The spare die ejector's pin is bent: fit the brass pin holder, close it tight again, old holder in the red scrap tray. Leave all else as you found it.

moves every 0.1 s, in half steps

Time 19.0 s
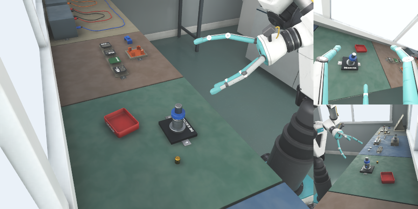C539 R538591403411546504506503600175t500404700i583548700m417548700e548499439

R503498499
R501496498499502497500t500506500i495497500m505497500
R497494496495508493500t500512500i490494500m510494500e500490527
R490490493488520483500t500512500i490494500m510494500e503480551
R481486488479534471500t500511500i491495500m509495500e492488579
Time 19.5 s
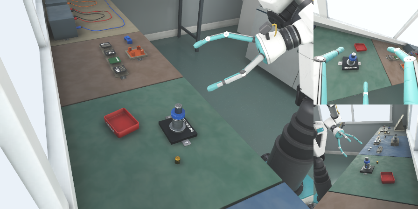C539 R537590403414551508513507599155t500416700i573542700m427542700e548497442

R469484482469550460500t500511500i490495500m510495500
R455486478458564450500t500511500i490495500m510495500
R441492470450574444500t500511500i491495500m509495500
R434502467443582440500t500511500i491494500m509494500
R426512465439588438500t500511500i491494500m509494500
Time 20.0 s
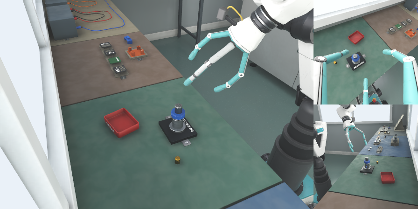C539 R529591399448583520563521575121t500434700i558534700m442534700e538505462

R420524464438592437500t500511500i490494500m510494500
R422528468444586438500t500511500i490494500m510494500e446598580
R429528473454576445500t500511500i490494500m510494500e458588566
R445522479466560456500t500511500i490494500m510494500e471568548
R462516486478542469500t500512500i490494500m510494500e479552528
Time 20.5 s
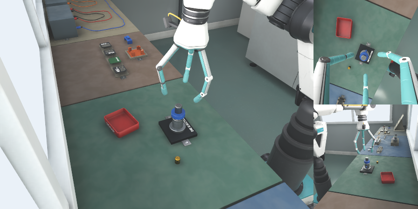C539 R517598392492599505596507525088t500450700i544525700m456525700e527523477

R480508490487524482500t500512500i490494500m510494500
Rt500501500i499499500m501500500
Rt500511498i486492498m514492498
R503498499500502500500t500503500i497499500m503499500
Rt500504500i496498500m504498500
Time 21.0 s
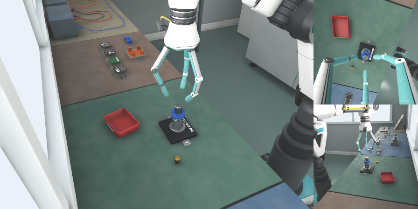C539 R515599391500600500599500514058t500465699i530517699m470518699e526527479

hold
hold
R504498497
hold
R506496496
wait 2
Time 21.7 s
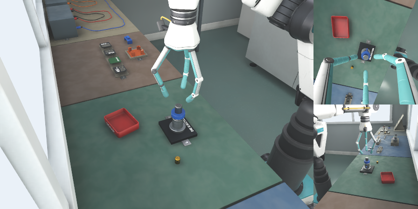C539 R515599391500600500599500514060t500464699i532518700m468518700e526526479

hold
hold
R503508499500514500500i499500500m501500500
R503520499500532500500t500509499i489494498m511494498
R503542499500562500500t500502500i498499500m502499500
R503562499500590500500t500506499i493496499m507496499
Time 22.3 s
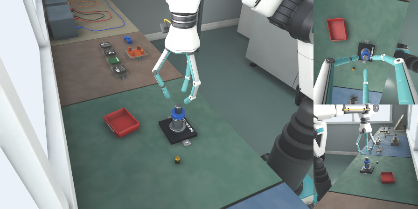C539 R516602391500600500600500498047t500469699i525515698m475515698e526527479

R503576499500608500500t500498501i503502501m497501501
R504576500500612500500e495512497
R503564499500594500500e497504496
R503544499500570500500e497506501
R503524499499540502500e497508501
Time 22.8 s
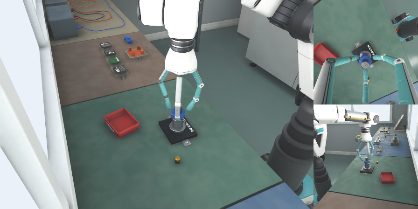C539 R516616391500600500576500434052t500467700i528516699m472516699e525529478

Re498506504
hold
hold
hold
hold
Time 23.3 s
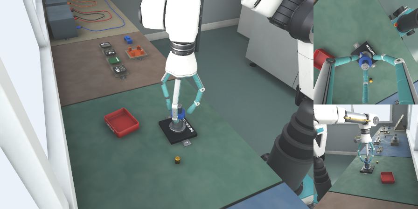C539 R516618391500600500570500429052t500467700i528516699m472516699e525529478

Rt500506500i495497500m505497500
Ri491495500m509495500
Rt500506500i496497500m504498500
R503498499t500506500i496497500m504498500
Rt500508498i492495498m509495498
Rt500521493i475486491m526485491
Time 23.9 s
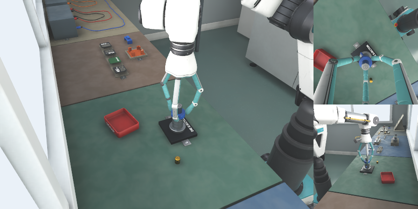C539 R516618391500600500570500429039t500474700i522513700m478513700e525529478

Rt500528490i467481486m534480485
Rt500522492i474484489m528484488
R504498497500496500500t500518495i478487492m523486491
R504498497500492500500t500517495i479487492m522486492
R504496497500468500500m523486491
R503496499500432500500t500521493i475485490m527484489
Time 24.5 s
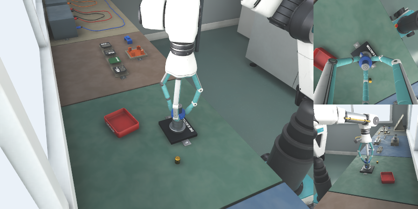C539 R516618391500600500574500433036t500475699i520512699m479512699e525529478

R503496499500396500500t500518495i478487492m523486491
R503498499502370501500t500521493i474485490m527484489e490528506
R503496499502354501500t500525492i471483488m531482487
R504496497502348501500t500519494i477487491m524485490e489528504
R503496499500344500500t500520494i475486490m526484489
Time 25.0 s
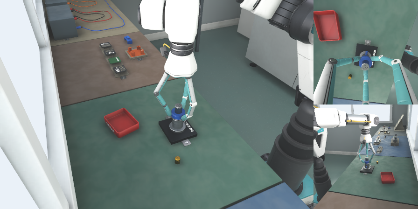C539 R516618391500600500600500504035t500475699i520512699m479512699e523535479

R504496497500344500500t500519494i477487491m524485490e493526505
R504496497500344500500t500522493i473484489m528483488
R504496497500344500500t500525492i469482487m531481486
R504496497500344500500t500528490i466480484m535478483e495522506
R504496497500344500500t500527491m534478484
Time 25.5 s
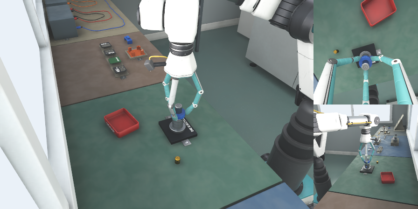C539 R515618391500600500530499595035t500476699i520512699m480513699e521540479

R505496498500344500500
R505496498498344499500e496520507
R505496498498344499500
R504496500498344499500
R504496500500344500500
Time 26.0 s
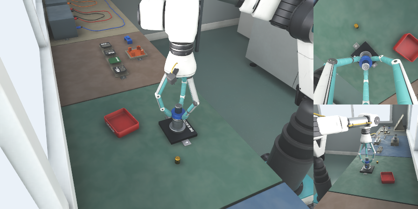C539 R515618391500600500427500568035t500476698i520512699m480513699e520543479

R504496500500344500500
R504496500500344500500e496518503
R504496500500346500500
R504496500500350500500
R504496500500360500500
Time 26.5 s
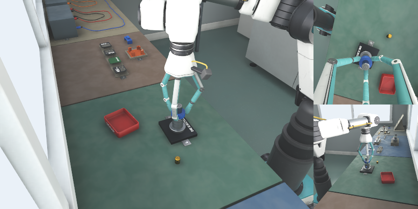C539 R515618391500600500406500465035t500476698i520512699m479513699e520547480

R504496500501388498500e498510499
R504496500501432498500
hold
R503498499500490500500
hold
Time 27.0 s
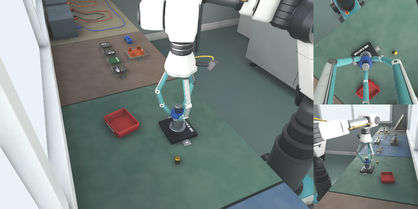C539 R515618391500600500434500425035t500476698i519513699m479513699e519549480

hold
Rt500520494i474485490m526483489
R503502499t500507498i491495497m509494497
R504502500500504500500t500499500i501500500m499500500
R503502499500514500500t500499500i501501500m499501500
R502500501500548500500t500498500i501501500m499501500
R503500499502586501500t500498500i501501500m499500500
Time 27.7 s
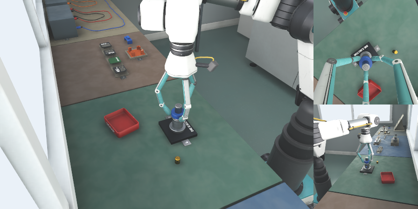C539 R516618391500600500428500430040t500474699i522514699m477515699e519549480

R503498499502620501500t500495500i505503500m496502500
R503498499500640500500i506502500e504484502
R503496499500650500500t500497501
R503496499500654500500i502500500m499500500
R503496499500656500500
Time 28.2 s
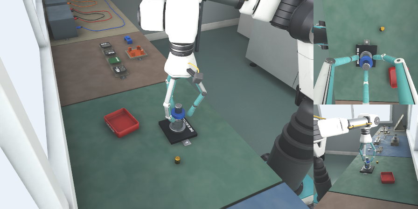C539 R516618391500600500402500519051t500469699i528516699m473516699e520546480

R503498499500656500500e504484504
R503498499500656500500
R503496499502656501500
R503498499502656501500
R501498498502656501500e504482500
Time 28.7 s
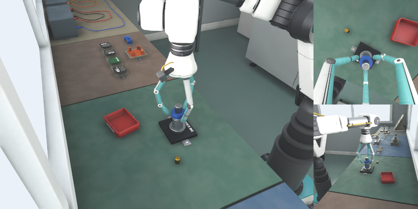C539 R516618391501600500475500597051t500469700i528516699m473516699e521542480

R503496499499656502500
R504496497499654502500
R503496499502654501500
R503498499500656500500
R503498499500656500500
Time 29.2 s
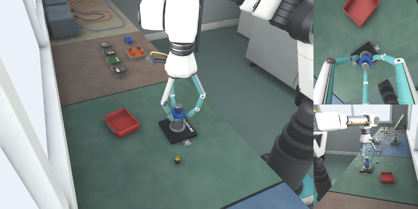C539 R516618391500600500568500574051t500469700i528516699m473516699e522538479

R503498499500656500500
R503496499500656500500e512466495
R502498496502654501500
R504496497502646501500
R503498499500630500500
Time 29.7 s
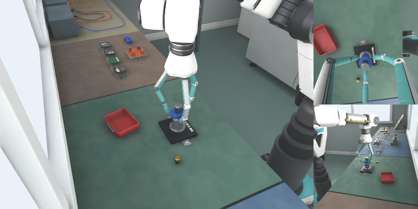C539 R516618391500600500596500471051t500469700i528516699m473516699e524532478

R503498499500590500500
R502498501500550500500e504492502
R503496499
hold
hold
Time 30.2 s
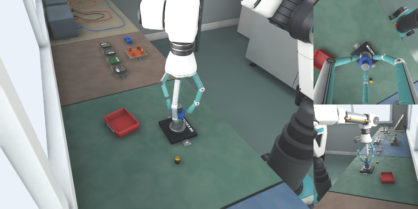C539 R516618391500600500570500428051t500469700i528516699m473516699e525530478

hold
Rt500505500i496497500m504497500
Ri491495500
Rt500505500i496498500m504498500
Rt500505500i496498500m504498500
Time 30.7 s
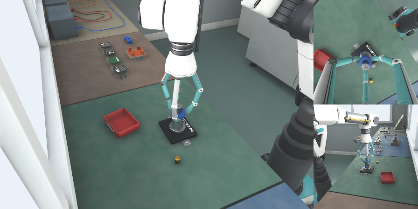C539 R516618391500600500570500428040t500474700i522513699m477513700e525530478

Rt500501500i501500500m504498500
Rt500502500i499499500m502499500
Rt500514495i483490494m517490494
Rt500526491i468482487m531482487
R503498499500486500500t500523492i473485489m527484489
R504498497500464500500t500521494i475485491
R504498497500430500500t500520494m526484490
R504498497500394500500t500522493i474484490m528483489
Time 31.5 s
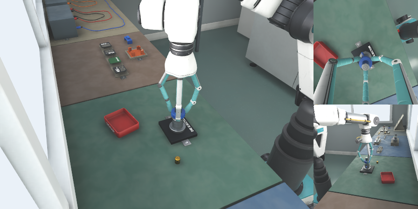C539 R516618391500600500585500447036t500476699i520512699m478512699e524531478

R502496496500368500500t500525492i471482488m531481487e491526504
R502496496500354500500t500527491i468480486m534480485
R504496497500350500500t500529490i466479485m536479484
R504496497500348500500t500528490m535479484e495526506
R504498497500346500500i466480485
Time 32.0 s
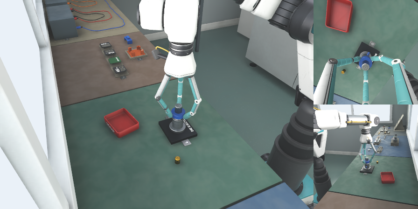C539 R515618391500600500593499536035t500476699i520512699m479513699e522536479

R504496497500346500500
R504496497498348499500e494526508
R505496498498348499500
R505496498500348500500
R505498498499348502500i466479484m535477483e496520504
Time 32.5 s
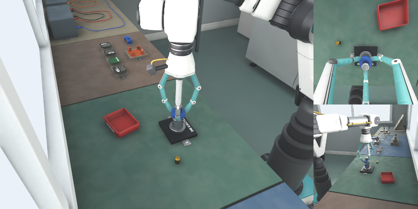C539 R515618391500600500500500600035t500476698i520512699m479513699e521541479

R505496498500348500500
R504496500500348500500
R504496500500348500500
R504496500500348500500e496520507
R504496500500348500500t500525492i469481487m532479486
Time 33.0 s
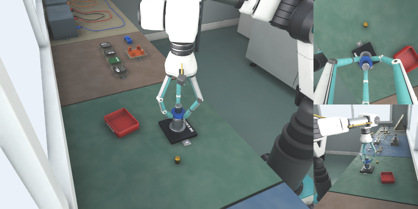C539 R515618391500600500411500546035t500477698i520512699m479513699e520545479

R504496500500348500500t500527491i467479485m534478484
R503496499500348500500t500529490i465478484m536477483e496520503
R502498501500348500500
R502496501500362500500t500521494i474483490m527482489
R502498501500384500500t500519494i477485491m525483490e499510502
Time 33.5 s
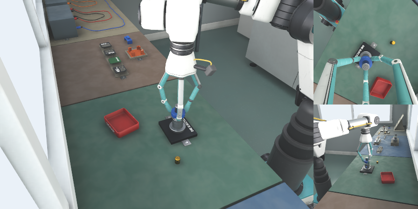C539 R516618391500600500416500446035t500476699i520512699m478513699e519548480

R502498501502418501500
R503498499502454501500
Rt500523493i472482489m529481488
Rt500526491i468480486m533478485
Rt500520494i475484490m526482489
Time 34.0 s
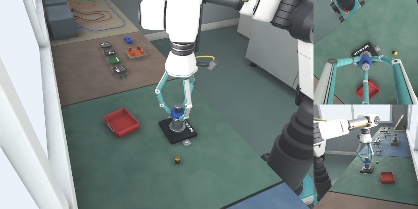C539 R516618391500600500434500425036t500476699i520512699m478513699e519549480

hold
Rt500515496i482488494m520487493
R502494501t500505499i494496498m507495498
Rt500499500i501500500m499500500
R503492499500504500500t500499500i501500500m499501500
R503494499500514500500t500498500i501500500m498501500
R503496499500548500500t500498500i501501500m498501500
R503498499500586500500t500496500i504503500m497502500
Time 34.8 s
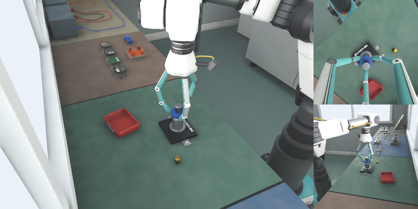C539 R515617391500600500424500435043t500473699i524513699m476514699e519548480

R501498498500620500500t500496500i505503500m497502500
R503498499500640500500i504502500e503488504
R504498497500650500500t500498500i501501500
R504498497500654500500m499500500
R504498497500654500500e504480500
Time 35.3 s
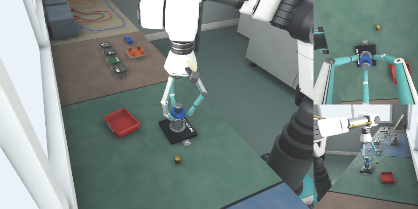C539 R515617391500600500405500530051t500468699i527516699m473516699e520546480

R503500499500654500500
R503498499500654500500
R503498499500656500500
R503498499502656501500e504482500
R503498499502656501500
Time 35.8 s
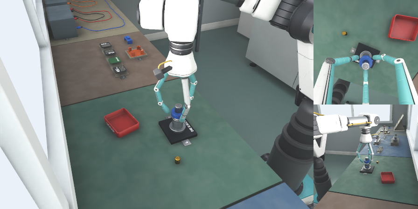C539 R515617391500600500485500599051t500468699i527516699m472516699e521542480

R503498499501656503500
R503498499499656502500e506478501
R503498499500656500500
R503498499500656500500
R503500499500654500500
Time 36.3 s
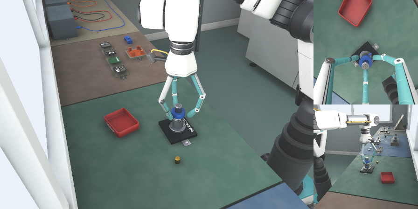C539 R516617391500600500583500556051t500468699i527516699m472516699e522537479

R501500498500654500500e508478497
R503498499500654500500
R503498499500654500500
R503498499500648500500
R503498499500632500500
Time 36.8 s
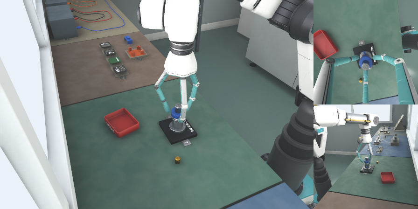C539 R515618391500600500592500462051t500468699i527516699m472516699e524532479

R504498497500592500500e506482496
hold
hold
hold
hold
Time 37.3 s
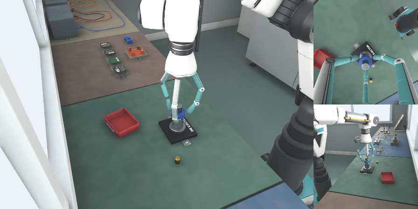C539 R515618391500600500570500429051t500468699i527516699m472516699e525529478

hold
Rt500505500i496497500m505497500
Rt500510500i492495500m508495500
Rt500508498i489493497m511494497
Rt500499500i499500500m501500500
Rt500508498i490494497m510494497
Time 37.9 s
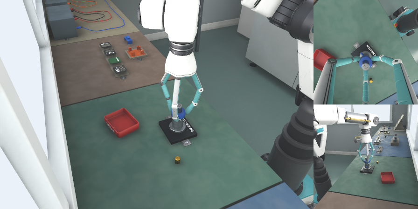C539 R516618391500600500570500429038t500474699i521512699m478513699e525529478

Rt500522494i474485491m527484490
Rt500535487i458476480m542475480
Rt500537486i456475478m545474477
R503496499500488500500t500535487i457475479m544475478
R503496499500464500500t500534487i458475479
R503496499500430500500t500533488m543476479
R503496499502394501500i459476480
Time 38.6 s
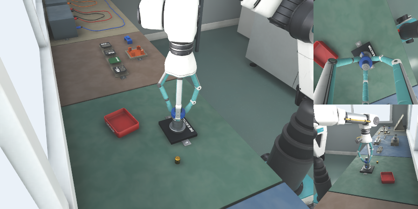C539 R515618391501600500585499448035t500477698i520512699m479511699e524531479

R503496499502368501500
R503496499500356500500e492526503
R503496499500350500500t500532488i460476480m543477479
R503496499499350502500
R503496499499348502500
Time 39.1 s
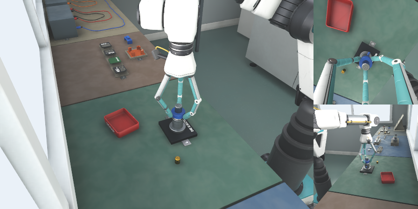C539 R515618391500600500588500547035t500477698i520512699m479512699e522536479

R503496499500348500500e494522504
R503496499500348500500
R503496499500348500500
R503496499500348500500i459475479
R503496499500348500500
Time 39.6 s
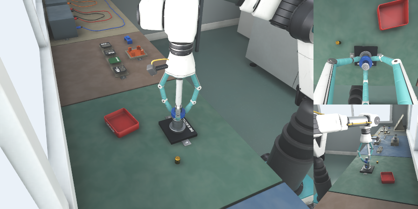C539 R515618391500600500499500600035t500476698i520512699m479512699e521541479

R503496499500348500500e496520504
R502496501500348500500
R502494501498348499500
R502494501498348499500e497516505
R502494501498350499500t500533488m544477478
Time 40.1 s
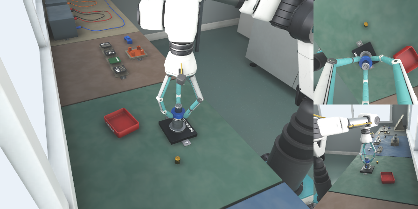C539 R515618391500600500416500555035t500476698i520512699m479512699e520545480

R503494499500350500500
R503492499500348500500
R503492499500348500500e497514501
R503492499500360500500
R503492499500384500500t500532488i458477479m543477479
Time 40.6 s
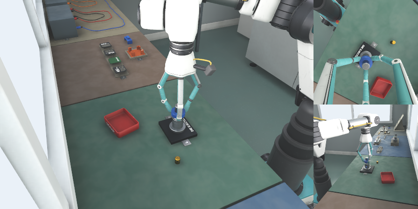C539 R515617391500600500416500445035t500477698i521511699m480512699e520548480

R503492499500418500500
hold
R503492499500480500500
hold
hold
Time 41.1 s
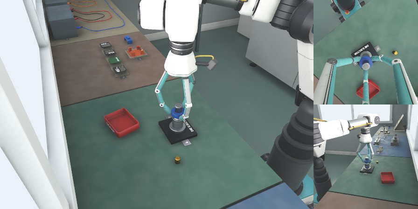C539 R515617391500600500435500424035t500477698i521512699m479512699e519549480

hold
R503494499t500524492i467482486m533482486
R503496499500502500500t500508498i488494497m512494497
R503498499500504500500t500499500i501500500m499500500
R503498499500514500500t500499500i501501500m499501500
R503498499502548501500t500499500i501501500m499501500
R503498499502586501500t500498500i501501500m498501500
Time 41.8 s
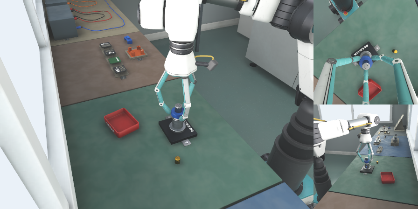C539 R515617391500600500428500431040t500474698i524513699m478514699e519549480

R503498499500620500500t500497500i502502500m497501500e503488499
R503498499500640500500t500497500
R503498499500650500500i503502500m497501500
R503498499500654500500t500498501m498501500e504484502
R503498499500654500500t500498501m498501500
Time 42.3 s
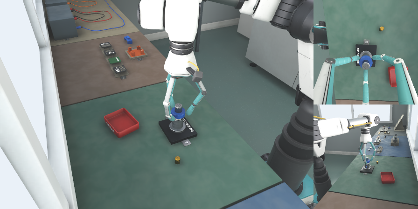C539 R515617391500600500402500520048t500470698i527516699m474515699e520546480

R503498499500656500500
R503498499500656500500e504484504
R503498499500656500500
R504496497502656501500t500499500
R503498499502656501500
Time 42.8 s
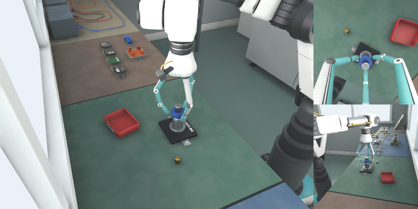C539 R515617391501600500475500597050t500469699i527516699m473516699e521542480

R503496499501654503500e506478501
R503498499499654502500
R503496499499654502500
R503498499500656500500
R501498498500656500500
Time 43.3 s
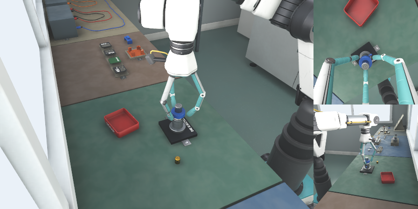C539 R515617391500600500576500566051t500468699i527516699m473516699e522538480

R503498499500656500500e511470496
R503496499500656500500
R503498499500654500500
R503498499500646500500
R503498499500632500500
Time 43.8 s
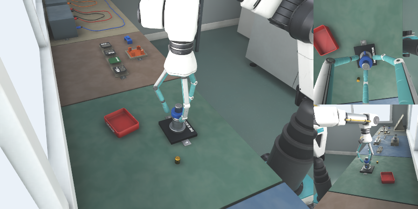C539 R515617391500600500592500462051t500468699i527516699m473516699e524532479

R504498497500592500500
hold
hold
hold
hold
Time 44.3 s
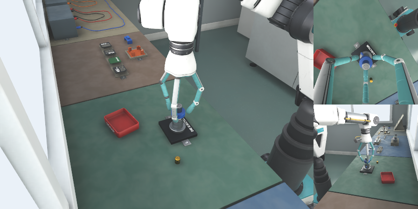C539 R515617391500600500570500429051t500468699i527516699m473516699e524530479

hold
Rt500505500i496497500m504498500
Rt500510500
Rt500504500i496498500m504498500
Rt500504500i496498500m504498500
Rt500499500i496498500m504498500
Ri499500500m504497500
Rt500513497i484491495m516491495
Rt500526491i468482487m531482487
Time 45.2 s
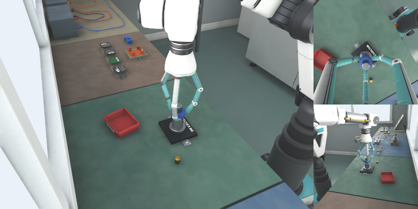C539 R515617391500600500570500429036t500476699i522512699m479512699e524530479

Rt500526491i467481486m532482486
Rt500520493i472485489m526485489
R504496500500488500500t500518494i474486490m525485490
R504496500500464500500e499504502
R504496500500430500500m525486490
R503496499502394501500m527487490
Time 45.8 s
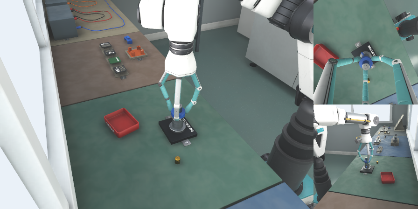C539 R515617391500600500578500437036t500477698i521513699m478511699e524531479

R503496499502370501500
R503496499500356500500t500522493i471482488m532485487e491528504
R504496500500350500500t500519494i474484490m529487489
R504496500500348500500t500522493i471482488m532485487
R504496500500348500500t500519494i474484490m529487489e493526505
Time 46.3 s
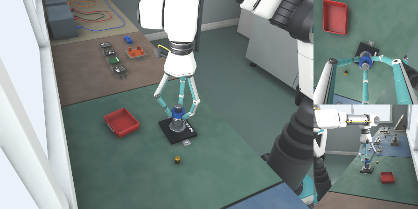C539 R515617391500600500596500527036t500476698i521513699m478512699e522536479

R504496500500348500500t500523493i471483488m532485487
R504496500500348500500t500525492i467481486m535483485
R504496500500348500500t500528490i464479483m539481482e494524504
R504496500500348500500m538482483
R504496502500348500500
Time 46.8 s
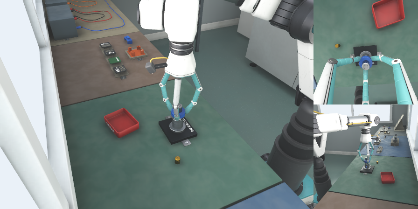C539 R515617391500600500510500599035t500477698i521512699m479512699e521541479

R504496502500348500500i463480483e496516503
R504496502500348500500
R504494502500348500500
R502494501500348500500
R502492501500348500500e496518503
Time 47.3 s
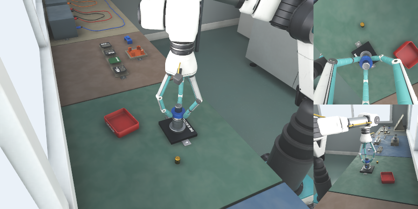C539 R516617391500600500416500555035t500477698i521512699m479512699e520545480

R502492501500350500500e498512504
R502490501500350500500
R502490501500348500500
R503490499500360500500
R503488499500384500500i462480483m538481483
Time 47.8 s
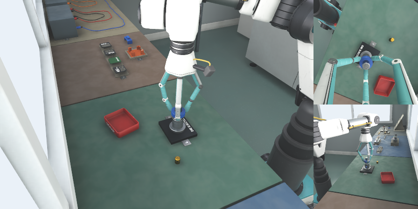C539 R516617391500600500412500453035t500477698i521512699m479512699e520548480

R503490499500420500500
R503496499501454498500i461480482m539480482
hold
hold
hold
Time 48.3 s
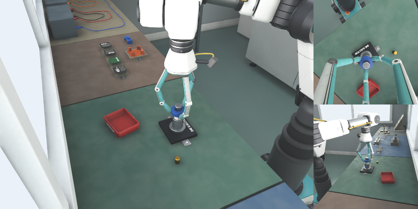C539 R516616391501600500435501424035t500478698i521513699m479513699e519549480

hold
R503500499t500521494i470484488m530485488
R503504499t500507498i489494497m511495497
Rt500499500i501500500m499500500
Rt500499500i501500500m499500500
R503490499499498502500t500498500i501501500m499500500
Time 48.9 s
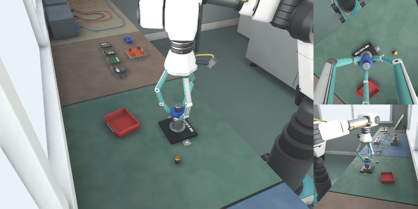C539 R516617391501600500434501424039t500476698i523514699m478514699e519550480

R504476497t500498500i501501500m499501500e503488504
R504466497t500498500i501501500m499501500e504482502
R504464497m499501500e504480497
R503476499t500499500i501500500m498501500
Rt500498501i501500500
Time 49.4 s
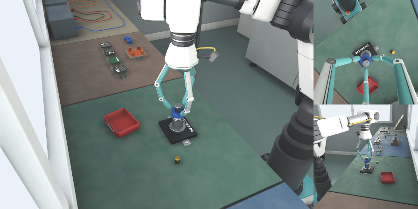C539 R516612391500600500435500424043t500473698i524515699m476515699e520546480

Rt500497501i501500500
R501496498i501500500m499500500
hold
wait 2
Rt500502500i498499500m502498500
Rt500507500i493496500m507496500
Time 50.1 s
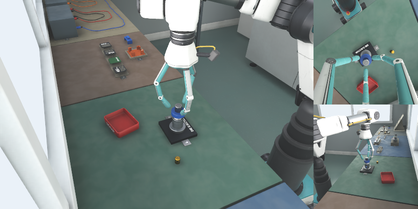C539 R515611391500600500435500424045t500472699i525514699m475514699e520546480

Rt500511500i490494500m510494500
Rt500511500i490494500m510494500
Rt500511500i491495500m509494500
Rt500503499i495497498m505497498
Rt500507498i489494496m511494496
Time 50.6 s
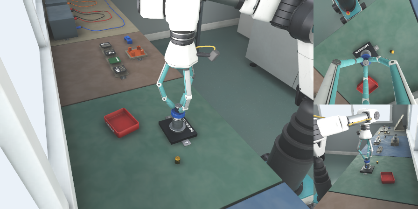C539 R515611391500600500435500424019t500484699i514508699m486508699e520546480

Rt500512495i482490492m517490492
Rt500513495i482490493m517490493
R503492499
R503486499
R503486499
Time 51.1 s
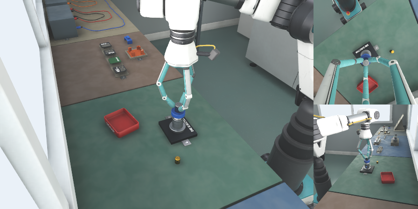C539 R515610391500600500435500424017t500486698i513507699m487507698e520546480

R503488499
hold
R503486499
R503476499500502500500
R504468497
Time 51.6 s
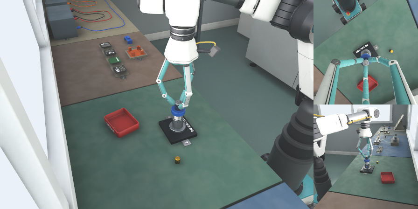C539 R515608391500600500435500424016t500486698i513507699m487507698e520545480

R500448496502506501500
R496434491502508501500
R480442477500516500500
R461470462500522500500
R442508446500526500500
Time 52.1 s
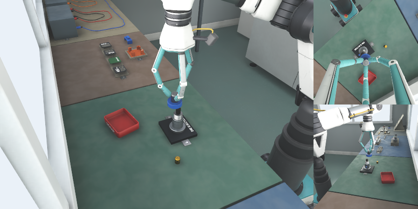C539 R512599388500600500429500430016t500486698i513507699m487507698e520541475

R431538436502530501500
R431560436502530501500
R438572442499526502500e491528442
R451574455499522502500e492536458
R464574469499516502500e493536470
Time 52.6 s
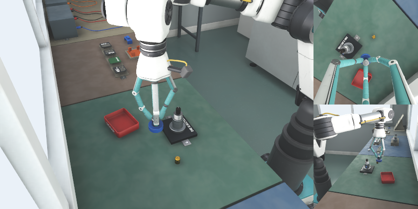C539 R498612376501600501416501446016t500486698i513507699m487507698e519545462

R477570479499512502500
R485568486499510502500
R494560490
R498554495499504502500
R502544496499504502500
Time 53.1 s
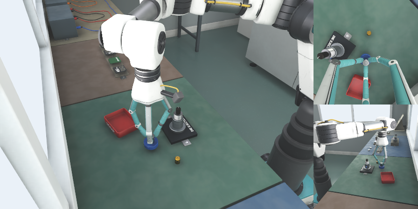C539 R495625373500600501413501451016t500486698i513507699m487507698e517552459

R503536499
R503522499
hold
hold
hold
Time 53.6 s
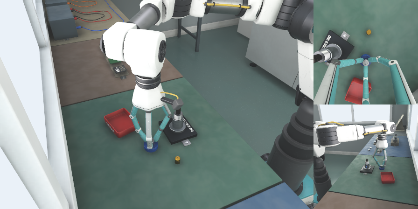C539 R494629373500600500412500452016t500486698i513507699m487507698e517555459

R503502499t500505499i491495497m508495497
Rt500501500i500500501m500500501
Rt500499500i501501500m499501500
R503498499t500499500i501501500m499501500
R503496499t500498499i501501499m499501499
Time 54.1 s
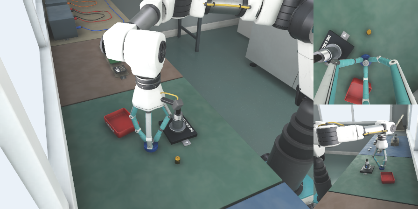C539 R495630373500600500412500452021t500484698i514508699m485508699e517555459

R503490499t500498500i502501500m498501500
R503482499t500498500
R503470499i503501500m498501500
R506446501t500498501i503502500m498501500
R511420505t500497501m498501500
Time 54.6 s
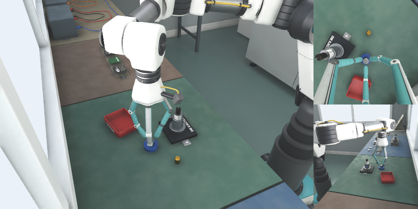C539 R495624373500600500412500452027t500481698i518510699m483510699e517553460

R528402521
R545400536t500498501m499501501
R567416554i501500501e510456561
R580438567
R586466570501500498500
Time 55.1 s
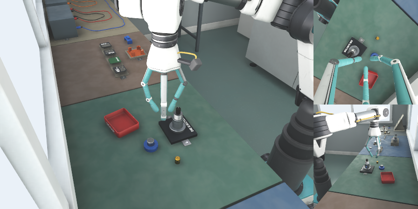C539 R506607383499600500412499452031t500478700i519511700m481511700e519544469

R580490567
R561516548
R539538529
R519546512
R508540502
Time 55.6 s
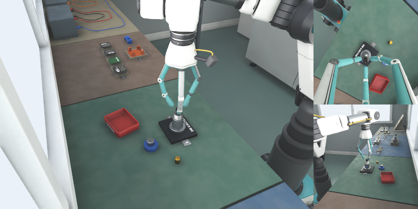C539 R515612391500600500413500452031t500478700i519511700m481511700e520545479

R504524500
R503512499
hold
hold
hold
Rt500503500i497499500m503498500
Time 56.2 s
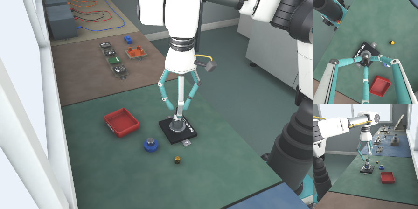C539 R515615391500600500412500452031t500478700i519511700m481511700e520547479

Rt500509500i492496500m507495500
Rt500512500i489494500m511494500
Rt500504499i495497498m505497498
Rt500508497i489494496m510494496
Rt500510496i487493495m513493495
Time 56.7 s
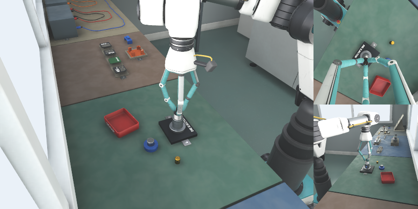C539 R515615391500600500412500452011t500488699i510506699m490505698e520547479

R503496499
R503486499i488493496
R501474498i487492495m513493495
R493466501498506504500
R480466504496516507500
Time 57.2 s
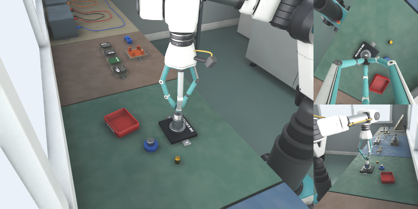C539 R515611391499600500412499453010t500489698i510506699m490505699e520546479

R455478509493532514500i486491494m514494494e509484527
R433494513487548521500t500509497
R413508517481562524500
R403516519477568529500
R396520519472570529500
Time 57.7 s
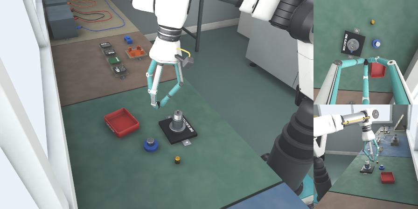C539 R497611394483598492402482490009t500489698i510506699m491505699e522544487

R396520519469570527500
R396520519465570525500
R398522520461568523500
R402526518461564520500e510530543
R413530517462556517500e510528538
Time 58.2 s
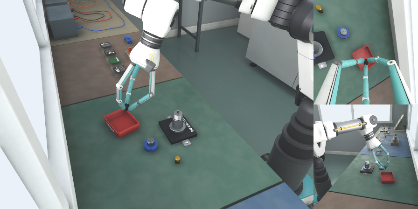C539 R474616397461590482414471543009t500489698i510506699m491505699e524550496

R438530511473540513500e505528525
R466528505484522510500e504520515
R487520500493510505500e501514507
Re500510504
hold
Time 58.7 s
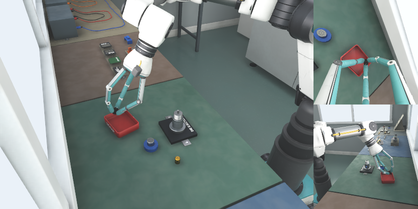C539 R467621398453586479423472558009t500489698i510506699m491505699e524553499

hold
Ri485492494m514495495
hold
R504502500
R505512498
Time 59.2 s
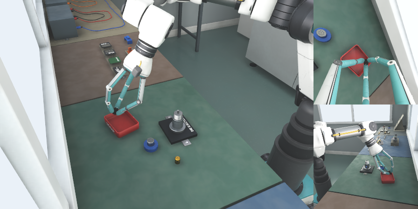C539 R467621398453586479423472558009t500489698i510506699m491506699e524553499

R505528498
R504544497
R503550499
R501542498
R503526499
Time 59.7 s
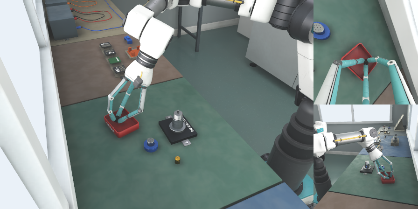C539 R467630398453586479423472558009t500489698i510506699m491506699e524557499

R503512499
hold
hold
Rt500508498i484492493
hold
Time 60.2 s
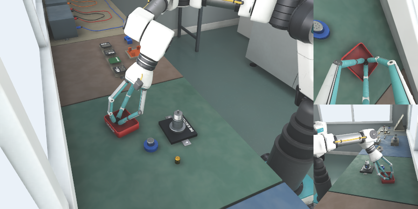C539 R467631398453586479423472558009t500489699i510506699m491505699e524558499

Rt500506498i488494495m511496496
R503500499t500502499i496498499m504499499
Rt500500499i501500500m499500500
Rt500499500i501501500m499501500
R503496499t500498500i502501500m499501500
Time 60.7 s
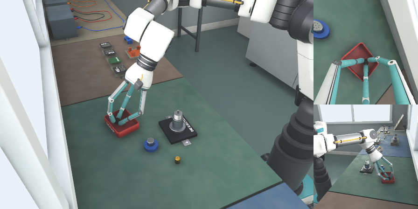C539 R467631398453586479423472558013t500488699i512507700m489507699e524558499

R503492499t500498500i502501500m498501500
R503488499t500497500i503501500m497501500
R504480497i503501500m497502500
R504470497t500497501i502501500m497501500
R504456496500498500500m498501500
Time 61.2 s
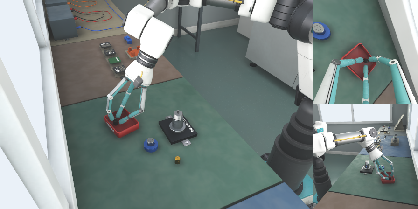C539 R467628398453586479423472557021t500484699i516508700m486508699e524557499

R509444491503496499500i500501500
R529448474510486494500t500499500e495470475
R550462454519476489500
R571476435528466485500
R583486423531458482500
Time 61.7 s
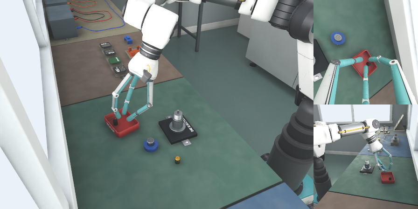C539 R474621392460590481416472546023t500482699i515509700m485509699e522551492

R589490417530454479500
R591492416529452479500
R591494416527450478500
R591494416525450477500
R591496416523448476500
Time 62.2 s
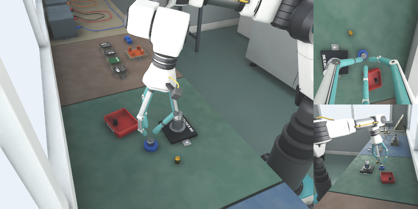C539 R495620374481598492402482505023t500482699i515509700m485509699e518548471

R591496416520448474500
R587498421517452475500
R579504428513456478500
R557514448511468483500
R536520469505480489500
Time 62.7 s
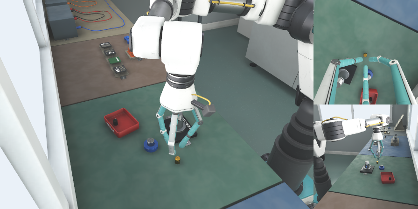C539 R511621361498600499403498474023t500482699i515509700m485509699e518550450

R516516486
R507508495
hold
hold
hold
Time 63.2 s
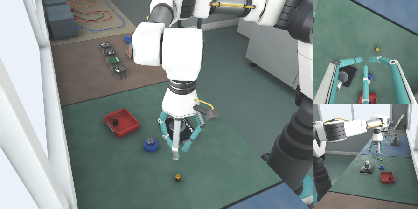C539 R513623359500600500404500471023t500482699i515509700m485509699e518552448

R504500497t500499500i501500500m499501500
R503504490t500496500i504502500m496502500
R503512481t500496500e503504481
R502528479e503508477
R504542479e501520480
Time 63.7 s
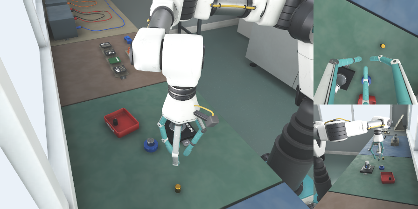C539 R513626356500600500404500471031t500478699i519511700m481511699e519552446

R502546487
R502540492
hold
R505510498
hold
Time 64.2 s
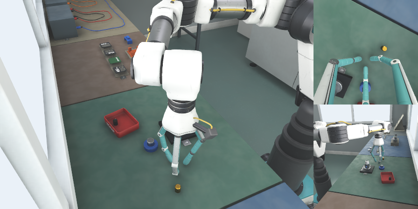C539 R513633355500600500404500471031t500478699i519511700m481511699e519556444

hold
hold
R503484499
R501468494
R500448473
R500440446
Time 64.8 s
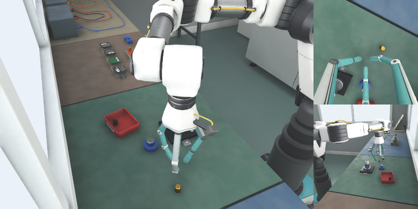C539 R513629354500600500404500471031t500478699i519511700m481511699e519554443

R499452417
R498476403
R498514419
R500542446
R499552475
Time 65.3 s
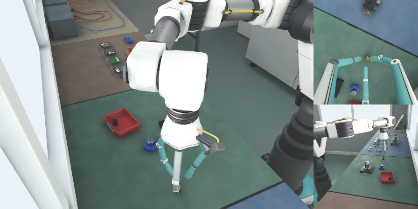C539 R513626338501600501404501471031t500478699i519511700m481511699e524554427

R500546491
R501530498
R503514499
hold
hold
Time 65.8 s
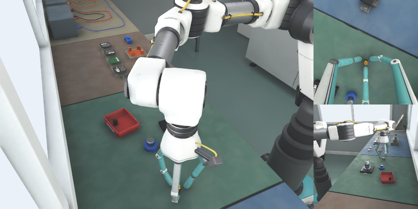C539 R512633337500600500404500471031t500478699i519511700m481511699e524557426

hold
Rt500505500i495497500m505498500
Rt500511500i490494500m509495500
Rt500512500i489494500m510494500
Rt500502499i496498499m503498499
Rt500506498i491495497m508495497
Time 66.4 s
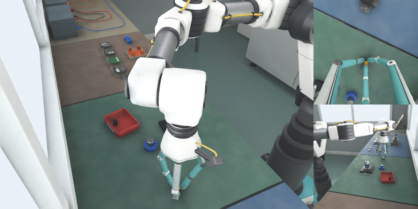C539 R512633337500600500404500471012t500488700i511506700m489506700e524557426

Rt500510496i487492494m513493494
R503492499i486492494m514492495
R503482499
R504466511500498500500
R504454531500496500500i487494495
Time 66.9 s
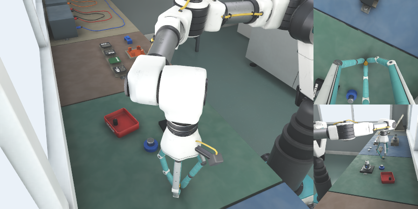C539 R512631338500600500404500470009t500489699i509505699m490506699e524556426

R505448561500494500500
R507446589500490500500
R509448607500488500500
R510450617502486501500
R511452620503486499500e485470614
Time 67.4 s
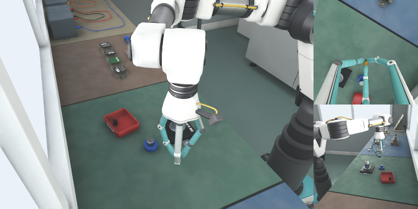C539 R513620355500600499407499464010t500489699i509505699m490506699e519551445

R510452619503488499500i487495495e492472614
R510452619501488498500
R510452617501488498500
R510456613501488498500
R510466601503488499500
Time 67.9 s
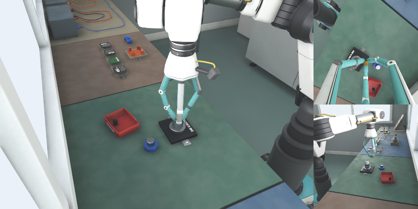C539 R515611380500600499410500456010t500489698i509505699m489506699e519546469

R508482578503490499500
R505500547
R504508524
R503508508
hold
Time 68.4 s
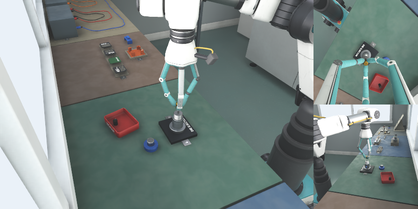C539 R515610391500600500413500452010t500489698i509505699m489506699e520546479

Ri487496495m514492494
hold
hold
R504504497
R505510498
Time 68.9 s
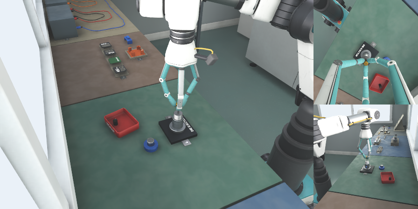C539 R515610391500600500412500452010t500490698i509506699m489506699e520546479

R505516498
R505518498499500502500
R503518499
R503516499
hold
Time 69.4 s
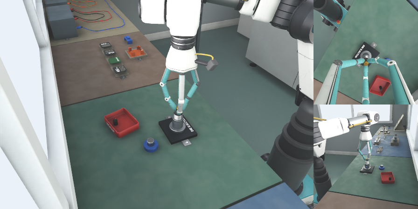C539 R516614391500600500412500452010t500490698i509506699m489506699e519548479

hold
hold
hold
R503500499t500504499i494497498m507496498
R503502499t500501500i500500501m500500501
R503500499t500499500i501501500m499500500
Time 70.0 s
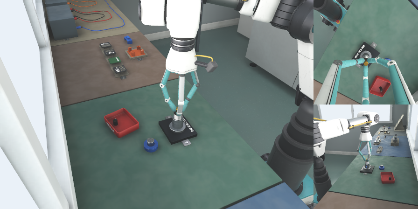C539 R516615391500600500412500452012t500489699i510506700m488506700e519549479

R503498499t500498500i501501500m499501500
R503494499t500497500i501501499m498501499
R503490499t500497500i502501500
R504480497t500491500i508504500m493504500
R502472496t500489500i510505500m492505500
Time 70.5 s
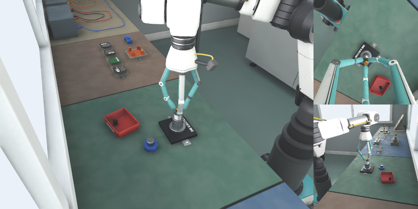C539 R516614391500600500412500452024t500481699i515509699m483509699e519548479

R497452492
R488440487i505502500e505468487
R471454472t500499501
R451484455
R434524440
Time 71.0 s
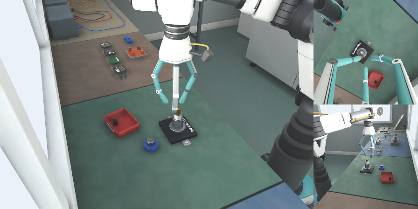C539 R511606387500600500412500452037t500475700i522512699m479512699e520544475

R424552433
R427568436
R435574443
R452578458
R470576471
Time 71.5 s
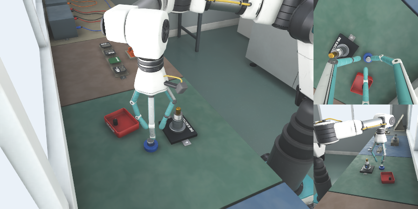C539 R496621374501600500412501452037t500475700i522512699m479512699e517551461

R485564486
R495550493
R501528498
R503514499
hold
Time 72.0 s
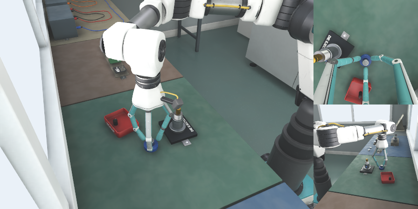C539 R494629373500600500412500452037t500475700i522512699m479512699e517556460

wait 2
Rt500503500i498499501m502499501
Rt500509500i493497501m506497501
Rt500512500i490495500m510495500
Rt500502499i497498499m503498499
Rt500507498i491495497m509495497
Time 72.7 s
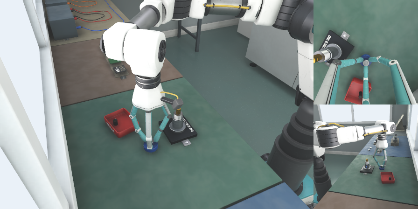C539 R494629373500600500412500452020t500484700i515509700m486509700e517556460

Rt500511496i487492495m513492495
R504496497t500515496i483490494m517490494
R504486497t500512496
R504470500500498500500m516490494
R511444505500496500500i484491494
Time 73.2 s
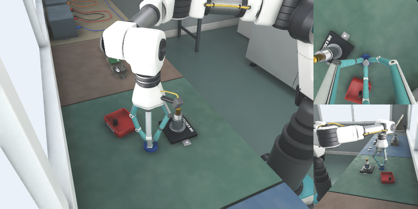C539 R495628373500600500413500451016t500486699i513507699m487508699e517555460

R520424514500494500500
R536408527500492500500
R549400540500490500500e508450542
R561400548500488500500
R567404554503486499500
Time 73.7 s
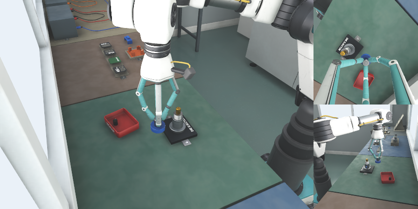C539 R501610379499600499416499446016t500486699i513508699m487507699e518547467

R569414555503486499500
R566428551501488498500
R557460547501488498500
R545492536501490498500
R529518522
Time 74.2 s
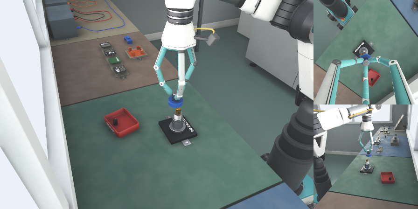C539 R514598390500600500421500439016t500486699i513508699m487507699e520541477

R515526510501496498500
R508520502
hold
hold
hold
hold
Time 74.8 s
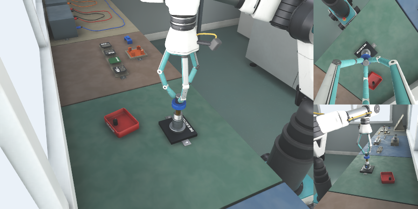C539 R516602391501600500422500437016t500486699i513508699m487507699e520544478

R501506498
R500514500
R500524500501500503500
R502528501
R503530499e499510506
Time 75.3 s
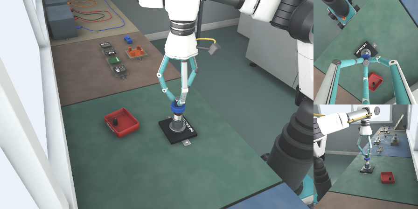C539 R515606391500600500422500437016t500486699i513508699m487507699e520545479

R503530499
R503526499
R503522499
R503514499
Rm516491494
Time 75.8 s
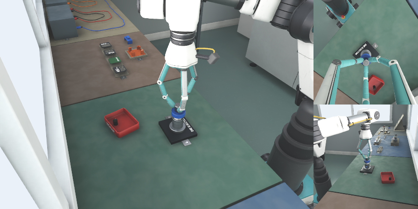C539 R515611391500600500422500437016t500486699i513507699m487507699e520547479

hold
hold
R501500498t500506498i491496497m508495497
R501502498t500499500i499500500m500499500
R501502498500498500500i501501500m499500500
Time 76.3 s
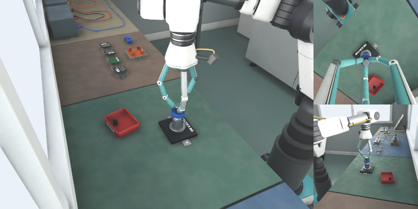C539 R515612391500600500422500437018t500485699i513508699m487507699e520547479

R503500499500496500500t500499500i501501500m499501500
R504500497500490500500t500499500i502501500m498501500
R504498497500486500500t500498500i502501500m498502500
R504504497500482500500t500490500i507504500m492504500
R503512499500480500500t500485500i512507500m488507500
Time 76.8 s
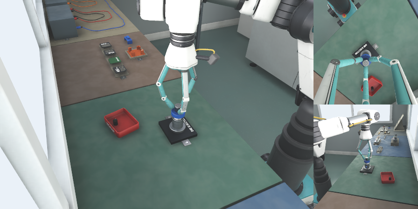C539 R515612391500600500426500433024t500482699i516509699m484509699e519548479

R503518499500482500500
R503522499500486500500
R503518499500490500500m497502500
R503512499
R503506499
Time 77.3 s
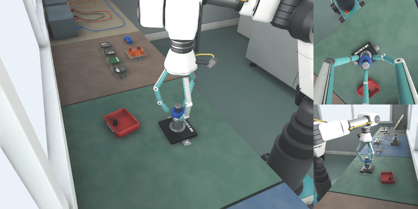C539 R515616391500600500434500425051t500468699i527516699m472516699e519550479

hold
hold
hold
Rt500502501i498499501m502499501
Rt500507501i494496501m506496501
Rt500501500i499499500m501499500
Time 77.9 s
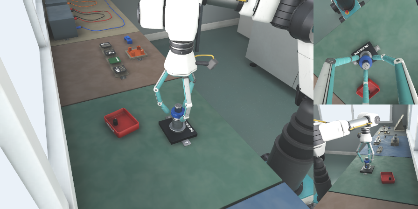C539 R515617391500600500434500425047t500471700i526515700m474515700e519551479

Rt500511497i486492496m514492496
Rt500524492i471483489m529483489
Rt500536487i457475480m543475480
R503496499500504500500t500536486i455474477m543475478
R503498499500524500500
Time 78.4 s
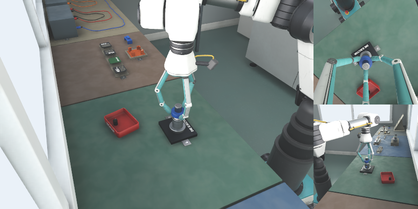C539 R515617391500600500433500426035t500476698i520512698m480512698e519551479

R503498499500552500500
R503498499499590502500m542474479e503488504
R504498497500622500500m542473479
R504498497500642500500
R504498497500650500500
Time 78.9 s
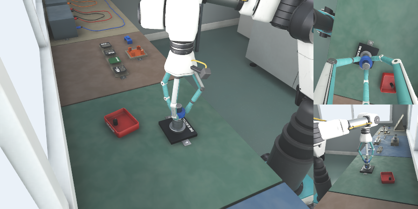C539 R515617391500600500400500490035t500476698i520512698m480513698e519549480

R503498499500654500500e503490504
R503498499500654500500
R503498499500654500500
R503498499500654500500e504484502
R503498499500654500500
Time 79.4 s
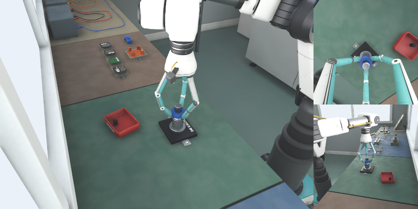C539 R515617391500600500446500584035t500476698i521512698m480513698e520546480

R503498499500656500500
R503498499500656500500e504482500
R503498499500654500500
R504498497499654502500t500534487i455476477m541472478
R503498499499654502500
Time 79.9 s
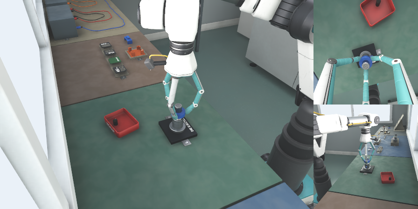C539 R515617391500600500552500586035t500476698i520512698m480512698e521542480

R504496497499654502500e505482503
R504496497500654500500
R504496497500654500500e508474502
R504496497500656500500
R504496497499656502500
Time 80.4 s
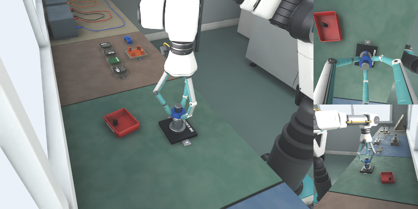C539 R515617391500600500600500492035t500476698i520512698m479512698e522537479

R504496497500652500500
R504496497500630500500
R504496497500602500500e506482501
R504496497500564500500
hold
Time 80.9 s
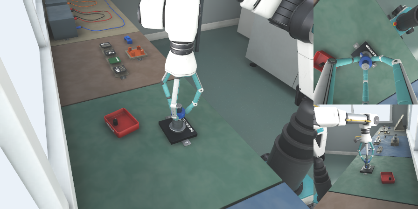C539 R515617391500600500565500424035t500476698i520512698m479512698e523533479

hold
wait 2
R503494499t500526491i466481485m533480485
R503492499t500509498i488493497m512493497
R503492499499496502500t500499500i501500500m499500500
R504492497499488502500t500499500i501501500m499500500
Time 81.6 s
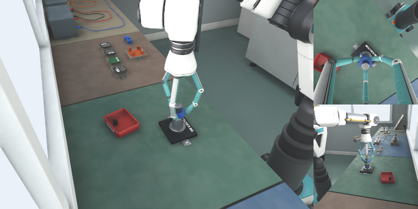C539 R515617391500600500564500423037t500475698i521513699m478512699e524532479

R503494499502468501500t500499500i501501500m499501500
R503496499502442501500t500499500i501501500m499501500
R503500499502408501500t500498500i502501500m498501500
R503500499500378500500
R503498499500360500500e491524504
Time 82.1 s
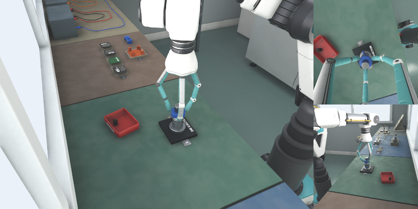C539 R516616391500600500592500460044t500471698i524514699m476513699e523535479

R503498499500350500500i503501500m498502500
R501498498500348500500t500498501i503501500
R503500499502346501500m498502500
R503500499502348501500t500498501m499501501e494524504
R503500499500346500500i501500500
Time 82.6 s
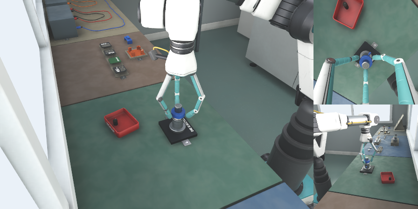C539 R515617391500600500578500562049t500469699i527516699m473516699e521540479

R503498499500346500500
R503498499500346500500e496520504
R503498499500348500500
R503498499500348500500
R503498499500348500500
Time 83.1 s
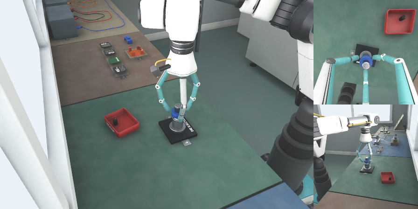C539 R516617391500600500480500598050t500469699i527515699m473516700e520544480

R503500499500346500500e496520503
R503498499500346500500
R503498499500346500500
R503500499500348500500
R501500498500348500500e497516501
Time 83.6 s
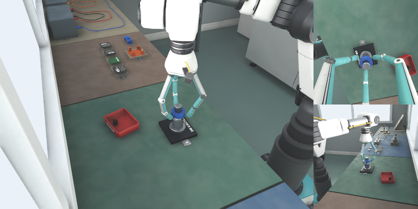C539 R516617391500600500404500527050t500469699i527515699m473516700e519548480

R503500499502346501500
R504498497499350502500
R504498497500370500500
R503498499500400500500
R503498499502438501500
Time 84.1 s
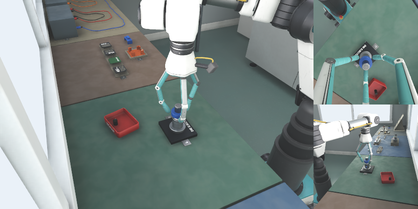C539 R515617391500600500425500434050t500469699i527515699m473516700e519551480

hold
R503498499500488500500
hold
hold
hold
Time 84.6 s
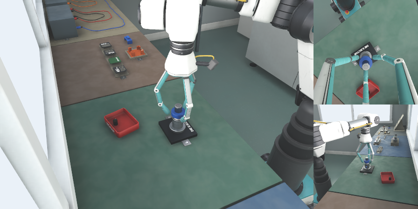C539 R515617391500600500435500424050t500469699i527515699m473516700e519551480

Rt500505500i496498500m505497500
Ri492496500
Rt500505500i496498500m505497500
Rt500505500i496498500m505497500
Rt500505499i493496498m508495498
Rt500519494i475486491m525485490
Rt500531488i461478482m539477481
Rt500528490i464480484m536479483
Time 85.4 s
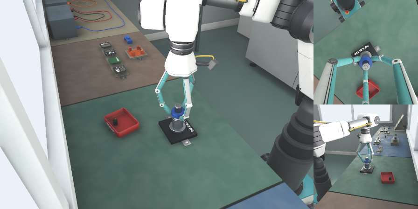C539 R515617391500600500434500425036t500476699i521512699m479512699e519551480

R504496497500514500500t500519494i474486490m526485490
R502496496500538500500t500517495e501492498
R502496496500572500500
R501496498500608500500
R503496499500634500500t500522493i470485488m529483488
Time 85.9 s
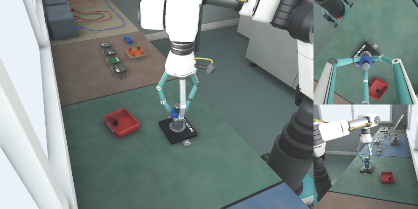C539 R515617391500600500418500443036t500476699i521511699m479512699e519550480

R503498499500648500500t500525491i466483486m533481485e504486506
R503498499500652500500t500519494i473487490m526485490
R501496498500654500500
R501496498500654500500
R501496498500654500500m527485489e504484502
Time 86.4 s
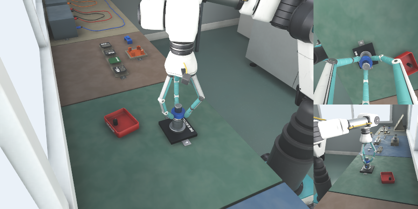C539 R515617391500600500410500544036t500476698i521512699m479512699e520547480

R503496499500654500500
R503496499500654500500
R503496499500656500500
R503496499500656500500i472487489m527484489e504484504
R503496499500656500500
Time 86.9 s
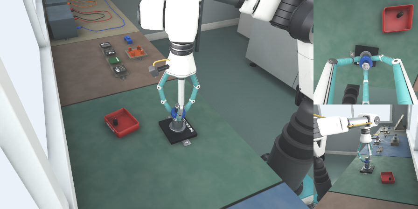C539 R515618391500600500510500599036t500477698i521512699m479513699e520544480

R503496499500654500500
R503496499500654500500e505482503
R503496499500654500500
R504496500499654502500
R504498500500654500500e505476498
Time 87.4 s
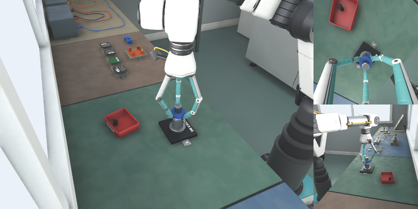C539 R515618391500600500589500545036t500477698i521512699m479512699e521540480

R504496497500654500500
R504496497500654500500
R504496497500642500500
R504496497500618500500t500521494i469486488m530484488
R504496497500584500500t500524492i465484486m533482486
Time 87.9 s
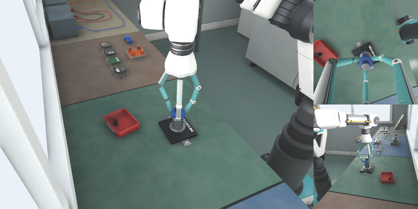C539 R515618391500600500583500444036t500476698i521512699m479512699e523535479

Rt500527490i462482483m537480483
R504496497500520500500t500528490i460481482m538479482
hold
hold
hold
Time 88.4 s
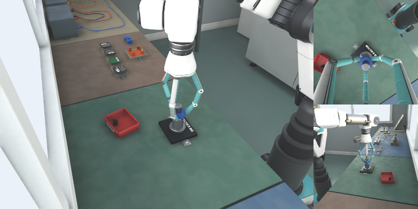C539 R515618391500600500563500423035t500477698i521512699m479512699e523534479

R504494497t500521493i470486488m530484488
R504492497t500507498i489495497m510494497
R504492497502496501500t500499500i501500500m499500500
R504492497501488503500t500499500i501501500m499501500
R504494497499468502500t500499500i501501500m499501500
R503496499500444500500t500499500i501501500m499501500e499506502
R503498499500408500500t500496500i504502500m496503500
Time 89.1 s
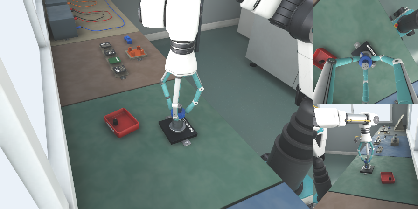C539 R515617391500600500574500433041t500473699i523513699m477513700e523534479

R501498498502378501500t500495500i504502500
R503500499502358501500t500495501m497502500
R502500501500350500500t500498501i501501500
R502500501500348500500m499500500e494526508
R503498499500348500500
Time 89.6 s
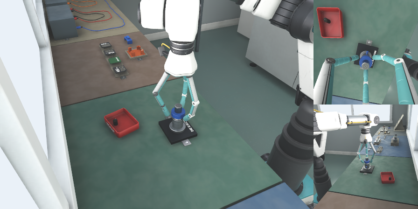C539 R515617391500600500597500523051t500468700i527516699m473516700e522539480

R503498499502348501500
R503498499502346501500
R503498499500346500500e496520504
R503498499500346500500
R503498499500348500500
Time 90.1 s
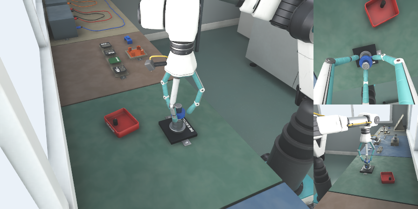C539 R515617391500600500524500597051t500468700i527516699m473516700e521543480

R503498499500348500500
R503500499500348500500e496518503
R503498499500346500500
R503498499500346500500
R503498499500346500500
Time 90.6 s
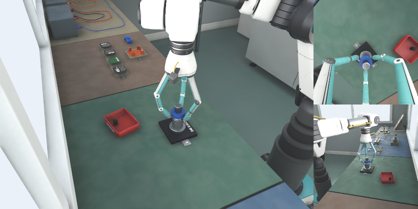C539 R515617391500600500424500565051t500468700i527516699m473516700e520547480

R501500498500348500500e497516501
R503498499502348501500
R503498499502346501500
R504498497500350500500
R502498496500370500500
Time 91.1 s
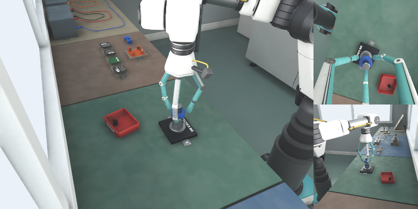C539 R515617391500600500404500472051t500468700i527516699m473516700e519550479

R503498499500400500500
R503498499500438500500
hold
R503498499500488500500
hold
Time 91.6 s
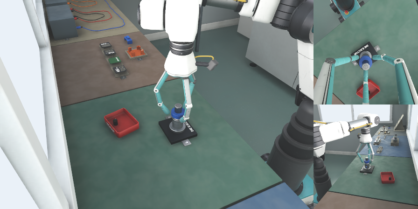C539 R515617391500600500434500425051t500468700i527516699m473516700e519552479

hold
hold
Rt500505500i496498500m504497500
hold
Rt500505500i496498500m505497500
Rt500505500i496498500m505498500
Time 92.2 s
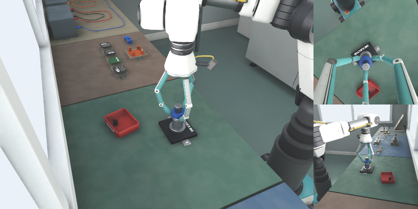C539 R515617391500600500434500425042t500473700i524514699m476513700e519552480

Rt500505500i496498500m505498500
Rt500501500i496498500m501500500
Rt500513496i485491495m517490494
Rt500525491i470482488m531482487
R503498499502514501500t500523492i473484489m529483488e501494503
R503498499502538501500t500519494i477487491m524485491
R501498498500572500500t500517495i478487492
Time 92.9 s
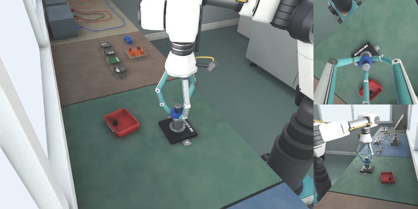C539 R515618391500600500426500433036t500476699i521512699m479513699e519551479

R501498498500608500500
R503498499500634500500i478488492m523484491e503488504
R503498499500648500500
R503498499499652502500t500518494i477488491
R503498499499654502500
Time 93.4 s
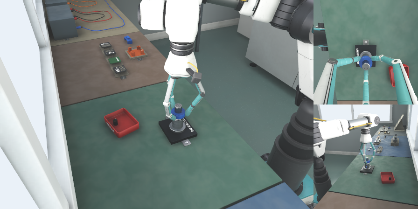C539 R515618391500600500403500523036t500476699i521512699m479513699e519548480

R503498499500654500500e504486502
R503498499500654500500t500520494i475488491m524483490
R503496499500654500500i474487490m525482490
R503498499500654500500
R503498499500656500500e504484502
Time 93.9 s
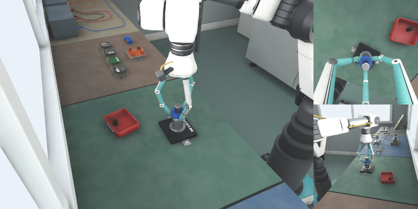C539 R515618391500600500477500597036t500476699i520512699m479512699e520546480

R503498499500656500500
R503496499499654502500
R503496499499654502500
R503496499499654502500e506480505
R504498497500654500500
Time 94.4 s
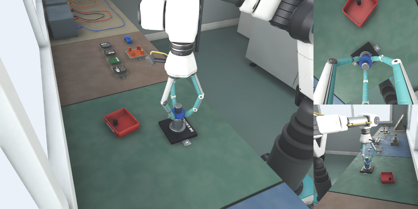C539 R515618391500600500577500564036t500476699i520512699m478512699e521542480

R504498497500654500500
R504498497500656500500e506478501
R504498497500656500500
R504496497500654500500
R503496499500640500500t500522493i473485489m528481488
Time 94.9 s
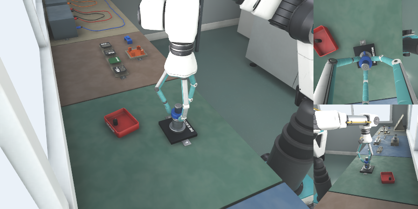C539 R515618391500600500592500460036t500476699i520512699m479512699e522537479

R503498499500618500500t500521494i475486490m526482489
R503496499502584501500t500520494
hold
R501498498500520500500
hold
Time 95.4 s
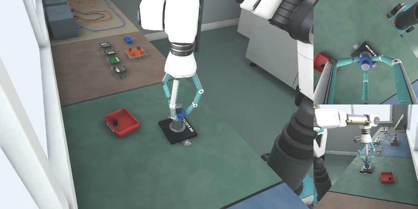C539 R515618391500600500564500423036t500476699i520512699m479512699e523535479

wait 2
R503494499t500515496i480489493m520486493
R503492499t500505499i493496498m507495498
R503492499502496501500t500499500i501500500m499500500
R503492499502490501500t500499500i501501500m499501500
R504494497501468503500t500498500i501501500m499501500e500500500
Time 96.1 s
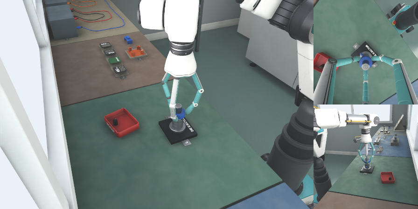C539 R515617391500600500565500424040t500474699i522513699m477513700e523535479

R503496499500444500500t500498500i501501500m499501500
R503500499500408500500t500496500i504502500m496502500
R503500499500378500500t500496500i505502500
R503500499500358500500e493526505
R503498499500350500500m499501500
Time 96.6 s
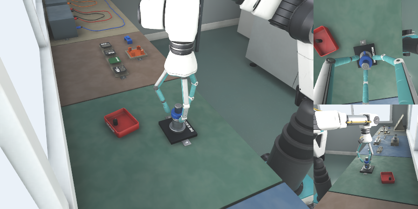C539 R515617391500600500598500480050t500469699i527516699m473515700e522538479

R503498499500348500500
R503498499500348500500e494522499
R501500498500348500500
R503498499500348500500
R503498499500346500500e496520504
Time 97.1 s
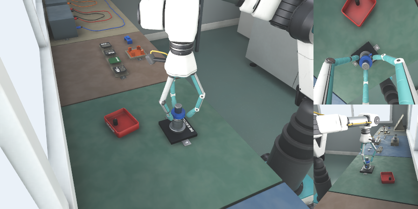C539 R515617391500600500563500578051t500469699i528516699m473516700e521542480

R503498499500346500500
R503498499499346502500
R503500499500348500500
R503500499500348500500e496520503
R503498499502348501500
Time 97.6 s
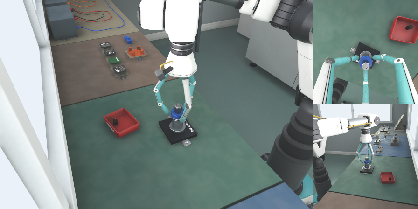C539 R515618391500600500460500591051t500469699i528516699m473516700e520546480

R504498497500346500500
R504498497500346500500e497516501
R503500499500346500500
R503498499500346500500
R503500499500346500500
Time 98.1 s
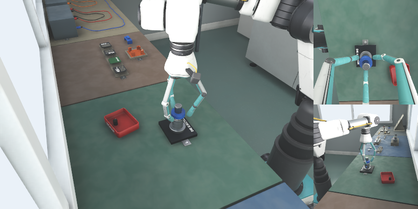C539 R515618391500600500400500505051t500469699i528516699m473516700e519549480

R501498498500352500500e497516501
R503498499500372500500
R503498499502400501500
R503498499502436501500
hold
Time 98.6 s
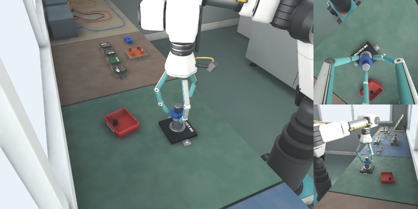C539 R515618391500600500428500431051t500469699i528516699m473516700e519551479

hold
hold
hold
hold
Rt500504501i496497501m505497500
Rt500509501i491495501
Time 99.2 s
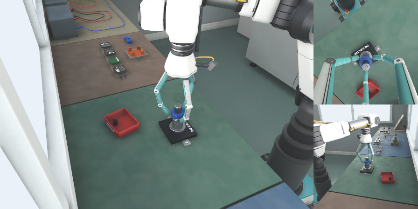C539 R515618391500600500434500425046t500471700i526515700m475515700e519552479

Rt500504500i496498500
Rt500505500i495497500m505497500
Rt500509497i488493496m511493497
Rt500518495i478487492m521488493
Rt500520493i475485490m523487491
Rt500517494i478487491m521488492
R504496497500514500500t500516495i479487492m519489493
R504496497500536500500
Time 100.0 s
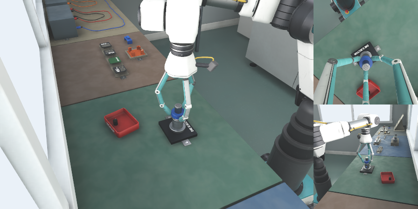C539 R515618391500600500433500426036t500476699i521513699m480512699e519552479

R504496497500570500500t500518495i477486491m521487492e502492505
R504496497500606500500i476485491m522487492
R504496497499632502500
R504496497500646500500
R504496497499652502500t500520494i475484490m524486490e504486506
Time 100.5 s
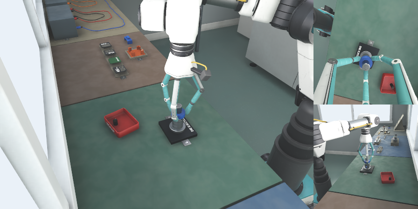C539 R515618391500600500401500489036t500476699i521512699m479512699e519550479

R504496497500654500500t500518495i477485491m522487491
R504496497499654502500
R504496497500652500500t500520494i474483489m525485490e504486506
R503496499499652502500t500523492i470481487m528483488
R503496499499652502500t500526491i467479485m531481486
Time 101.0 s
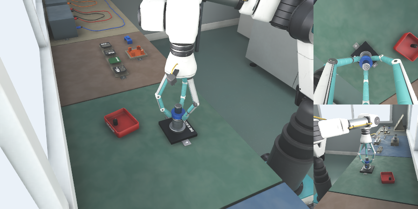C539 R516618391500600500445500584036t500476699i521512699m480512699e520546479

R503496499499654502500t500518495i476485491m522486491
R503496499500654500500e504484504
R503496499500654500500i475484490
R503496499500652500500i475485490
R503496499499652502500
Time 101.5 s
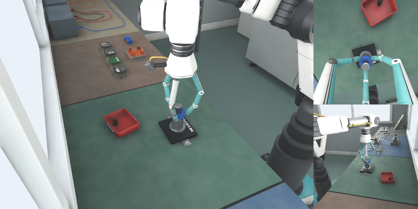C539 R516618391500600500549500587036t500476699i522512699m480512699e520543479

R503496499499652502500e505482503
R503496499500654500500
R503496499500654500500e507476504
R503496499500640500500
R503496499500616500500
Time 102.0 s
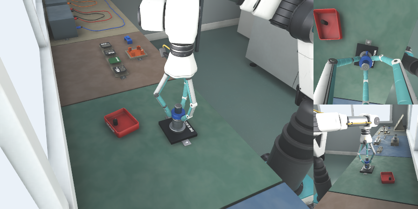C539 R515618391500600500600500497036t500476699i522512699m480512699e522538479

R503496499500598500500
R503496499500590500500
R504496500500584500500t500520494i474484490m523485491
R504496500500572500500t500523493i470483488m526483489
R504496500500558500500t500525492i467481486m529481487
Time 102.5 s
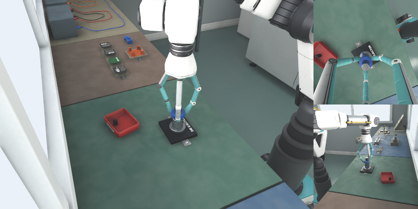C539 R515618391500600500578500437036t500476699i522512699m480512699e522536479

R504496500500542500500t500527491i466480485m531480486e504490500
R504496500500528500500
Rt500526491i466481485m530479486
hold
hold
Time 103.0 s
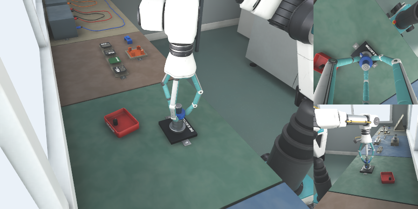C539 R515618391500600500564500423035t500476699i522511699m481513699e523535479

hold
R505494498t500513496i482490494m515489494
R505490498t500501500i500500501m500500501
R505488498t500499500i501500500m499500500
R504486500t500499500i501501500m499501500
R503476499502496501500t500499499i501501499m499501499
R503464499502490501500t500498500i502502500m499501500
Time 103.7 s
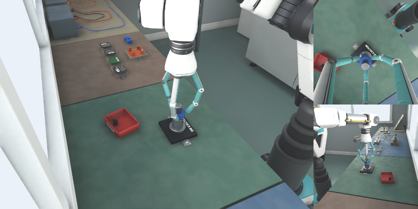C539 R516617391500600500564500423041t500473699i524512700m478515699e523534479

R503436499499480502500t500491500i508505500m492504500
R506412501498470504500t500486501i512508500m487506500
R516400508495462511500t500483501i515509500m484508500
R528402516491456518500t500484501i514509500m485508500
R540420527486456529500t500490500
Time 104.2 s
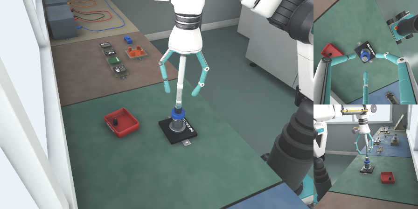C539 R517600392495600497579502438079t500454700i540522700m461523699e526528483

R546438532482458536500m494503500
R552452535480460539500
R554460536481460542500e544488596
R555462537485462544500e545490590
R555462537486464545500
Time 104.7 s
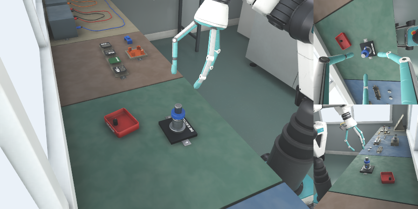C539 R525589398471593479591520462089t500449700i544525700m456526699e535524501

R553464533488466546500
R547468531489468544500
R539474524494474535500
R529482517496482525500
R518488509499490515500
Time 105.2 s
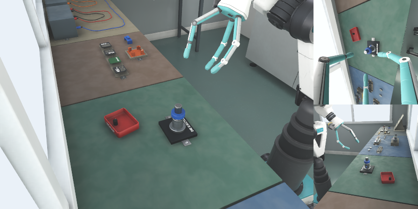C539 R533582404452580465588543479090t500449700i544525700m456526699e542523513

hold
hold
R503498499500500500500
hold
hold
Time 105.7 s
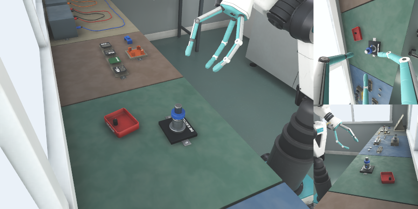C539 R533582404450579463587546481090t500449700i544525700m456526699e543523514

hold
hold
hold
hold
hold
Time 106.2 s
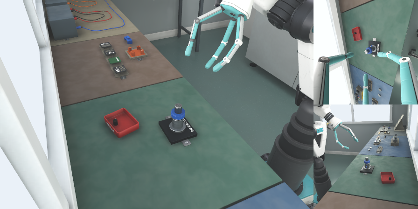C539 R533582404450579463587546481090t500449700i544525700m456526699e543524515

hold
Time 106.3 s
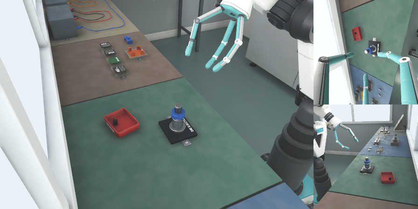C539 R533582404450579463587546481090t500449700i544525700m456526699e543524515

hold
hold
hold
hold
hold
hold
hold
hold
hold
R504498497
done
